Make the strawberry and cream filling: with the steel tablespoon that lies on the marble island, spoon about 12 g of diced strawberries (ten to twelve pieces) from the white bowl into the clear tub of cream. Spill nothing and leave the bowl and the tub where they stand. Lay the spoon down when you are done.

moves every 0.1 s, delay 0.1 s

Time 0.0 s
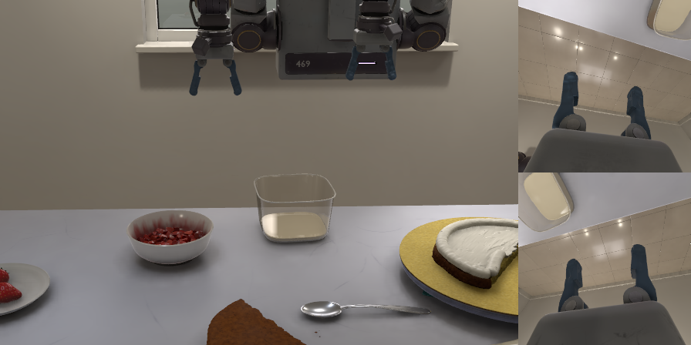C520 R479571568500600500400500498072e495495627 L559567582500600500400500498072e598496629

hold
B501496500
B503486500
B506472500
B509458500
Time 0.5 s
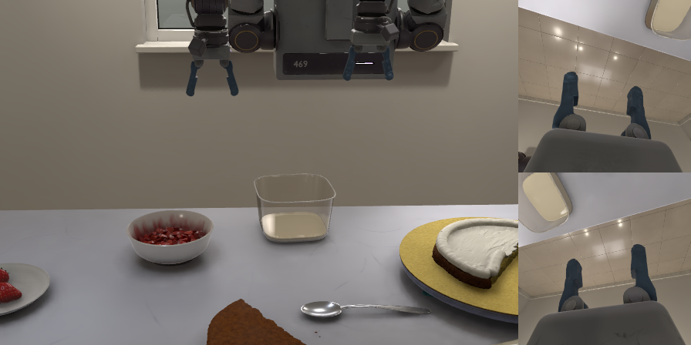C520 R476572567500600500400500498072e493495627 L556567581500600500400500498072e596496628

B511448500
B512442500
B513440500
B513441500
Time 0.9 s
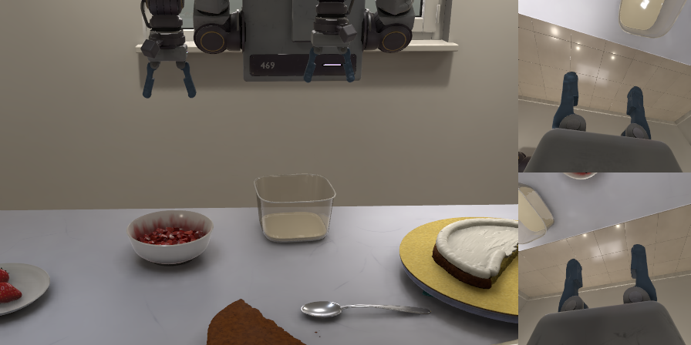C520 R453571562500600500400500498072e473495622 L533567576500600500400500498072e576496624

B512445500
B510454500
B507466500
B504479500
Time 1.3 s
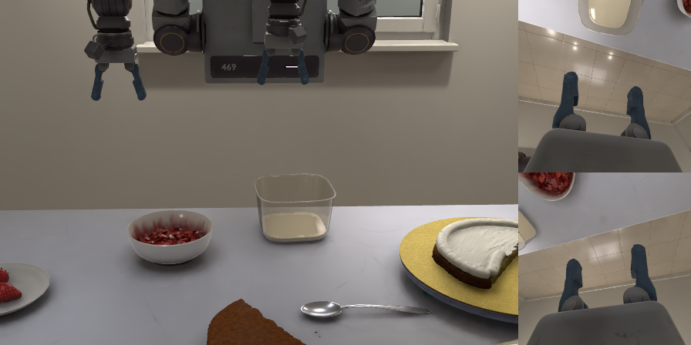C520 R429571556500600500400500498072e446495616 L509567571500600500400500498072e549496618

B503492500
B507499500
B518500500
B530497500
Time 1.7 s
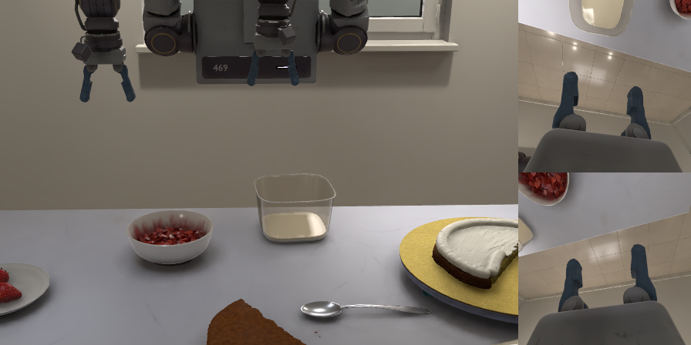C520 R428572553500600500400500498072e444495612 L508567568500600500400500498072e547496614

B541495500
B550494500
B558493500
B563492500
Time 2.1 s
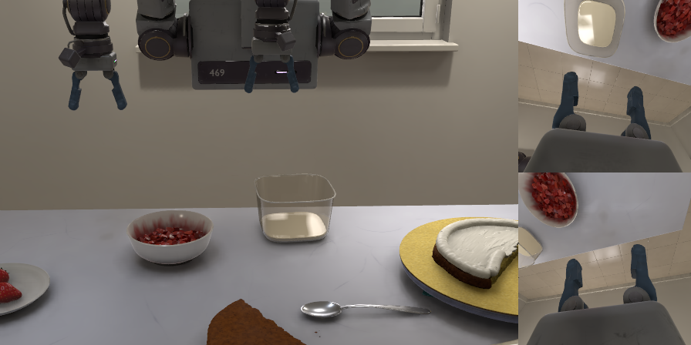C520 R426572533500600500400500498072e442495592 L506567547500600500400500498072e545496594

B567492500
B568492500
B566493500
B563493499
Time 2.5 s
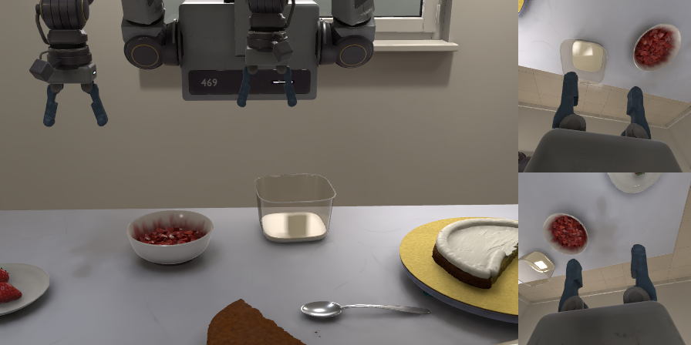C520 R423571508500600500400500498072e440495571 L503567522500600500400500498072e543496572

B558493499
B551494500
B542495500
B532497500
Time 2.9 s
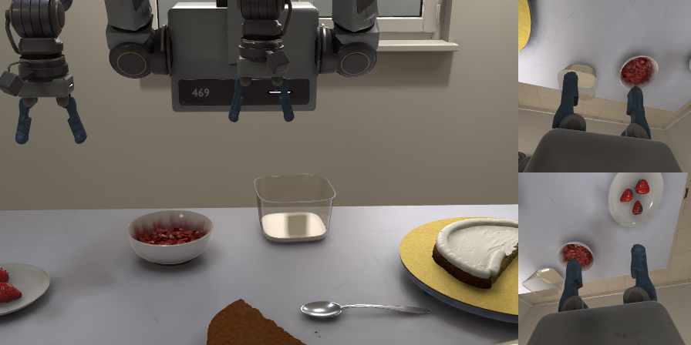C520 R421571484500600500400500498072e437495546 L501567498500600500400500498072e541496547

B520498500
B509499500
hold
hold
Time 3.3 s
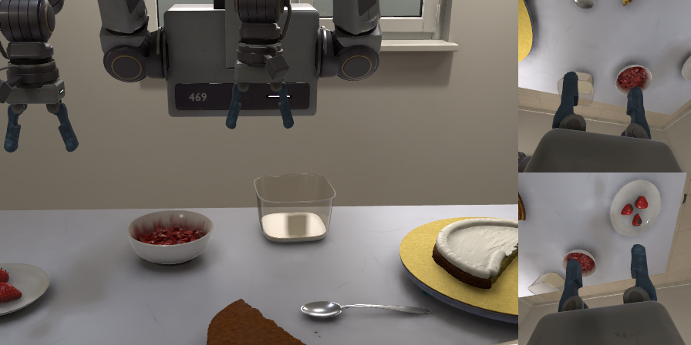C520 R420571476500600500400500498072e436495536 L500567491500600500400500498072e540496538

hold
hold
hold
L505506497501505501496
L512513494501511502488
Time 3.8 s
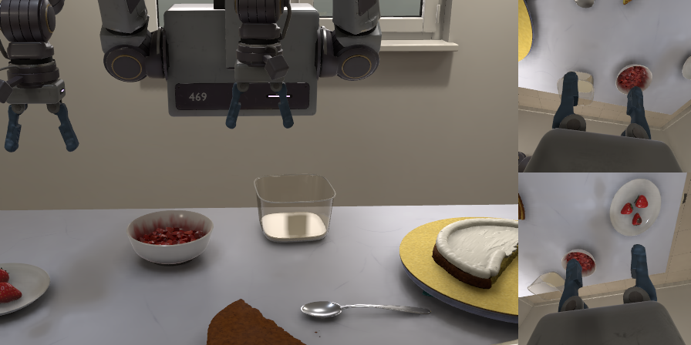C520 R420571477500600500400500498072e436495536 L500567491500600500400500499072e540496538

L522524489502519503500
L530532485503526504480
L537539482504532505500
L541543480504536506485
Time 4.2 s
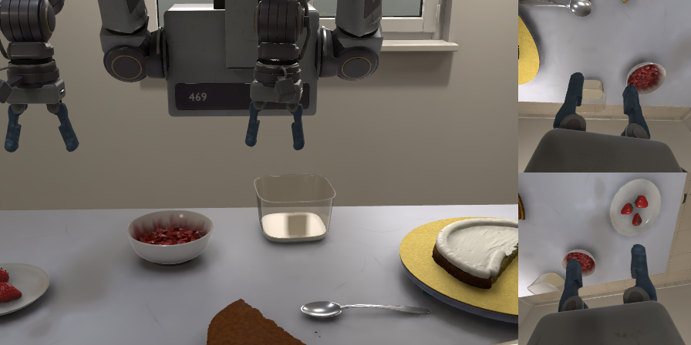C520 R420571477500600500400500498072e436495536 L509577486496600504404495526051e545499533

L542545479503538507500
L543546478502538508486
L543546478502538508500
L544546478502538509488
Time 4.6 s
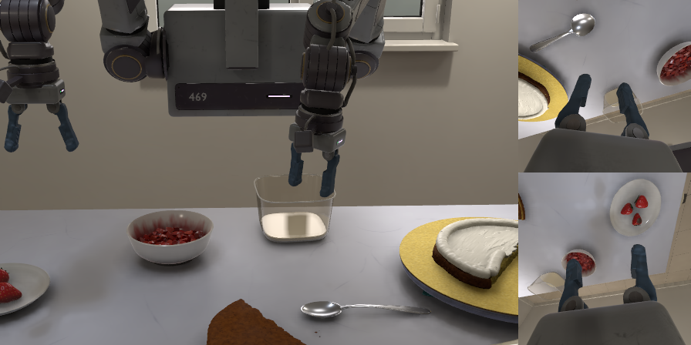C520 R420571477500600500400500498072e436495536 L523592479491599511425486564033e549507525

L543546478501538510500
L543547479500538510496
L543546479499537511500
L541546480499536511500
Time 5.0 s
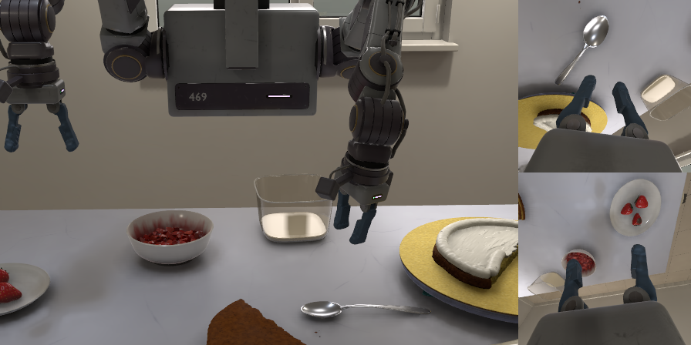C520 R420571477500600500400500498072e436495536 L535606472486597518456478587025e552516518

L536543482499531509500
L529541485499525508500
L519536490499516505500
L511532494499509503500
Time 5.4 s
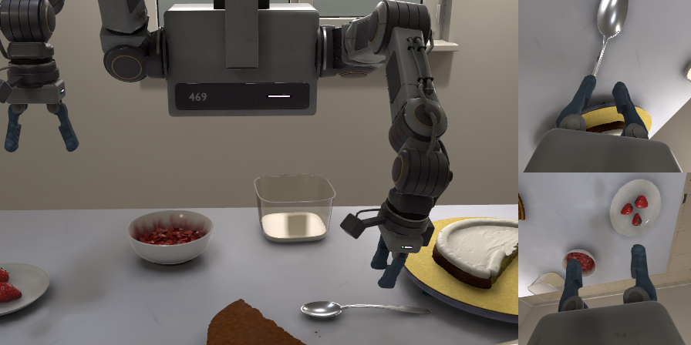C520 R420571477500600500400500498072e436495536 L548622466482596524493475597025e557536510

L505524497499504501500
L501518498
hold
hold
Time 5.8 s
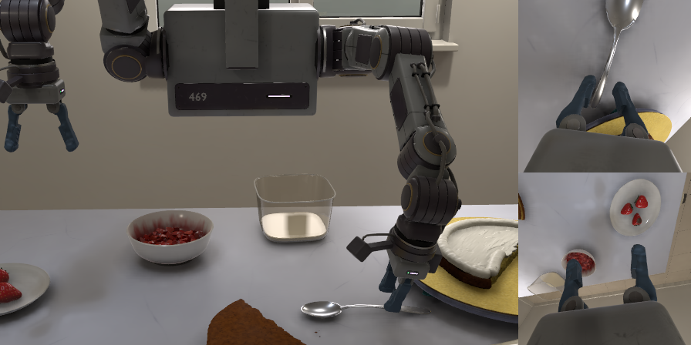C520 R420571477500600500400500498072e436495536 L549628465482595524497475597025e557542509

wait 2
L500501500
L500503501
L500505501
L500506502
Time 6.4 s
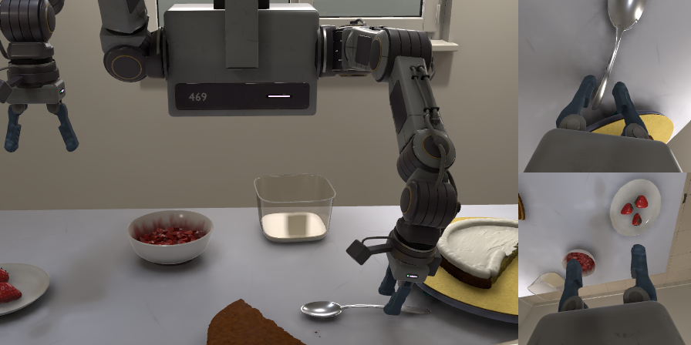C520 R420571477500600500400500498072e436495536 L549629465482596523497476597025e557543509

L500506501
L500505501499500500500
L500504500
L500504500
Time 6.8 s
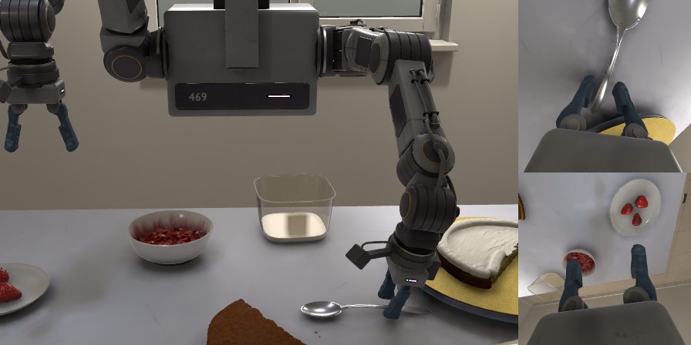C520 R420571477500600500400500498072e436495536 L549631466482596523497476597025e557544509

L500504500
L500505500
L500505500
L500500500
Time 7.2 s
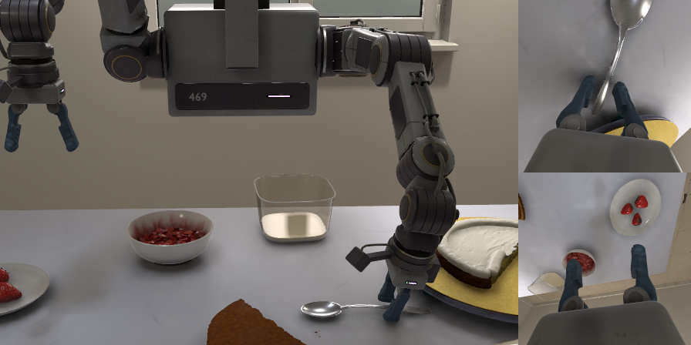C520 R420571477500600500400500498072e436495536 L549632465482596523497476597024e557545509

hold
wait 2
L500500500
hold
L500500500500500500475
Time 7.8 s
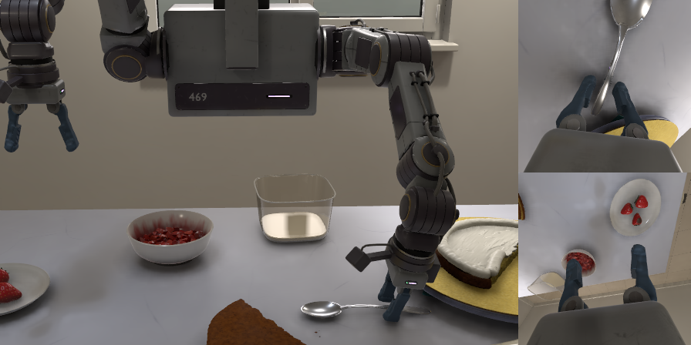C520 R420571477500600500400500498072e436495536 L549632465482596523497476597025e557544509

L500501500
L500502500
hold
L500502500
hold
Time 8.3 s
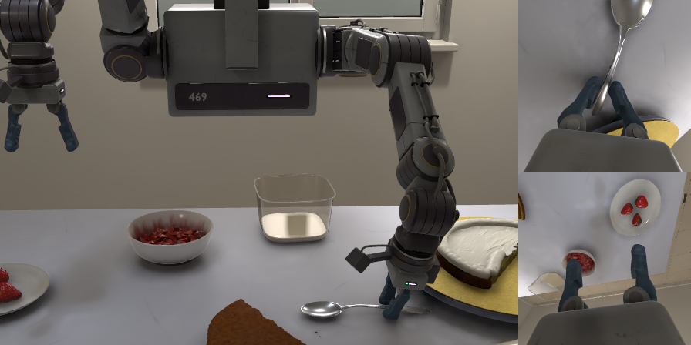C520 R420571477500600500400500498072e436495536 L549632466482596523497476597007e557545509

hold
L500501501
L500500501
L500496501
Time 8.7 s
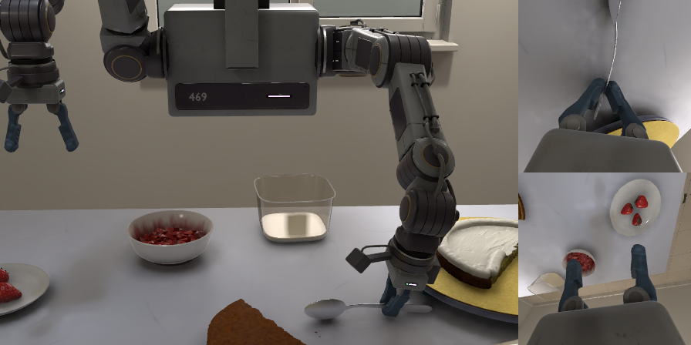C520 R420571477500600500400500498072e436495536 L549633465482596523497476597001e557545509

L500489501
L500477500
L500465499
L500453499
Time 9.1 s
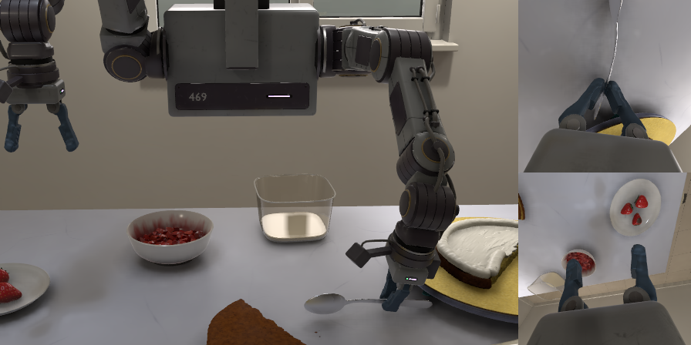C520 R420571477500600500400500498072e436495536 L549629466482596522497477597001e557542509

L500445500
L500442500
L500445501
L500455500
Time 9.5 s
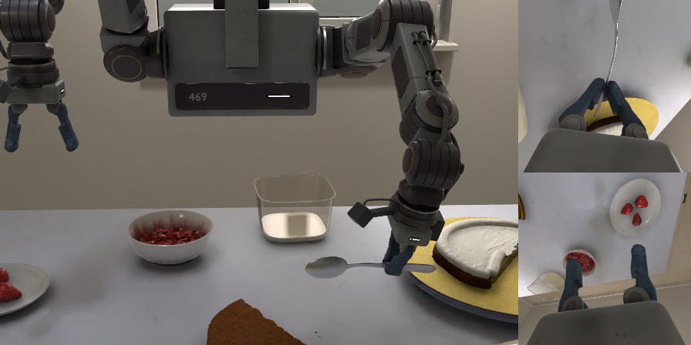C520 R420571477500600500400500498072e436495536 L549610465482596522497477597001e557526513

L500467500
L500481500
hold
hold
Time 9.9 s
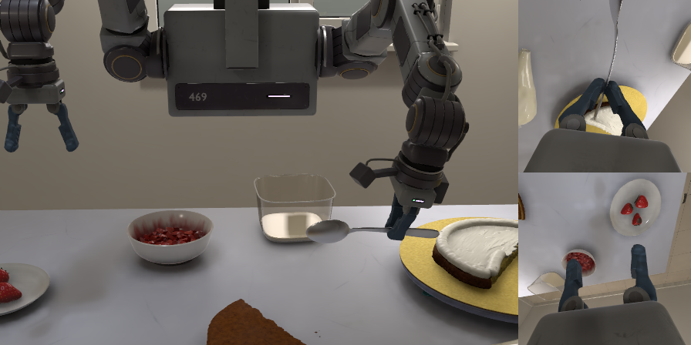C520 R420571477500600500400500498072e436495536 L549600466482596523497477597001e557522515

hold
hold
B499498503
B495494512
B490488523
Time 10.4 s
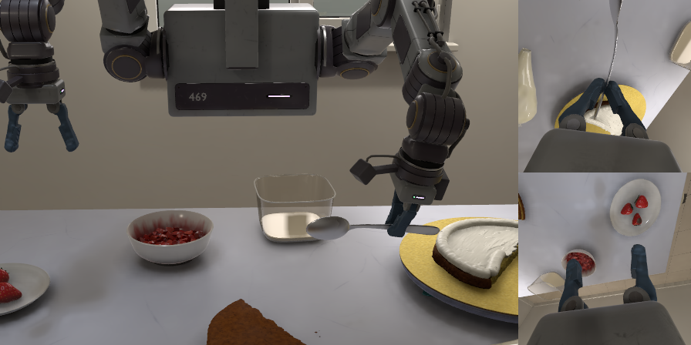C520 R420571476500600500400500498072e436495536 L549599466482596523496476597001e557522517

B486482534
B482476544
B479470553
B475466561
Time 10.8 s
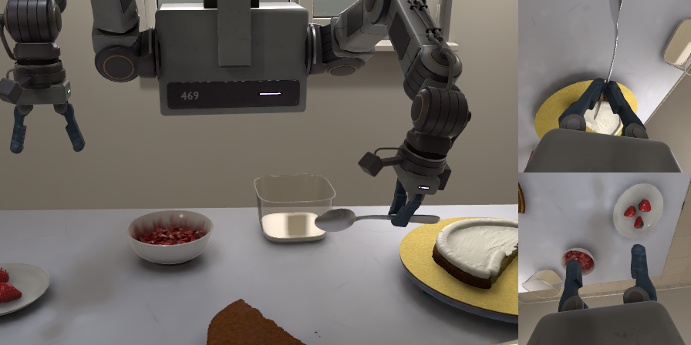C520 R424571475500600500401500487072e432495537 L553599479480596520486477596001e555522532

B473462568
B471459574
B470457578
B469455581
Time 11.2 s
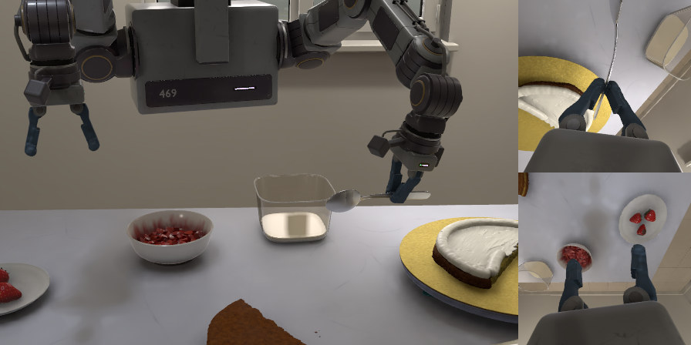C520 R430571475500600500406500467072e426496536 L556599504476596516467477591001e547522558

B469454582
B469455581
B469456579
B470458576
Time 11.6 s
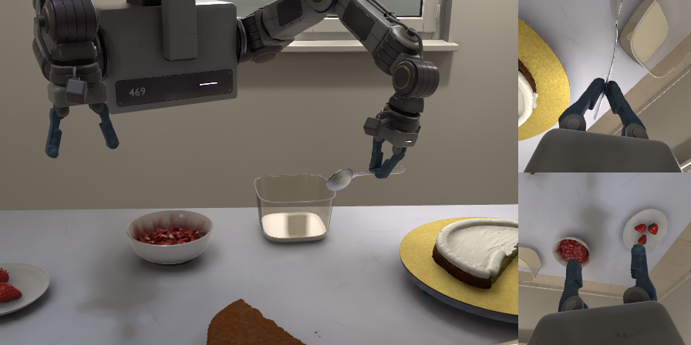C520 R437571475500600500416500446072e419496534 L553600534473596510446477581001e531522583

B472461571
B475465564
B478469557
B481474548
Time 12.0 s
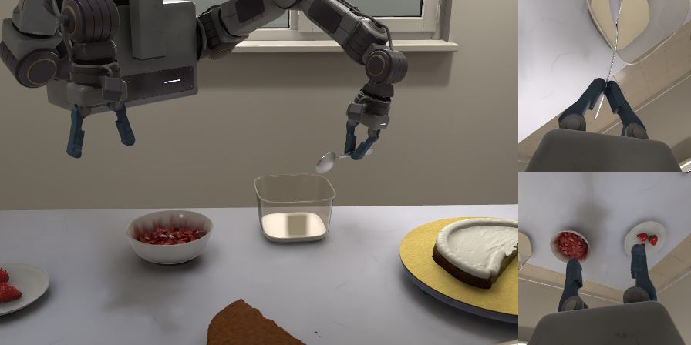C520 R444571477500600500429500430072e414495531 L544600558471596504431477568001e514522601

B484479539
B489485528
B493491517
hold
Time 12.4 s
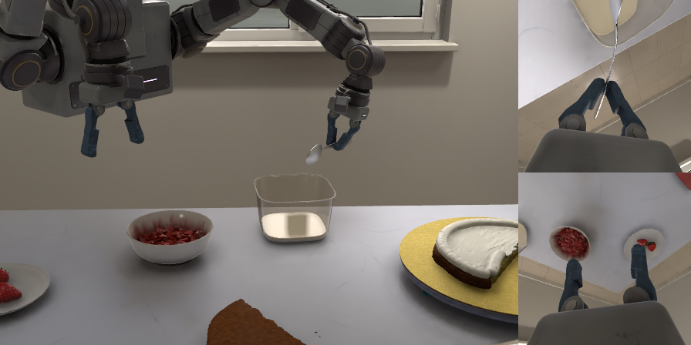C520 R447571478500600500437500423072e412495529 L538600569471596501424476560001e505522608

hold
hold
hold
hold
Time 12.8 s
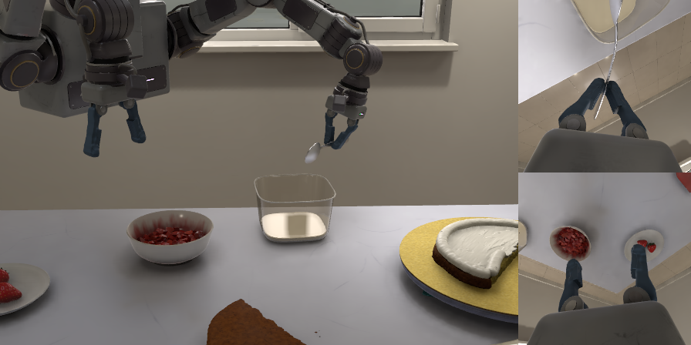C520 R447571478500600500437500422072e412495529 L538600570471596501424476560001e505522608

R502501502503504501500 L492499497499495502500
R505503505506508503500 L482498494499490505500
R508506509511514505500 L467497489498482509500
R511508513515520507500 L455497484497475513500
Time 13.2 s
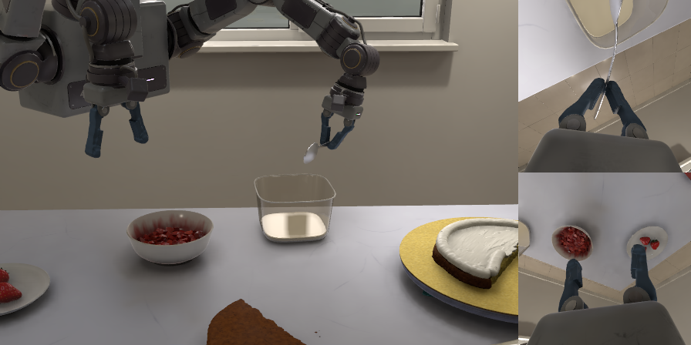C520 R448572480498600506431503427072e412497526 L533599568467594497419474553001e505520610

R514510516518524508500 L445496481496470516500
R516510517520527509500 L439495479497467519500
R517510517521528509500 L436493478498466522500
R517510517522528510500 L435493477499466524500
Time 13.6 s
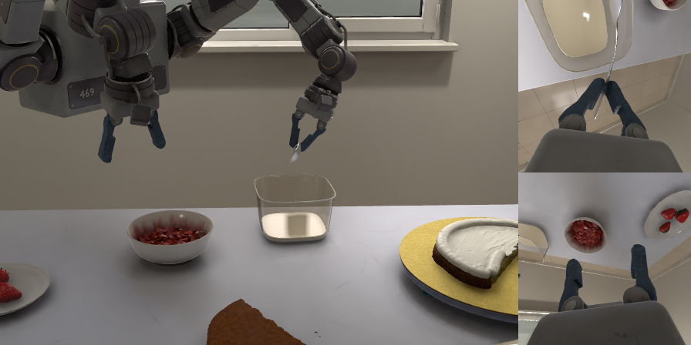C520 R453576485493595529413508452072e411503515 L514598562454586480412458522001e508517619

R517510517522528509500 L435493477500467526500
R517510517521528509500 L435493477501468527500
R517510517520527509500 L435492477501469529500
R516509515519525508500 L435492477502471530500
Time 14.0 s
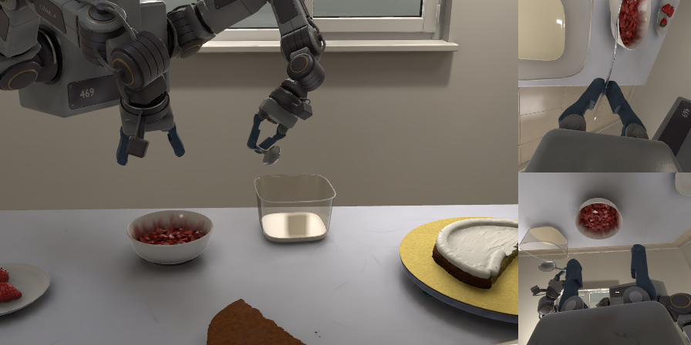C520 R459578490496586551402507481072e410511506 L495597555443573463423437494001e511520626

R513507513516521507500 L435492478503473532500
R510505509512516505500 L435492478504474534500
R506503505507510503500 L436492478504476535500
L436492479505478536500
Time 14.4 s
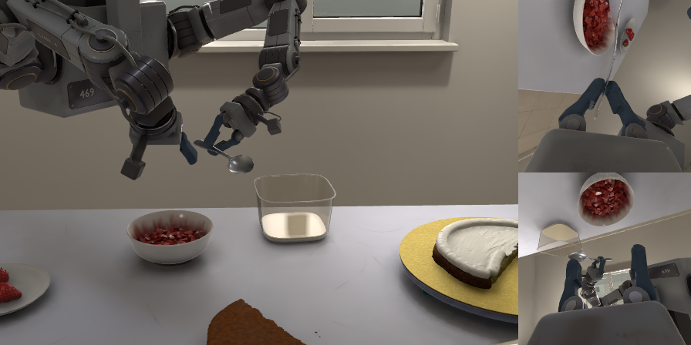C520 R463581494504575566400500506072e408521498 L470594547433550445461414469001e517532628

L437492479505480537500
L437492479506482538500
L440493480505485537500
L444493482505487535500
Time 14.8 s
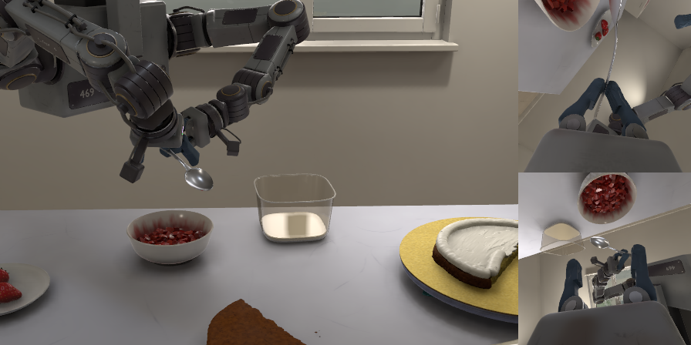C520 R463581494504575566400500507072e408521498 L449592540430526433506409458001e518546620

L455494485504490529500
L466496489503493522500
L481498493502496513500
L491499497
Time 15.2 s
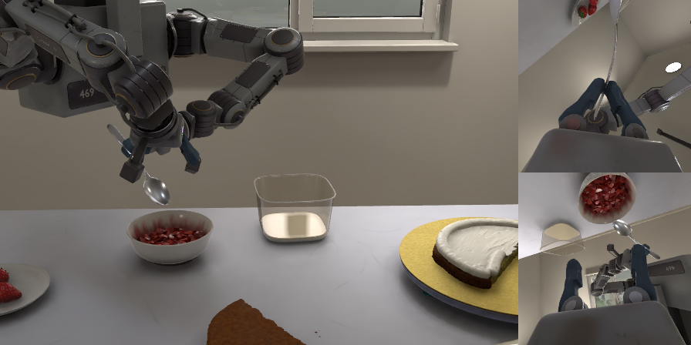C520 R463581494504575566400500507072e408521498 L436590536432510428535417456001e515559613

L497499499500499502500
hold
hold
hold
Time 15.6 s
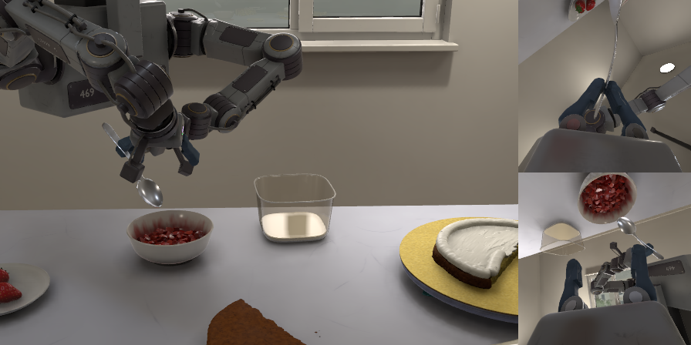C520 R463581494505575566400500507072e408521498 L435590536432508427537418456001e514560612

L501505499503500503500e500506502
L503510498506500506500
L505517496509500509500
L506521495511500510500
L506524494509500508500
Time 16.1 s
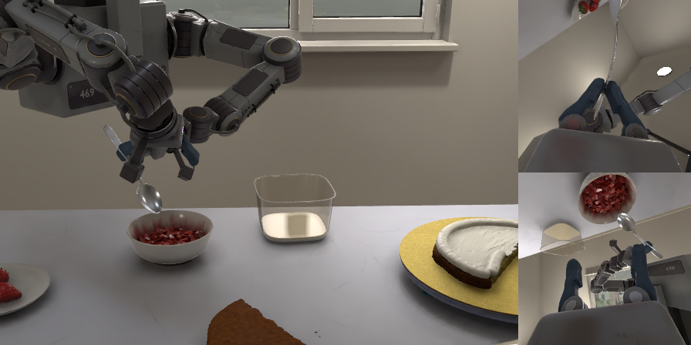C520 R463581494505575566400500507072e408521498 L436593535431509428542424451001e514563613

L506525494506500505500
L506524495502500501500
L506523495500500499500
L506521495497499496500
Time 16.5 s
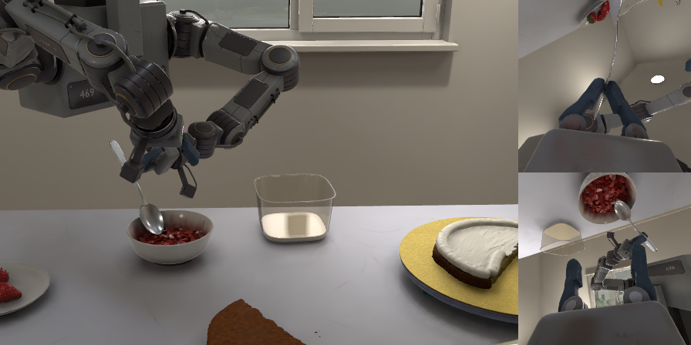C520 R463581494505575566400500507072e408521498 L438601534431510429546430446001e513567612

L506520495496499495500
L506518495494500493500
L506516495493500492500
L507514493491500490500
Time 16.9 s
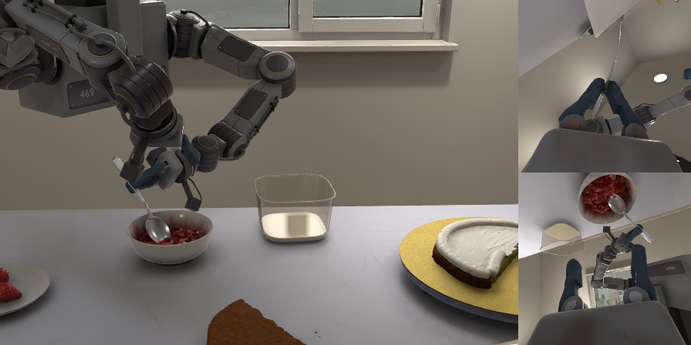C520 R463581494504575566400500507072e408521498 L440608532431510428542424450001e511571611

L508513493491500490500
L509512492491499490500
L509511492491499490500
L509509492491499490500
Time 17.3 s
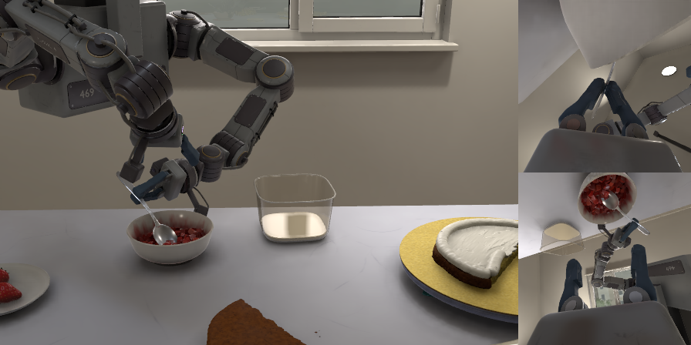C520 R463581494505575566400500507072e408521498 L443612529432509427532415459001e509573609

L509507492491500489500
L507506493490500489500
L506504495489500488500
L503503497487500487500
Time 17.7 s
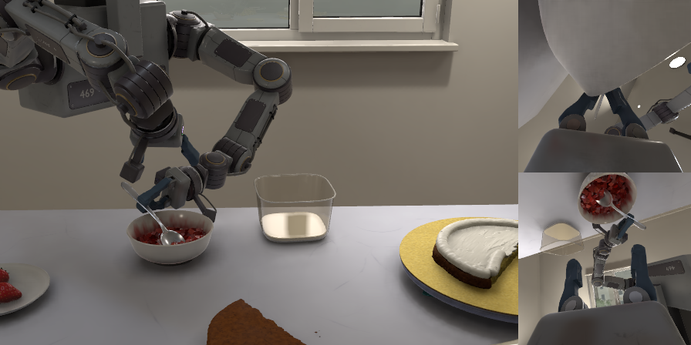C520 R463581494505575566400500507072e408521498 L445615527434509426522407469001e508574608

L501502500487500485500
L498503502486500484500
L496503504486500485500
L494501506486500486500
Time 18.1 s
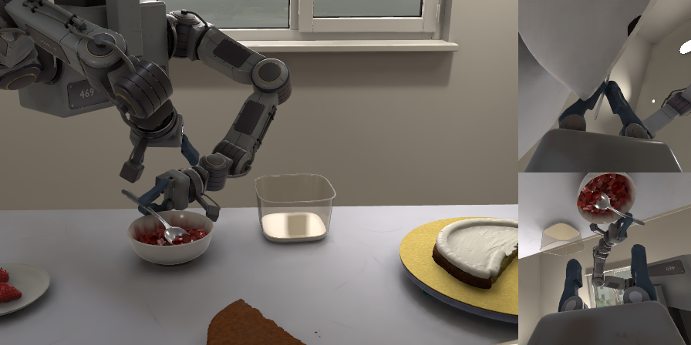C520 R463581494505575566400500507072e408521498 L445615527435508424508402482001e508573607

L494499508487500487500
L494494509487500489500
L496488510487500490500
L497484510487500491500
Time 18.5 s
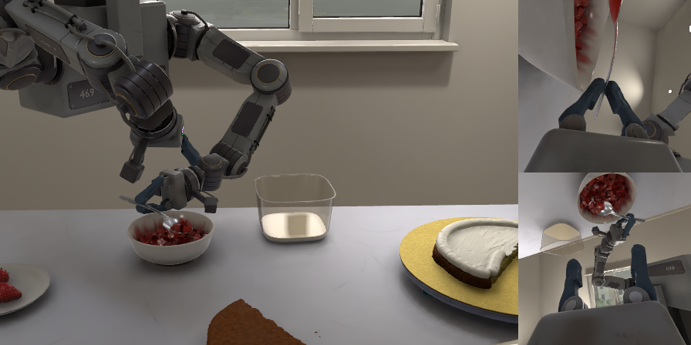C520 R463581494504575566400500507072e408521498 L444615529437506423492400498001e508573607

L498482510487500491500
L498481510488500491500e506492506
L498481509489501491500e506491506
L499484507491501492500
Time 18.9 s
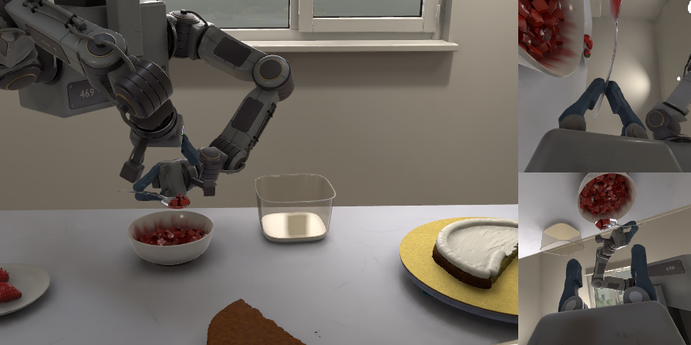C520 R463581494505575566400500507072e408521498 L443608533437501422481403514001e510570609

L499488505493501494500
L499493503
hold
hold
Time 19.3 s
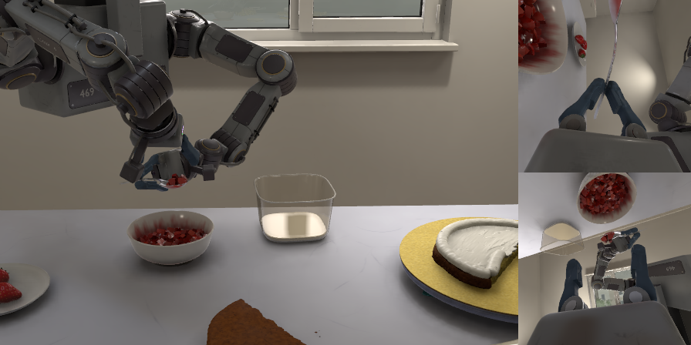C520 R463581494505575566400500507072e408521498 L442604534436499423475406522001e511568609

hold
hold
L508499504
L516498508
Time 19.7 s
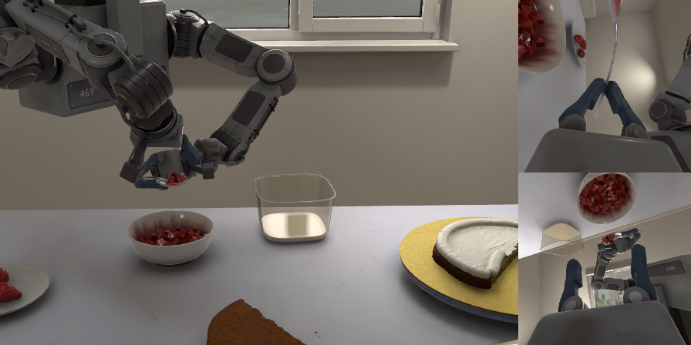C520 R463581494505575566400500507072e408521498 L442604535436499423475406522001e511568610

L529496515501500501500
L539495521
L547494525501500502500
L552494527501500502500
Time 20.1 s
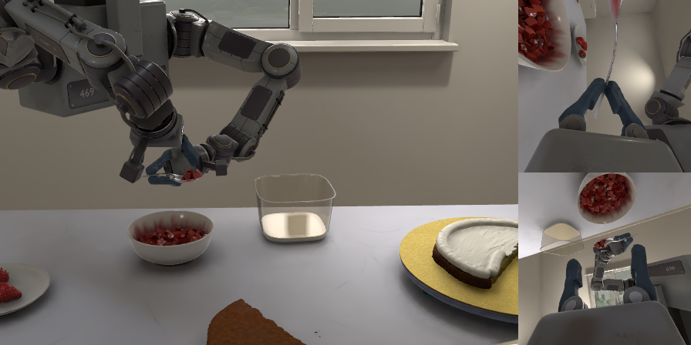C520 R463581494505575566400500507072e408521498 L452603540437500423475405521001e516563618

L554493528501500502500
L555493529501500502500
L555493529501500502500
L555494529501500502500
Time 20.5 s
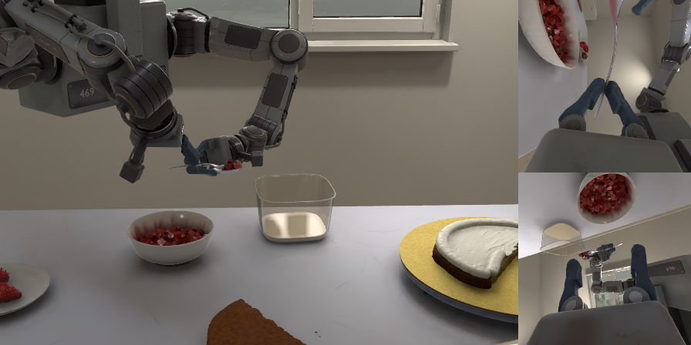C520 R463581494505575566400500507072e408521498 L471601549437499423477405519001e519557631

L554494529501500502500
L553494529502500502500
L548494526504500503500
L540495523507500505500
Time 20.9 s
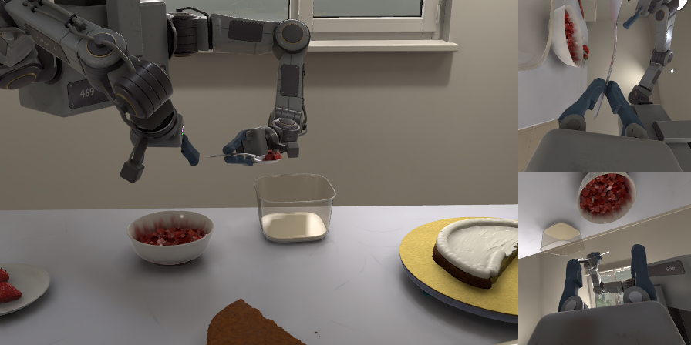C520 R463581494505575566400500507072e408521498 L487599557437499422479404518001e520555640

L527497517511501509500
L516499512515501512500
L507500507518501514500
L503501503520500515500
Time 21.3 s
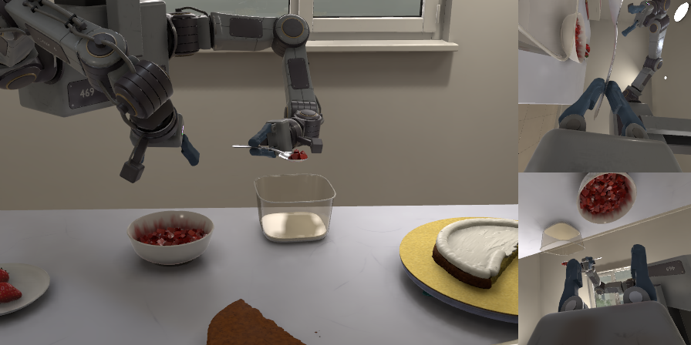C520 R463581494505575566400500507072e408521498 L498598564436503423490401504001e519552647

L501501500521501515500
L502501498521501516500
L503500497521501516500
L504499496520501517500
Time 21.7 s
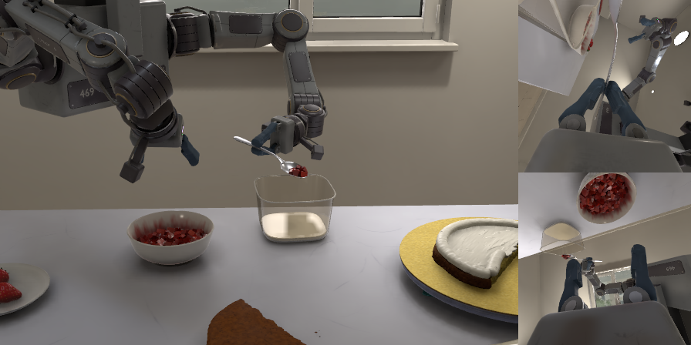C520 R463581494505575566400500507072e408521498 L498598564434510425505402483001e519550648

L505498495520500517500
L506497493519500518500
L508496492519500519500
L509495491518500519500
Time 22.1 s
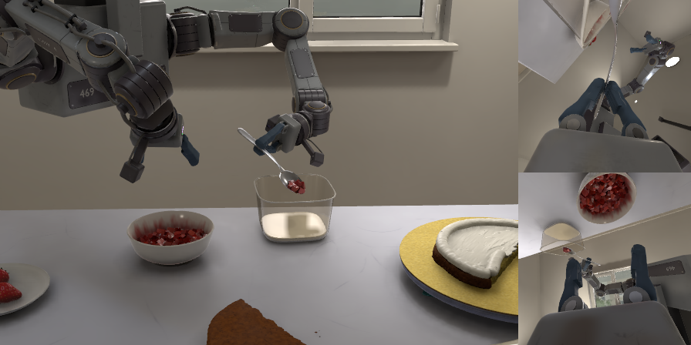C520 R463581494505575566400500507072e408521498 L500598562431514429526413457001e520550646

L510493490518500519500
L511490489518500519500
L512489489518499519500
L512489489516499518500
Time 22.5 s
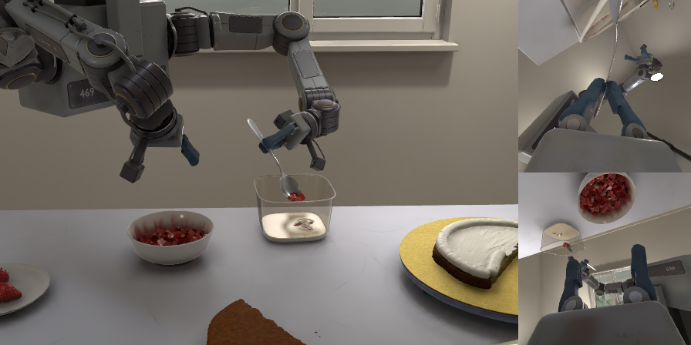C520 R463581494505575566400500507072e408521498 L504595559428514432543432440001e520552643

L510489491513499515500
L507489493508499510500
L501484496500499501500
L496479499492499492500
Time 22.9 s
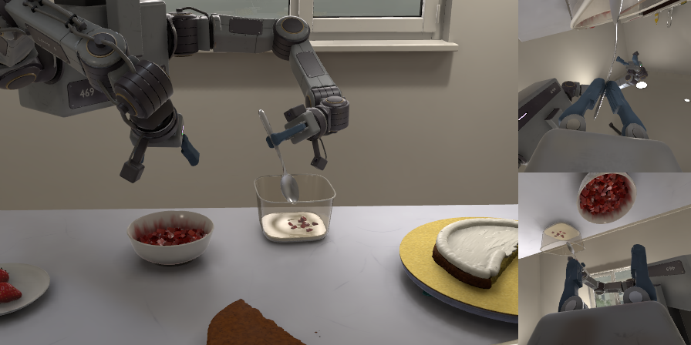C520 R463581494505575566400500507072e408521498 L507591556426512433553449432001e520553642

L491475502486500485500
L490474503483500482500
L490478503484500483500
L493483502487500486500
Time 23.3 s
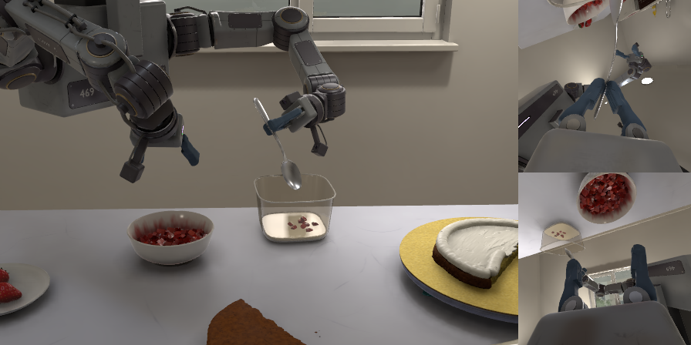C520 R463581494505575566400500507072e408521498 L504583556429513431544432442001e519546646

L496490501
L498495500496501496500
hold
hold
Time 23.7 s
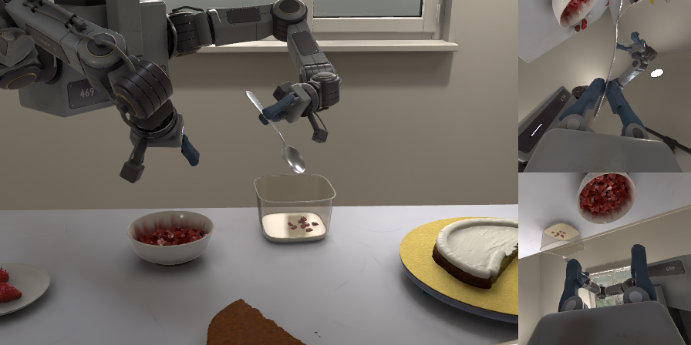C520 R463581494505575566400500507072e408521498 L502580556430513430537423448001e519543647

hold
L492501496500499500500
L483501492500498501500e500501500
L468502486500496501500
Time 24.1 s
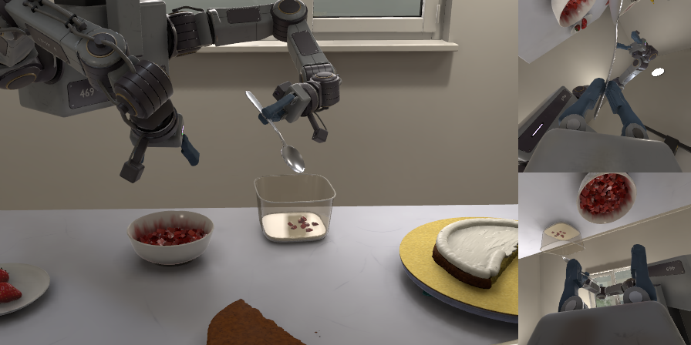C520 R463581494505575566400500507072e408521498 L502580556430513430537422449001e519543647

L457503481500494501500
L448503477500493501500
L442504475500492501500
R500500500 L439504474500492501500
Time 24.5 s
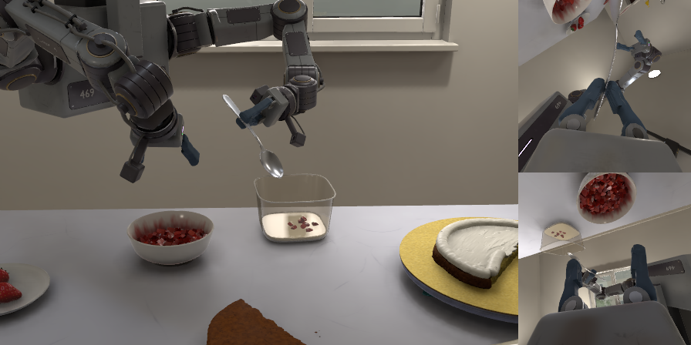C520 R463581494504575566400500507072e408521498 L487581549434512425541423451001e520543643

L438504473500492501500
L438504473500492502500
L438504473500492502500
L438504473500492502500
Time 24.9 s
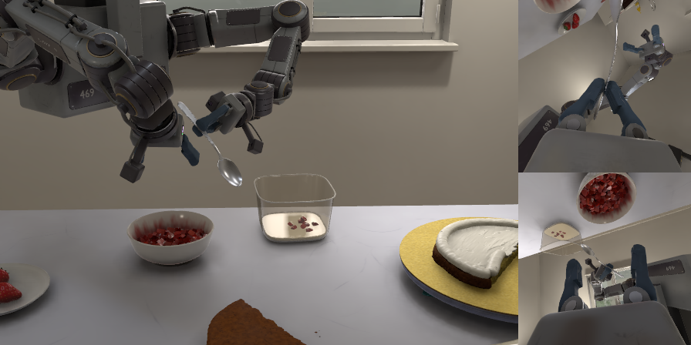C520 R463581494504575566400500507072e408521498 L466582540441511420546423455001e519545630

L438504473500492502500
L441503474500492501500
L445503476500493501500
L455502480500494501500
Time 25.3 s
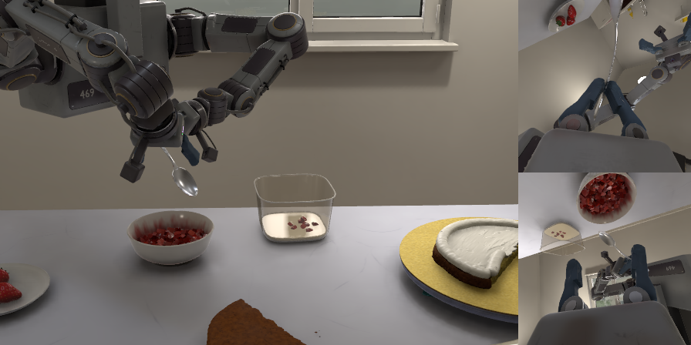C520 R463581494504575566400500507072e408521498 L446584532448510415551424460001e514552611

L466502485500495501500
L480501491
hold
hold
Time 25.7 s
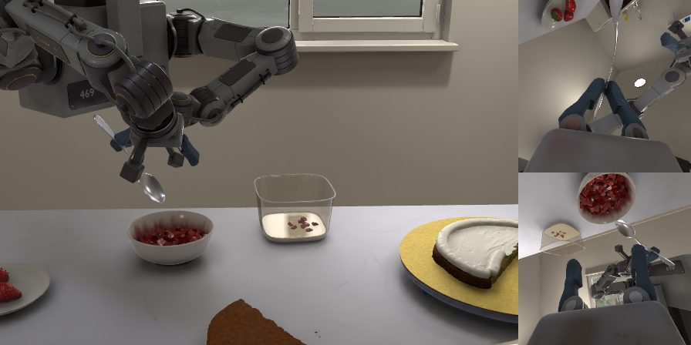C520 R463581494504575566400500507072e408521498 L435584527453510412554425462001e510556603

hold
L501507500500500501500
L502515499
L504527498501500502500
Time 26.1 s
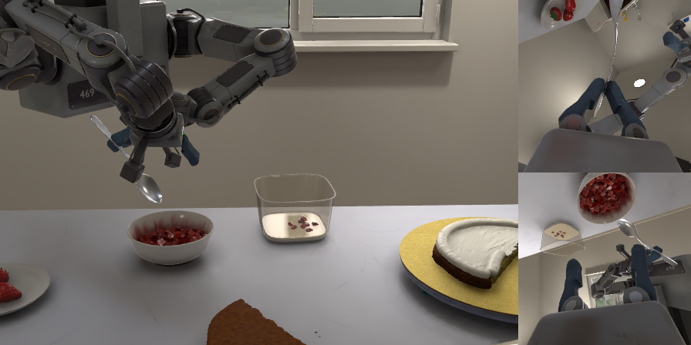C520 R463581494505575566400500507072e408521498 L435585527453510412554425462001e509557603

L506534497501500502500
L507537497e496529504
L507535497500500500500
L507531497
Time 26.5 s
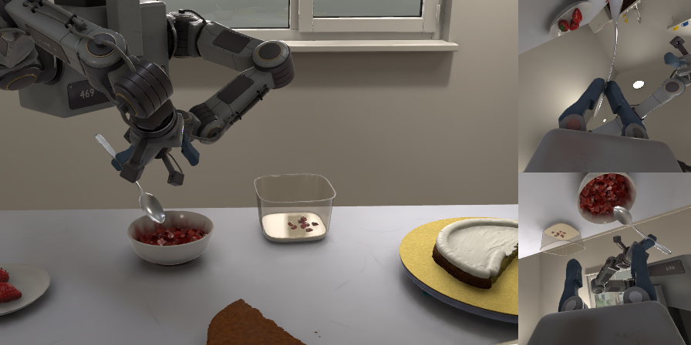C520 R463581494505575566400500507072e408521498 L437596526453510412556426462001e508566603

L506527497499500498500
L507522496499500497500
L508519496499500497500
L511514495499500497500
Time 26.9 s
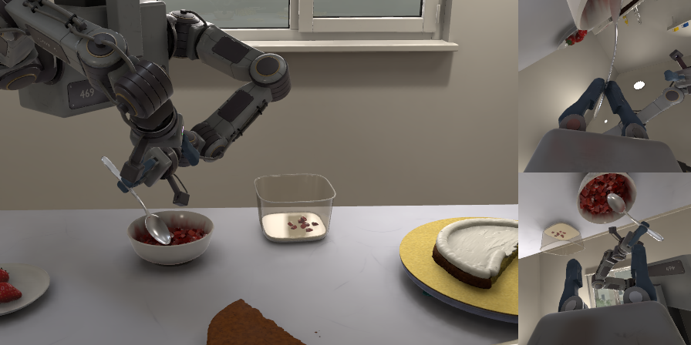C520 R463581494504575566400500507072e408521498 L439605525453510412554425462001e507571604

L513509494499500497500
L515505492499500497500
L516501491
L516498491499500498500
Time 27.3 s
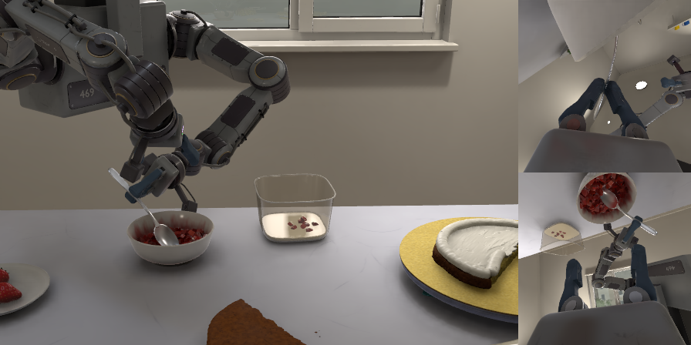C520 R463581494505575566400500507072e408521498 L443608522453510412552423463001e507571604

L516494491
L515490492
L513487493
L508484496
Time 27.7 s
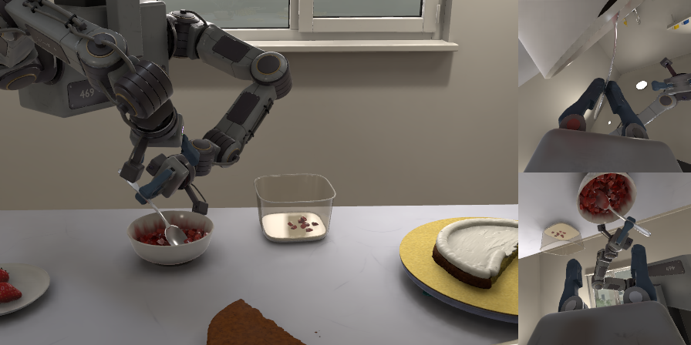C520 R463581494505575566400500507072e408521498 L448606519453510412551422464001e508567604

L503482498
L499481501499500499500
L495482503498500498500
L492487505497500495500
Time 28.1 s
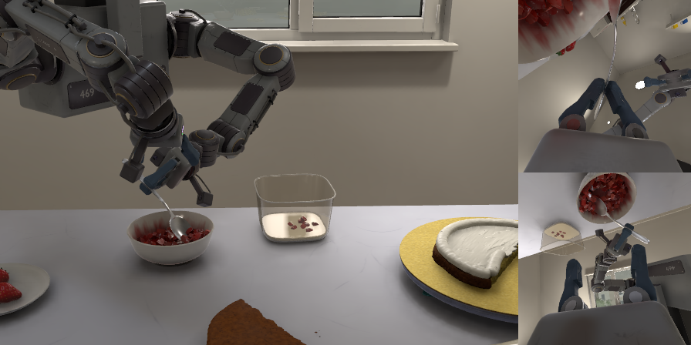C520 R463581494505575566400500507072e408521498 L449600519453510412550421464001e510563605

L488492507495500492500
L487499508492500488500
L486505509490500484500
L487510509489500481500
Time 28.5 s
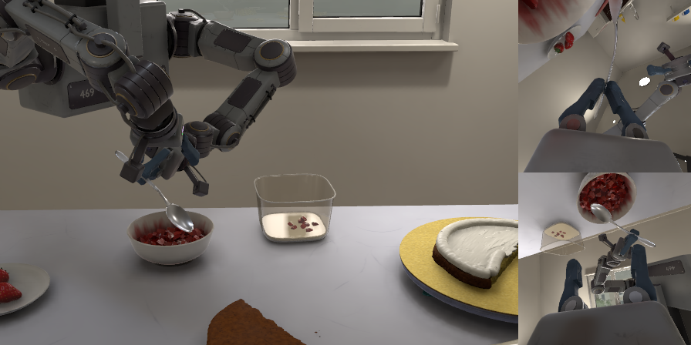C520 R463581494505575566400500507072e408521498 L446598521454509412542414470001e509563604

L487513509488499480500
L489515508488499479500
L490516507488499479500
L492516506488500479500
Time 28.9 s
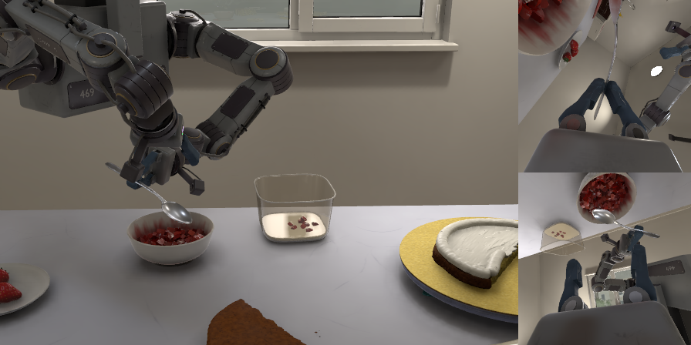C520 R463581494504575566400500507072e408521498 L442602524457506410521404483001e506568602

L494516505488500479500
L495515504488500479500
L497513504488499480500
L497508505489499481500
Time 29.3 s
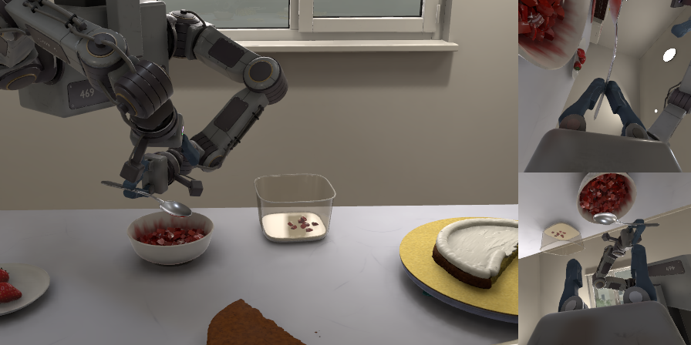C520 R463581494504575566400500507072e408521498 L440607526458504409497400497001e503573600

L497501505489500483500
L497493506490500485500
L497488507492500487500
L497488506494500490500
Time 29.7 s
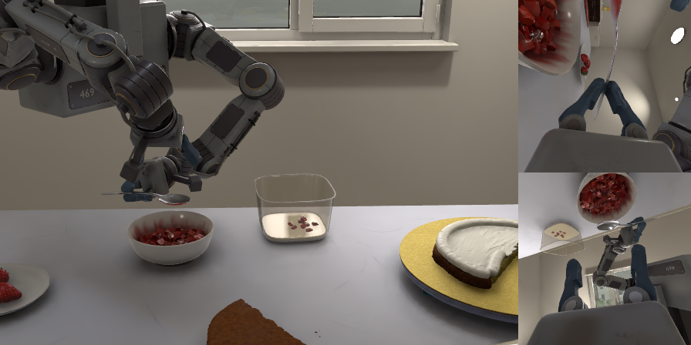C520 R463581494505575566400500507072e408521498 L439608528459500409478403510001e502573599

L498490505495500493500
L499493502
hold
hold
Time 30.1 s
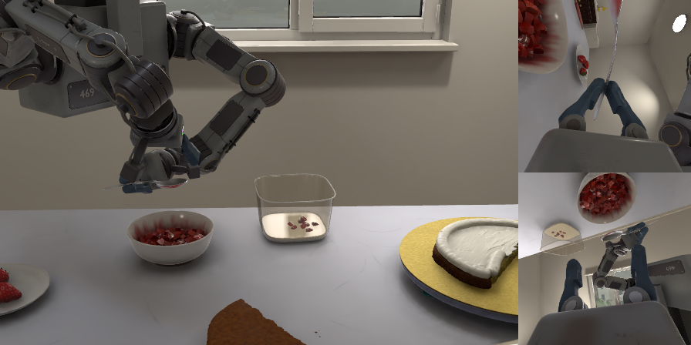C520 R463581494505575566400500507072e408521498 L438604529459499409470406515001e503572599

hold
L500500500
L500500500500500499500
hold
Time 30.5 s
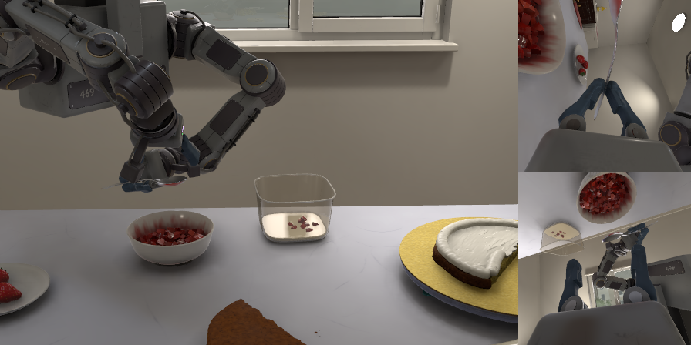C520 R463581494505575566400500507072e408521498 L438604529459499409470406515001e503572599

hold
hold
L497499501502500504500
L494497502505500509500
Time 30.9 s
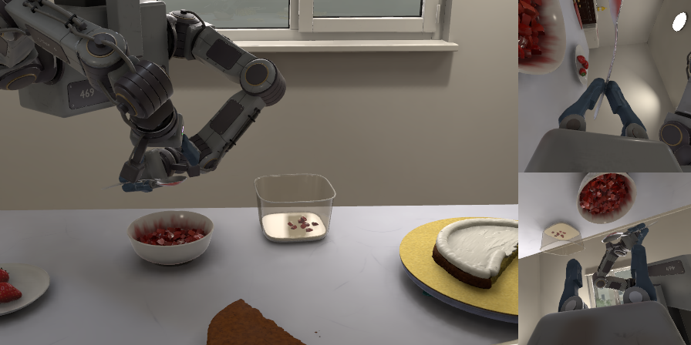C520 R463581494505575566400500507072e408521498 L438604529459499409469406515001e503572599

L491494503509501516500
L489492503512501521500
L489490503515501525500
L490489501516500528500
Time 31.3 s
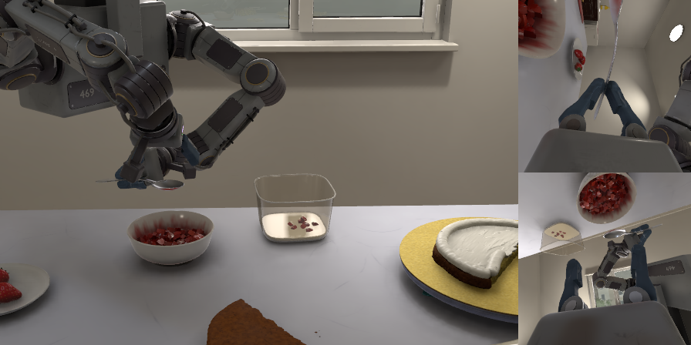C520 R463581494505575566400500507072e408521498 L435602530458501409487401504001e503571599

L493490500517500529500
L496490498517500530500
L500491496517501530500e507493506
L503493494517501529500
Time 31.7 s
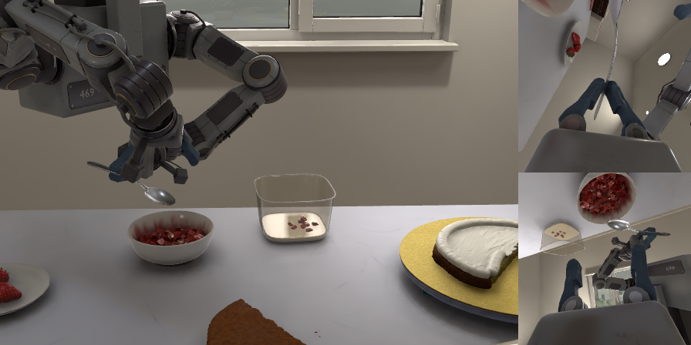C520 R463581494505575566400500507072e408521498 L433599530457505410517402487001e504570600

L506496492516501528500
L507500492515501526500
L508505492512500521500
L509511493509500514500
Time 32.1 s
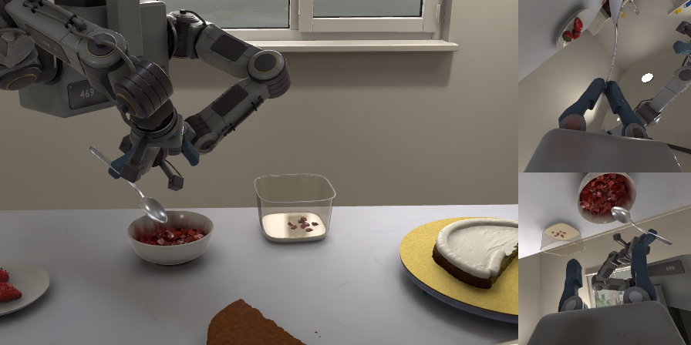C520 R463581494505575566400500507072e408521498 L434598528454508411547417469001e507567602

L508515495
L507519496501500502500
L506520497499500498500
L505521497497500495500
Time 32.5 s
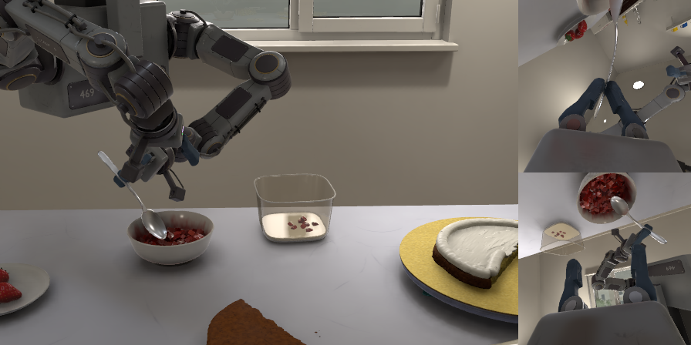C520 R463581494505575566400500507072e408521498 L437603526453509412556426463001e506570603

L505519497496500492500
L506518496495499490500
L509513495496499491500
L512508494497500493500
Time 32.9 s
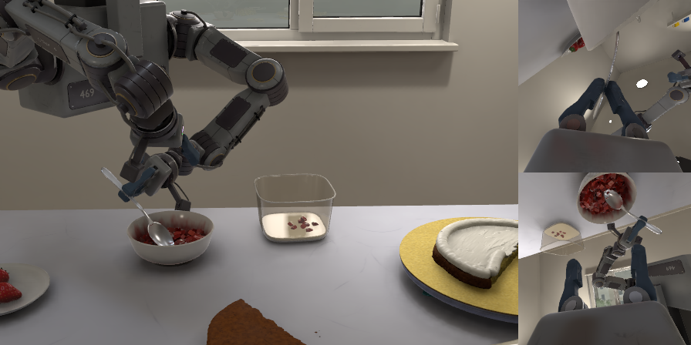C520 R463581494505575566400500507072e408521498 L439609525454509412549419467001e505573602

L515502492498500496500
L517498491
L517494491
L516490492500500499500
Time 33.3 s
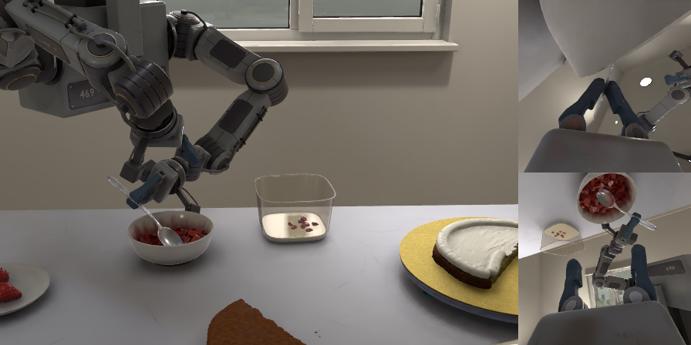C520 R463581494505575566400500507072e408521498 L444610522455509411545417469001e506571602

L513487493
L510484495
L504482498
L500481500499500499500
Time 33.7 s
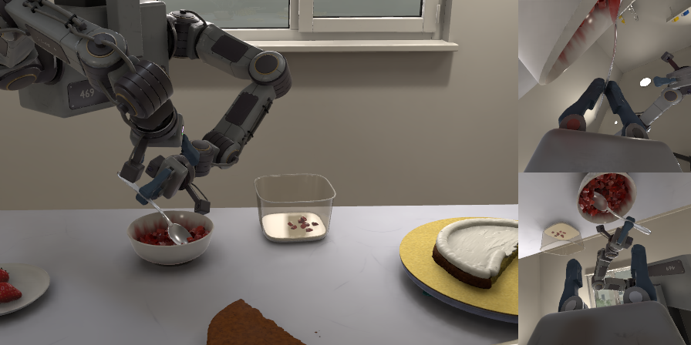C520 R463581494505575566400500507072e408521498 L448606520455509411545416468001e508566603

L495483503498500498500
L492486505497500497500
L490492506495500493500
L488498507493500489500
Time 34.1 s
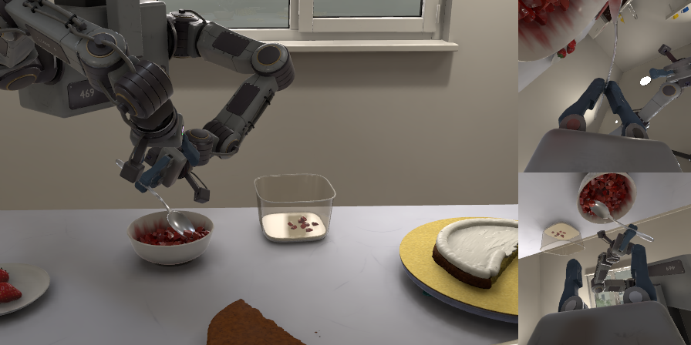C520 R463581494505575566400500507072e408521498 L447601520455509411543415470001e508564603

L488504508491500484500
L488508509489500482500
L489512508488500480500
L490514507488500479500
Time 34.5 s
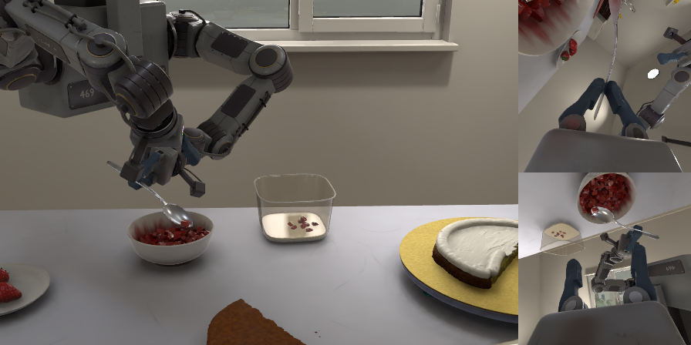C520 R463581494505575566400500507072e408521498 L443601523456507410529407479001e507565602

L492515506488499479500
L494515506488499479500
L496514505488499480500
L496512504488500480500
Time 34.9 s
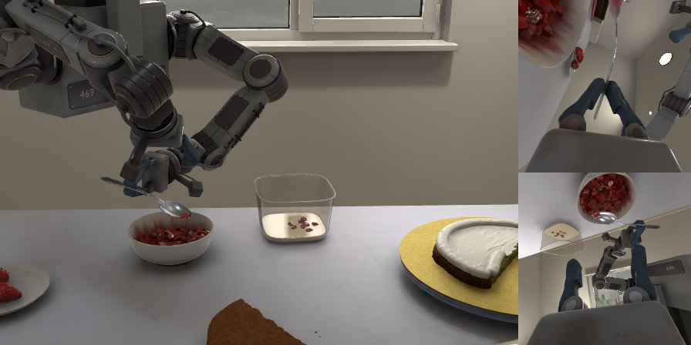C520 R463581494504575566400500507072e408521498 L440607526458504409503400495001e503571599

L497507504489500481500
L497500505489500483500
L497493507490500485500
L497488507491500487500
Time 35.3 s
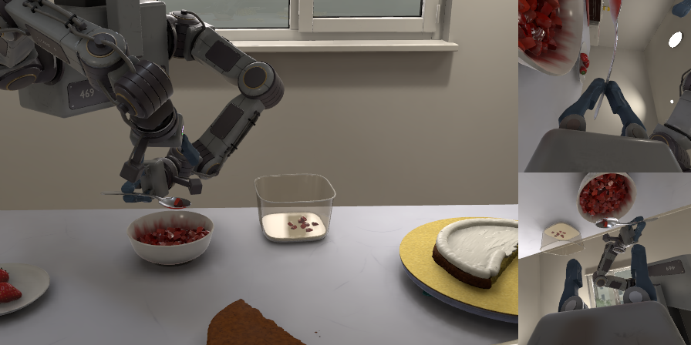C520 R463581494504575566400500507072e408521498 L439608527459500409482402508001e502573598

L497488506494500490500
L498490504495500493500
L499493503497500496500
hold
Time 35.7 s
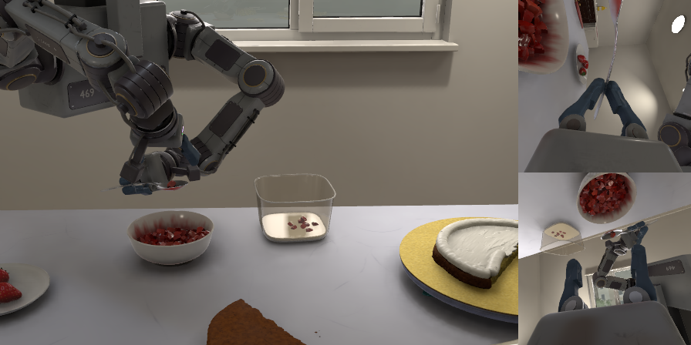C520 R463581494505575566400500507072e408521498 L438605529459498409471405515001e502572598

hold
hold
hold
hold
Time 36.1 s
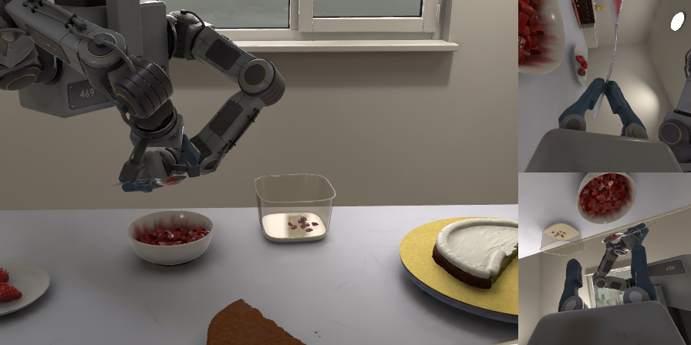C520 R463581494505575566400500507072e408521498 L438604529459497409470406516001e502571598

L498499502503501503500
L496497504506502507500
L494495507511504514500
L493492509515506519500
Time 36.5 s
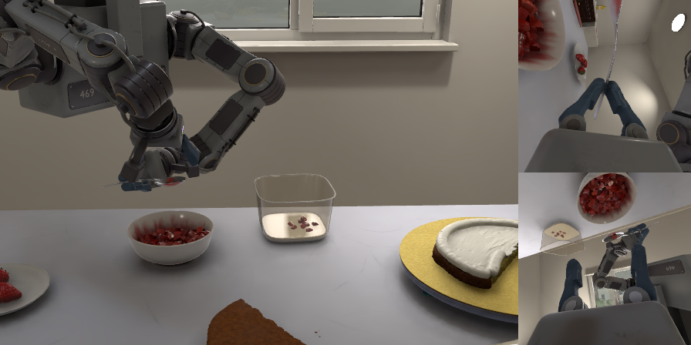C520 R463581494505575566400500507072e408521498 L437604530458499409474404513001e503570598

L494491509518507523500
L495490508519508525500
L498490506520508526500e512480510
L500490504521508526500e511479510
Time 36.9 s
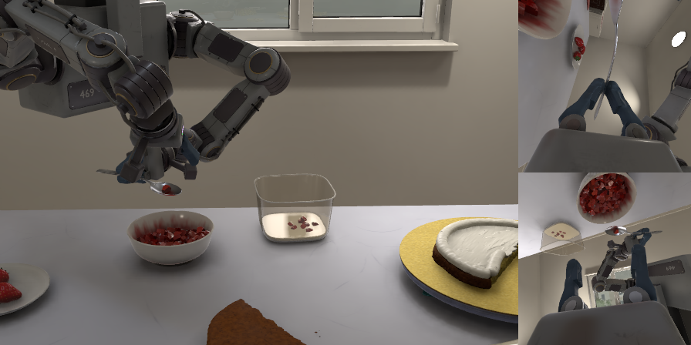C520 R463581494505575566400500507072e408521498 L435601533450506414501400493001e507563600

L504492502521508526500e510478509
L507493499521508527500e509481509
L509496497520508526500e506487507
L510499495519507524500
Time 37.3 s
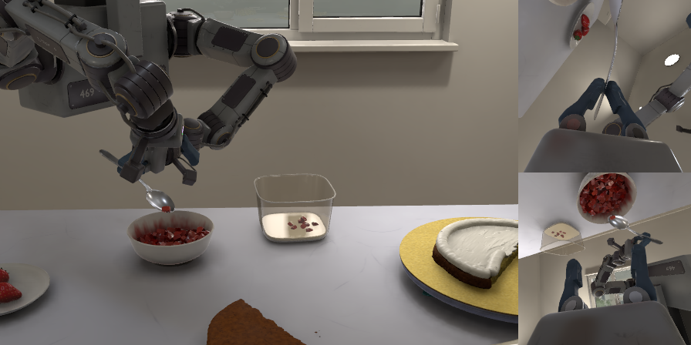C520 R463581494505575566400500507072e408521498 L437598534440509421528410468001e510557603

L511504493515506519500
L510510493511504514500
L509515494
L507519495502501503500
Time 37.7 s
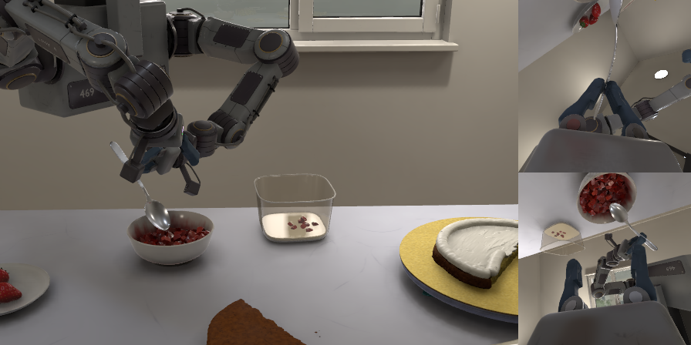C520 R463581494505575566400500507072e408521498 L440599532433509426542423452001e510557604

L505520495499500498500
L504521496496500496500
L503520497494500493500
L503519497491500491500
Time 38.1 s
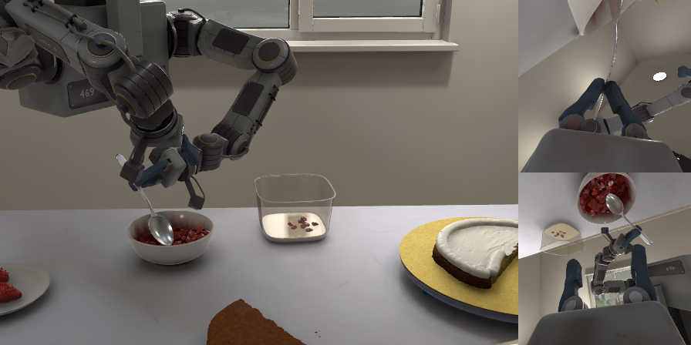C520 R463581494505575566400500507072e408521498 L442606530432508427542423452001e509563603

L504517496491500489500
L506514495490500489500
L508510493492500491500
L510505491493500493500
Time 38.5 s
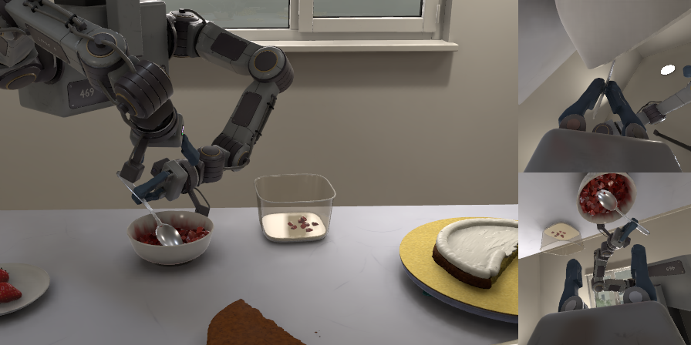C520 R463581494504575566400500507072e408521498 L443612529433508426532414461001e507567602

L511499489496500495500
L511494489
L509488491
L507484493
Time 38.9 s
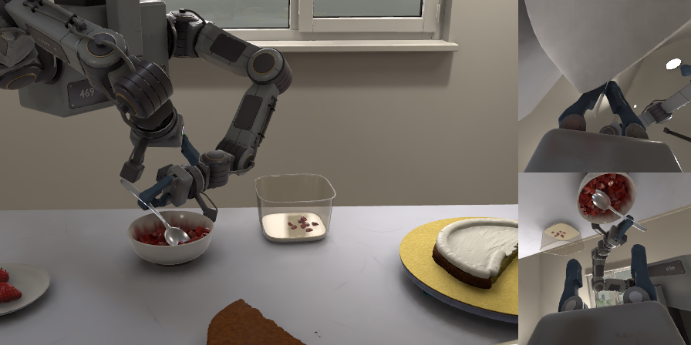C520 R463581494505575566400500507072e408521498 L447612525433508426527410465001e507565601

L503482497499500500500
L500481501499500499500
L496483504498500498500
L494486507496500497500
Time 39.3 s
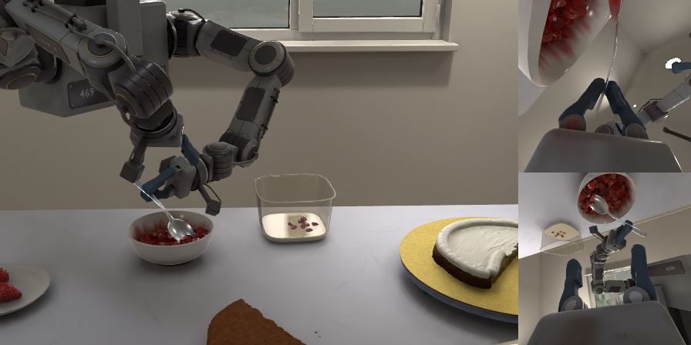C520 R463581494505575566400500507072e408521498 L448606524433508426527410466001e508562601

L492492508493500494500
L492499510489500490500
L492505510486500487500
L493509510484500485500
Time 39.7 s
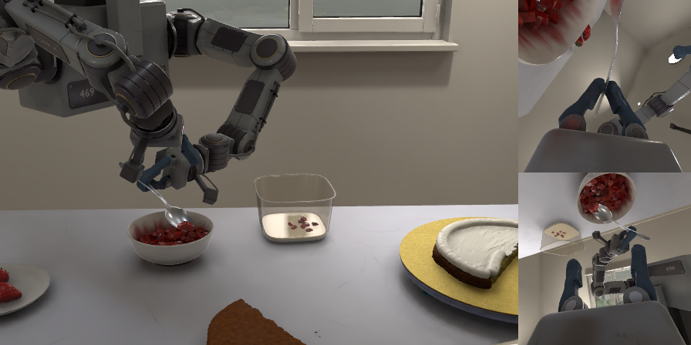C520 R463581494505575566400500507072e408521498 L445603527434507425520405474001e508559602

L494512509483500484500
L496513507482499483500
L497512506483499483500
L497510505483500484500
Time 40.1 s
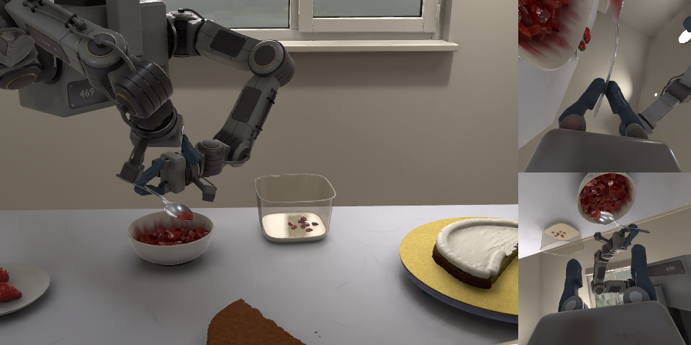C520 R463581494505575566400500507072e408521498 L444607530436504424502400494001e507564601

L498505506484500485500
L499499506485500486500
L499493507487500487500
L499488507489500489500
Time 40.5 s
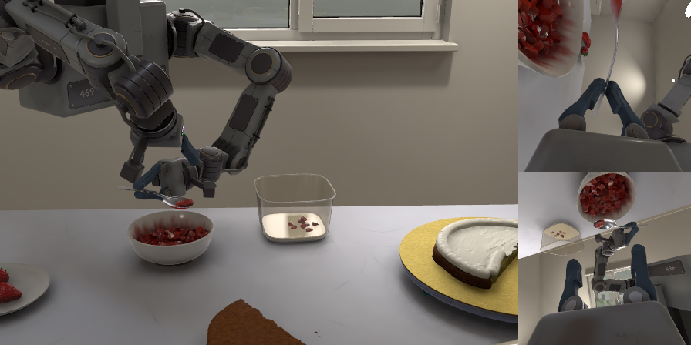C520 R463581494505575566400500507072e408521498 L443608532436500423484402513001e506565600

L499487506491500492500
L500489505493500495500
L500493503496500497500
hold
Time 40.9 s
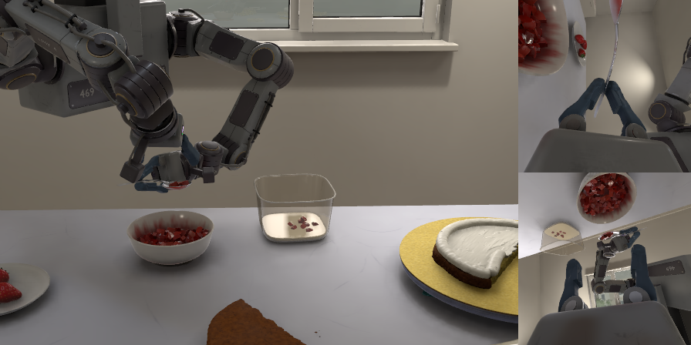C520 R463581494505575566400500507072e408521498 L443605534436498423476406522001e507563601

hold
hold
hold
hold
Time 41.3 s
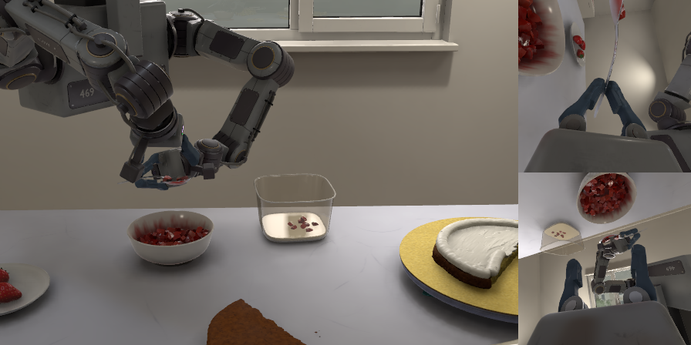C520 R463581494505575566400500507072e408521498 L443604534436498423475406523001e507562601

L507499504
L516498508500501500500
L530496515501502501500
L541495520
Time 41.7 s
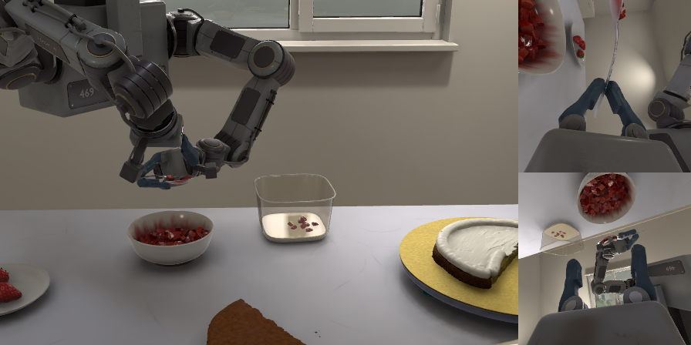C520 R463581494505575566400500507072e408521498 L446604536436498423475406523001e509560603

L550493524502502502500
L555492527502502502500
L558492528502502502500
L559492528502503502500
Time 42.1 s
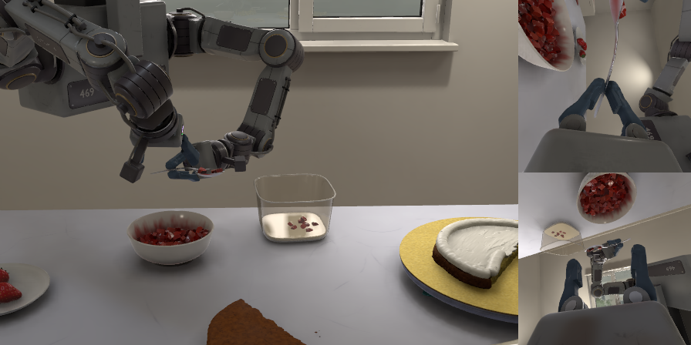C520 R463581494505575566400500507072e408521498 L462601544434499425477405521001e516554614

L558492528502503502500
L557493527502503502500
L551494526504502503500
L544495523507502505500
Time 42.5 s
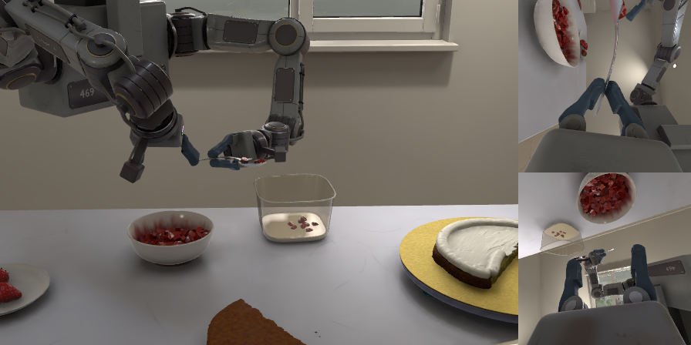C520 R463581494505575566400500507072e408521498 L482599553432499427480404519001e519551626

L530496517511501509500
L518498512515501512500
L508500507518501514500
L503501503520501515500
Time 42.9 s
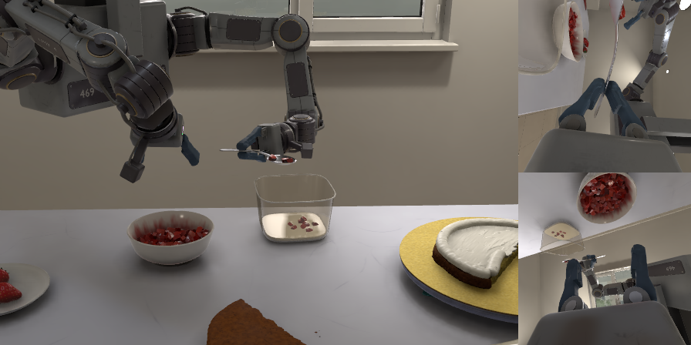C520 R463581494505575566400500507072e408521498 L492598558431502428490401506001e520550632

L502501500521501515500
L502501498521501516500
L503500497521501516500
L504499496521501517500
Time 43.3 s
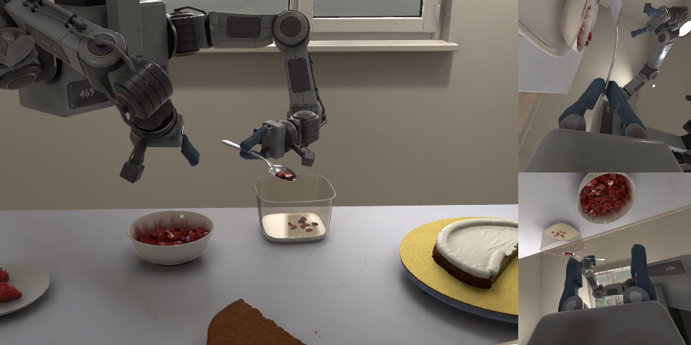C520 R463581494505575566400500507072e408521498 L493598558429507430508402482001e520549632

L505498494520501517500
L506497494520500518500
L508496492519500519500
L509495492519500519500
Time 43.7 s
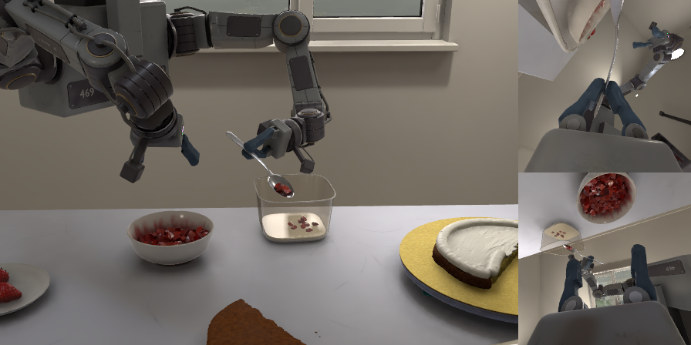C520 R463581494505575566400500507072e408521498 L494598556427509433526413459001e520550633

L511493490518500520500
L512490489518499520500
L513489489517499519500
L512489489516499518500
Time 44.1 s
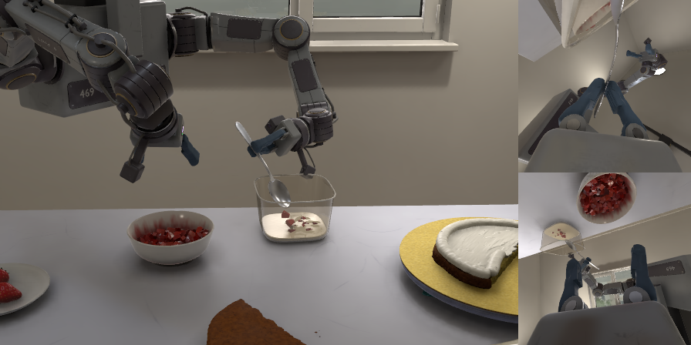C520 R463581494505575566400500507072e408521498 L497595554425507435542429444001e520553633

L511489491513499515500
L508488493508499510500
L504484499500499501500
L499479503493499492500
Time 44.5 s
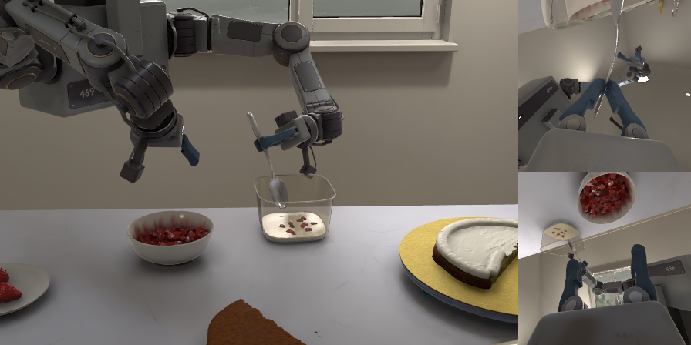C520 R463581494505575566400500507072e408521498 L501591550424504435554449434001e520555633

L496475507486500485500
L495474509483500482500
L496477508484501483500
L497483506487500486500
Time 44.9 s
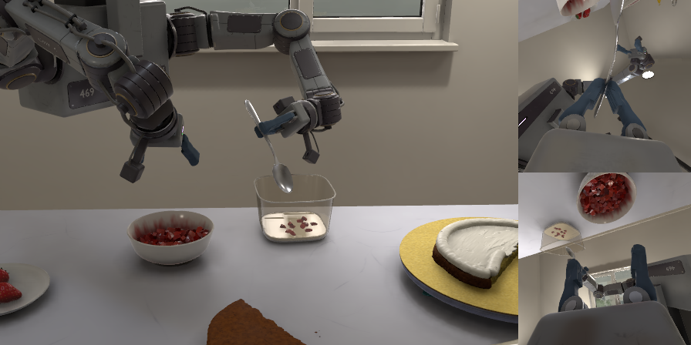C520 R463581494505575566400500507072e408521498 L500583552426506433545431443001e520545636

L498490504
L499495502496500496500
hold
hold
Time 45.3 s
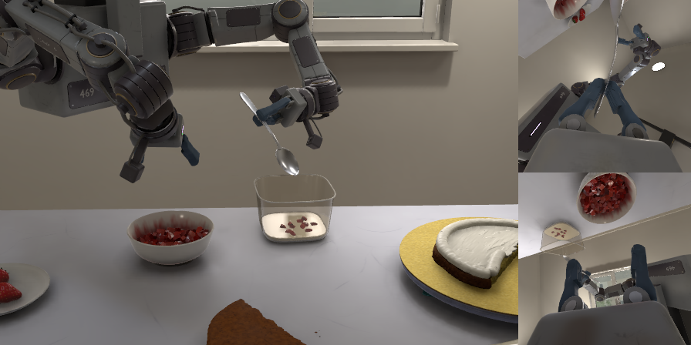C520 R463581494505575566400500507072e408521498 L499580554426507433538422450001e520542637

hold
L502501502499503495500
L505503504498506490500
L510506508495510481500
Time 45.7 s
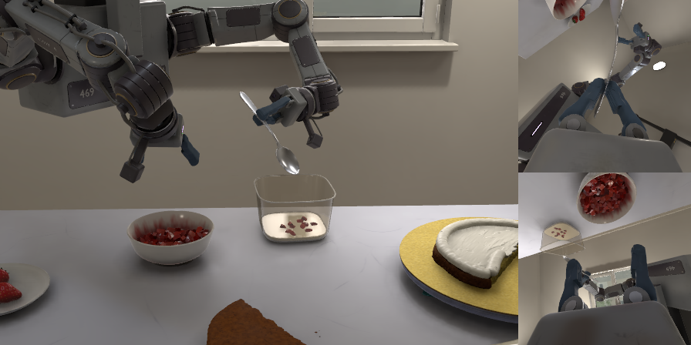C520 R463581494505575566400500507072e408521498 L500580554425509434535421450001e520542637

L514508511493513474500
L517510514491517469500
L519510515490521466500
L521510515490524466500
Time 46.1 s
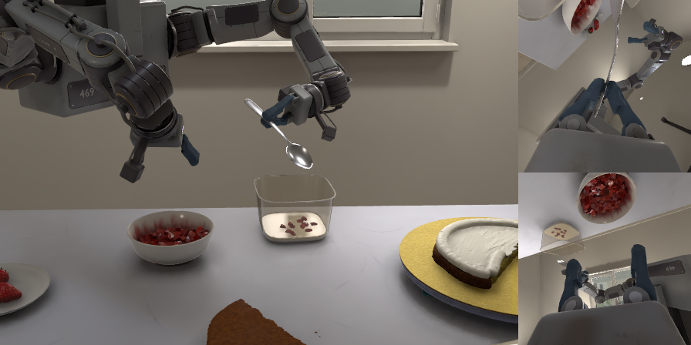C520 R463581494505575566400500507072e408521498 L504583558421526444503411455001e519538633

L521510516490526467500
L521510516489528469500
L521510517490530470500
L522511517490532472500
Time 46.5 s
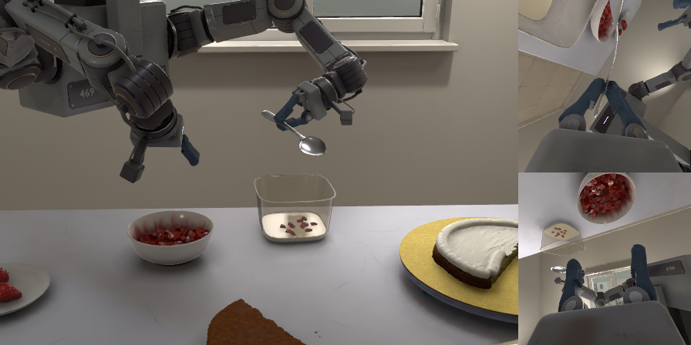C520 R463581494505575566400500507072e408521498 L511586563421550463458413473001e517535626

L522510517490534474500
L522510517491535476500
L522510517492537478500
L522510517493538480500
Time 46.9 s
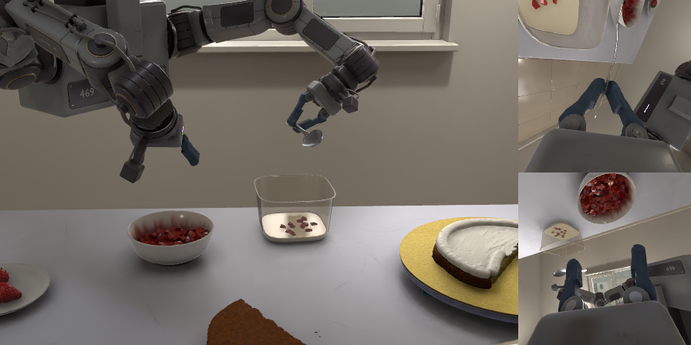C520 R463581494505575566400500507072e408521498 L519589569429569485430429504001e516537620

L523510517494539482500
L523510517496540484500e494504480
L523510517497541486500e492500479
L523509516498542488500e491497479
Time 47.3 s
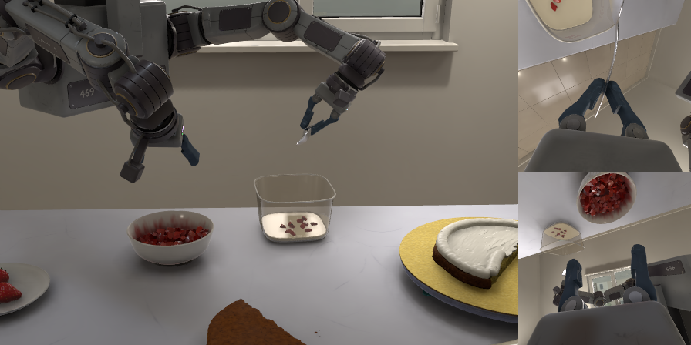C520 R463581494505575566400500507072e408521498 L527593574443582509428445542001e514539614

L523508517500543490500e490498478
L524507517502543492500e490500479
L524507516503543494500e489500479
L523507515505542496500e489503478
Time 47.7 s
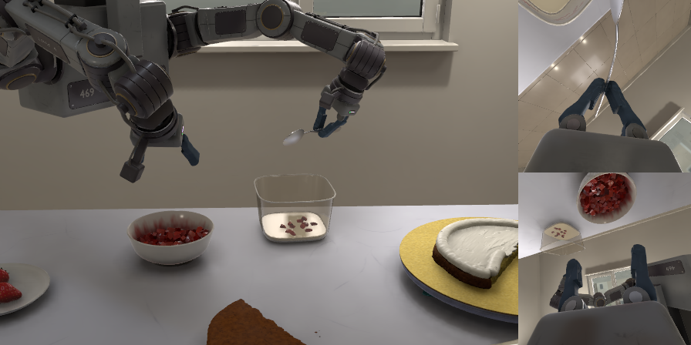C520 R463581494505575566400500507072e408521498 L535595580463587532451452573001e511539607

L521507514505539497500e489502481
L517505512505532498500e491502484
L513504509504524499500e493502488
L508502505503514500500e495500492
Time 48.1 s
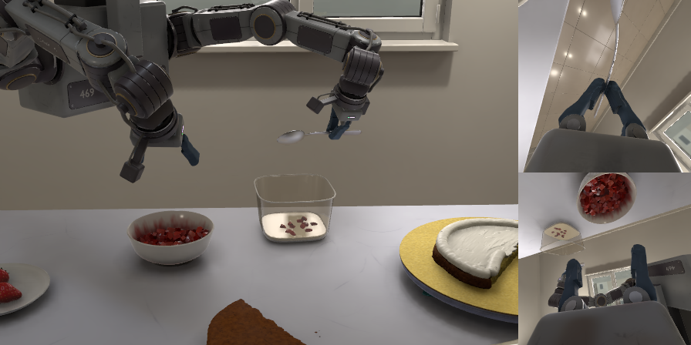C520 R463581494504575566400500507072e408521498 L541598584483586548483449585001e508540602

L504501502e498501496
Le499500498
hold
hold
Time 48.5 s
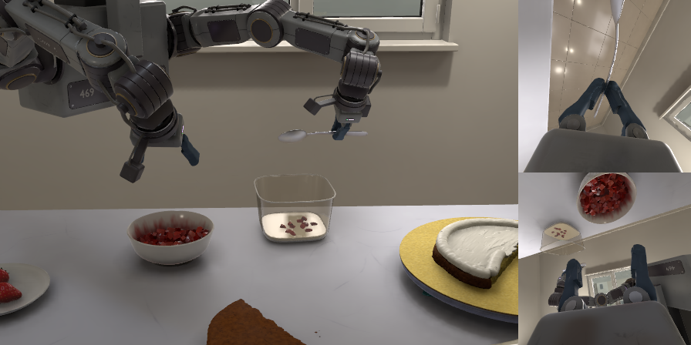C520 R463581494505575566400500507072e408521498 L543598585487585551491448585001e507540601

hold
B503499497
B511496488
B523492476
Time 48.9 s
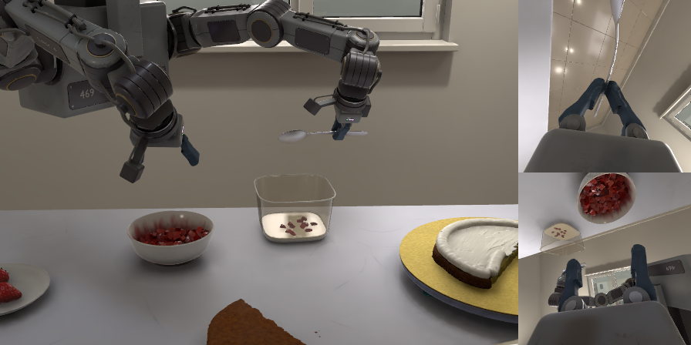C520 R463581494505575566400500508072e407521497 L543598584487585551491447585001e508540598

B536487463
B546482452
B553479444
B558476438
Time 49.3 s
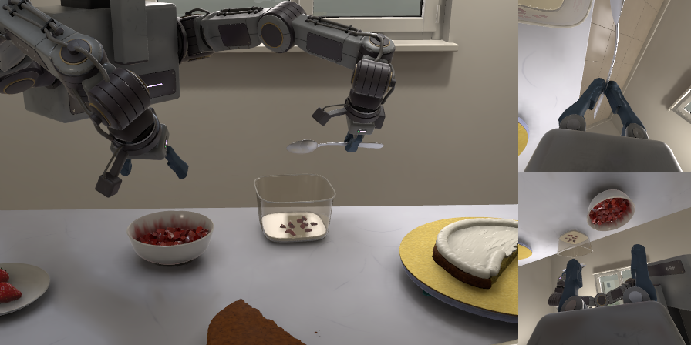C520 R459581473513575565402500519072e403521481 L549598554493585552501447585001e516540569

B560475436
B560475436
B556477440
B551480446
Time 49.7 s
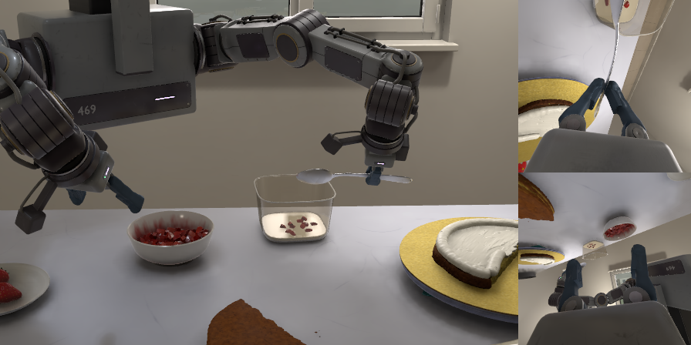C520 R446581442525575562407500537072e393521461 L549598505503585553517447583001e520540525

B542483455
B532488465
B521492478
B509497491
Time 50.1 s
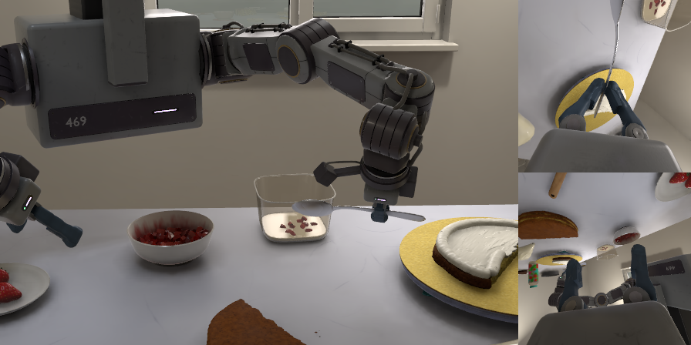C520 R435581423532575558413500548072e385521450 L545598472510585552527447581001e519540500

hold
hold
hold
hold
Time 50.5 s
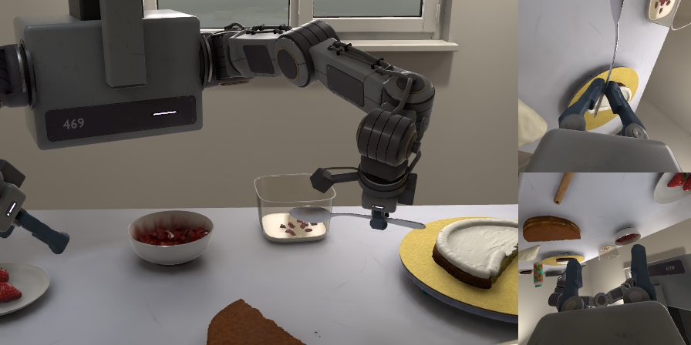C520 R434581423532575558413500549072e385521450 L545598471510585552527447581001e519540500

hold
hold
L500509500
L500519501
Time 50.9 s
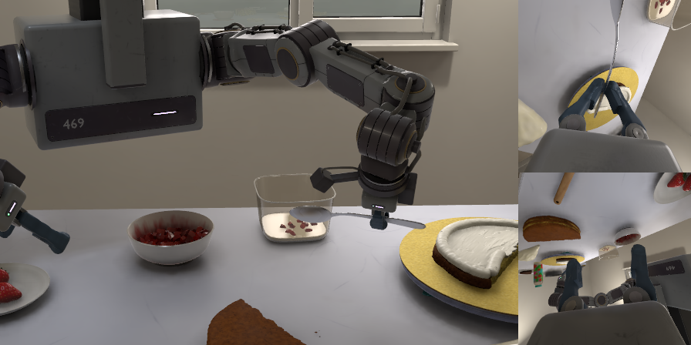C520 R434581423532575558413500549072e385521450 L545598471510585552527448581001e519540500

L500534501
L500546501
L500554501
L500555502
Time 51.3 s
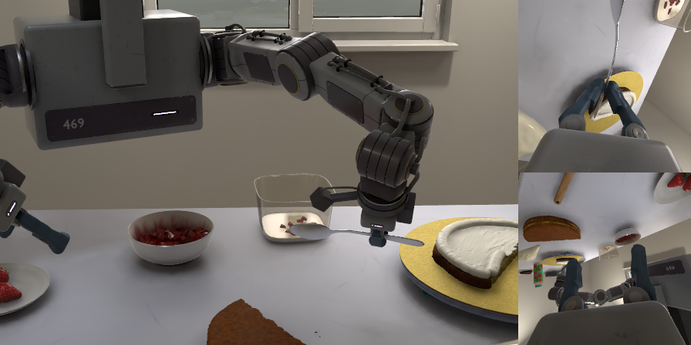C520 R434581423532575558413500549072e385521450 L545609471510585552528447580001e520550499

L500548502
L500539501
L501529500
L501521499
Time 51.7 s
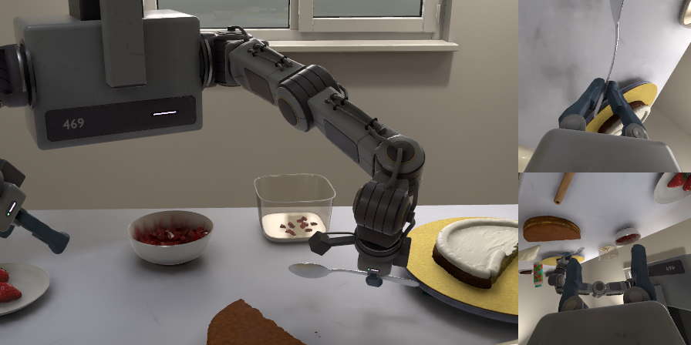C520 R434581423532575558413500549072e385521450 L545625472510585552527447580001e520560500

L501515499500500500500
L500510500
L500506500
hold
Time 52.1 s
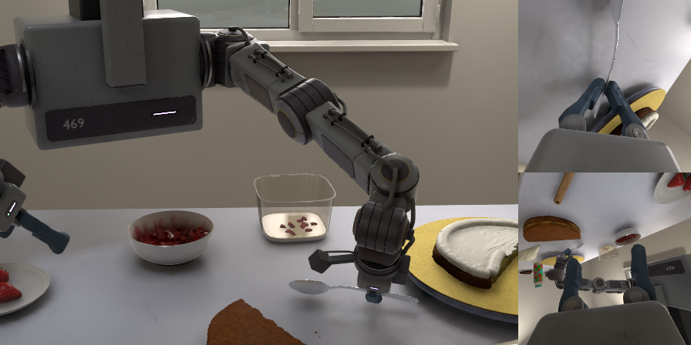C520 R434581423532575558413500549072e385521450 L545630472510585552528447580001e519564501

hold
hold
L500499500500500500518
hold
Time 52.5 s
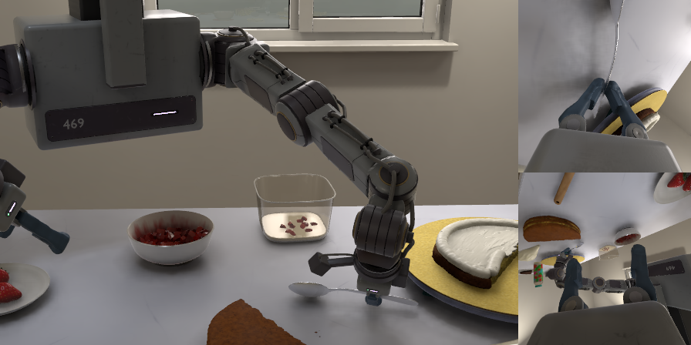C520 R434581423532575558413500549072e385521450 L545631472510585552528447580001e519564501

hold
L500500500
hold
hold
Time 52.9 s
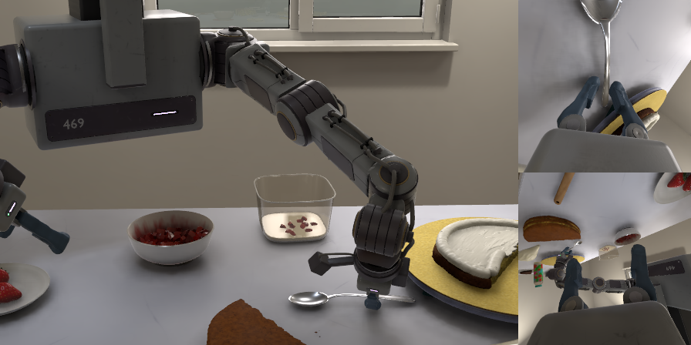C520 R434581423532575558413500549072e385521450 L545630472510585552528447580023e519564501

hold
L500497499
L500492498
L499483496
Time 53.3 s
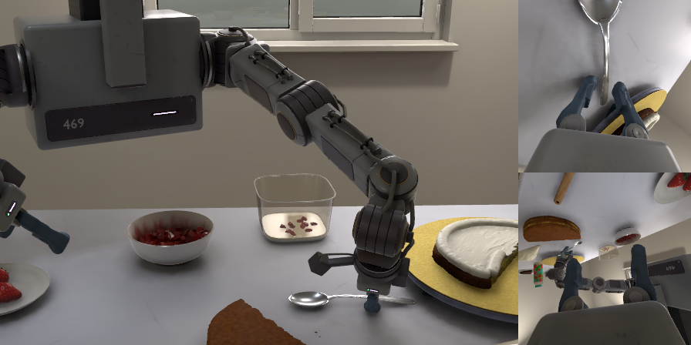C520 R434581423532575558413500549072e385521450 L545630472510585552528447580024e519563500

L499475495500500500508e502486498
L499464494
L499456495500500500525
L500448496
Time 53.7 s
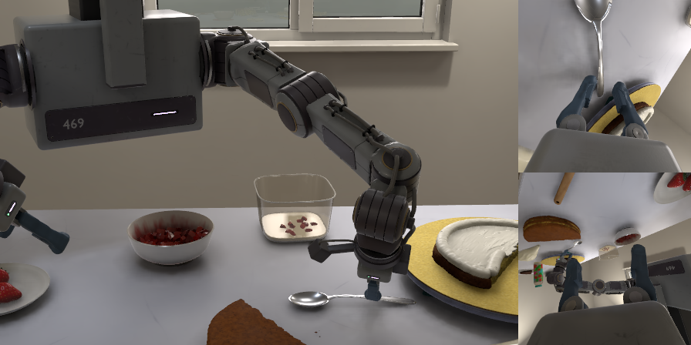C520 R434581423532575558413500549072e385521450 L544623470510585552527447580024e520559500

L499445496500500500536
L499445497
L499449498501500500527
L499459499
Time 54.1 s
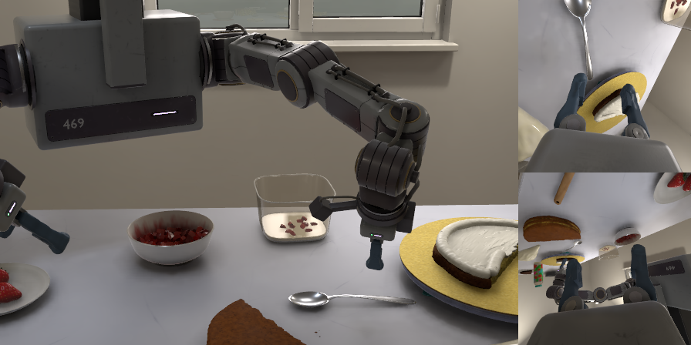C520 R434581423532575558413500549072e385521450 L544603469510585552527448581059e519543499

L500469500
L500482501
hold
hold
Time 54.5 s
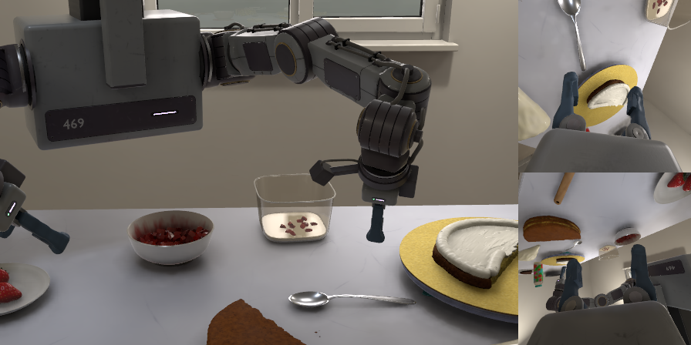C520 R434581423532575558413500549072e385521450 L544593469510585552527447580072e519538500

hold
hold
hold
hold
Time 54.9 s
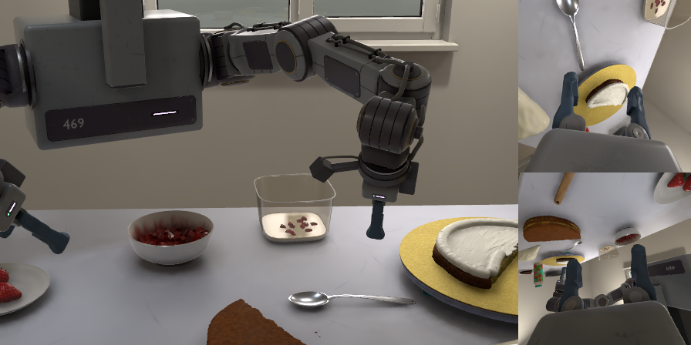C520 R434581423532575558413500549072e385521450 L544593469510585552527447580072e519538500

hold
hold
hold
hold
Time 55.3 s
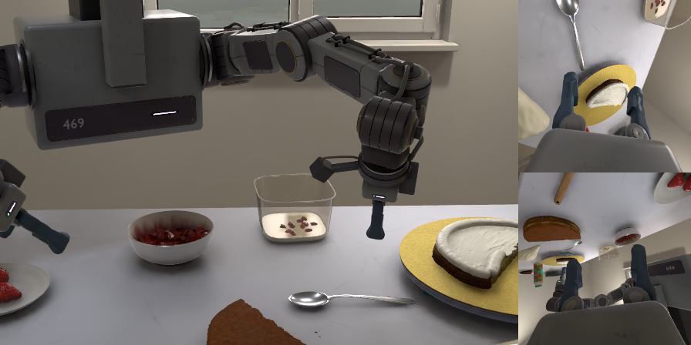C520 R434581423532575558413500549072e385521450 L544593469510585552527447580072e519538500

hold
hold
hold
hold
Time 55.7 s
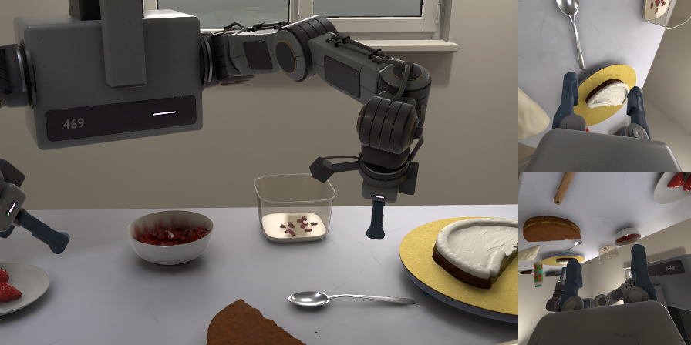C520 R434581423532575558413500549072e385521450 L544593469510585552527447580072e519538500

hold
hold
hold
hold
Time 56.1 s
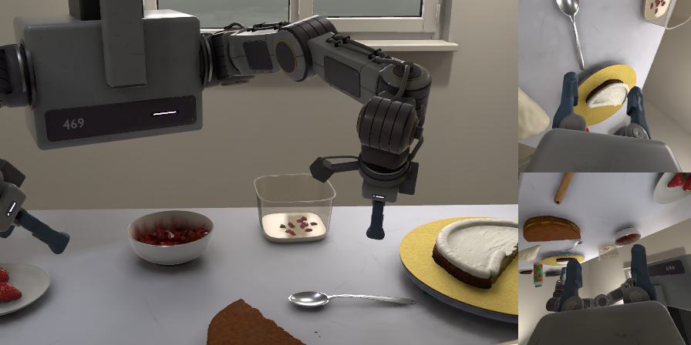C520 R434581423532575558413500549072e385521450 L544593469510585552527447580072e519538500

done
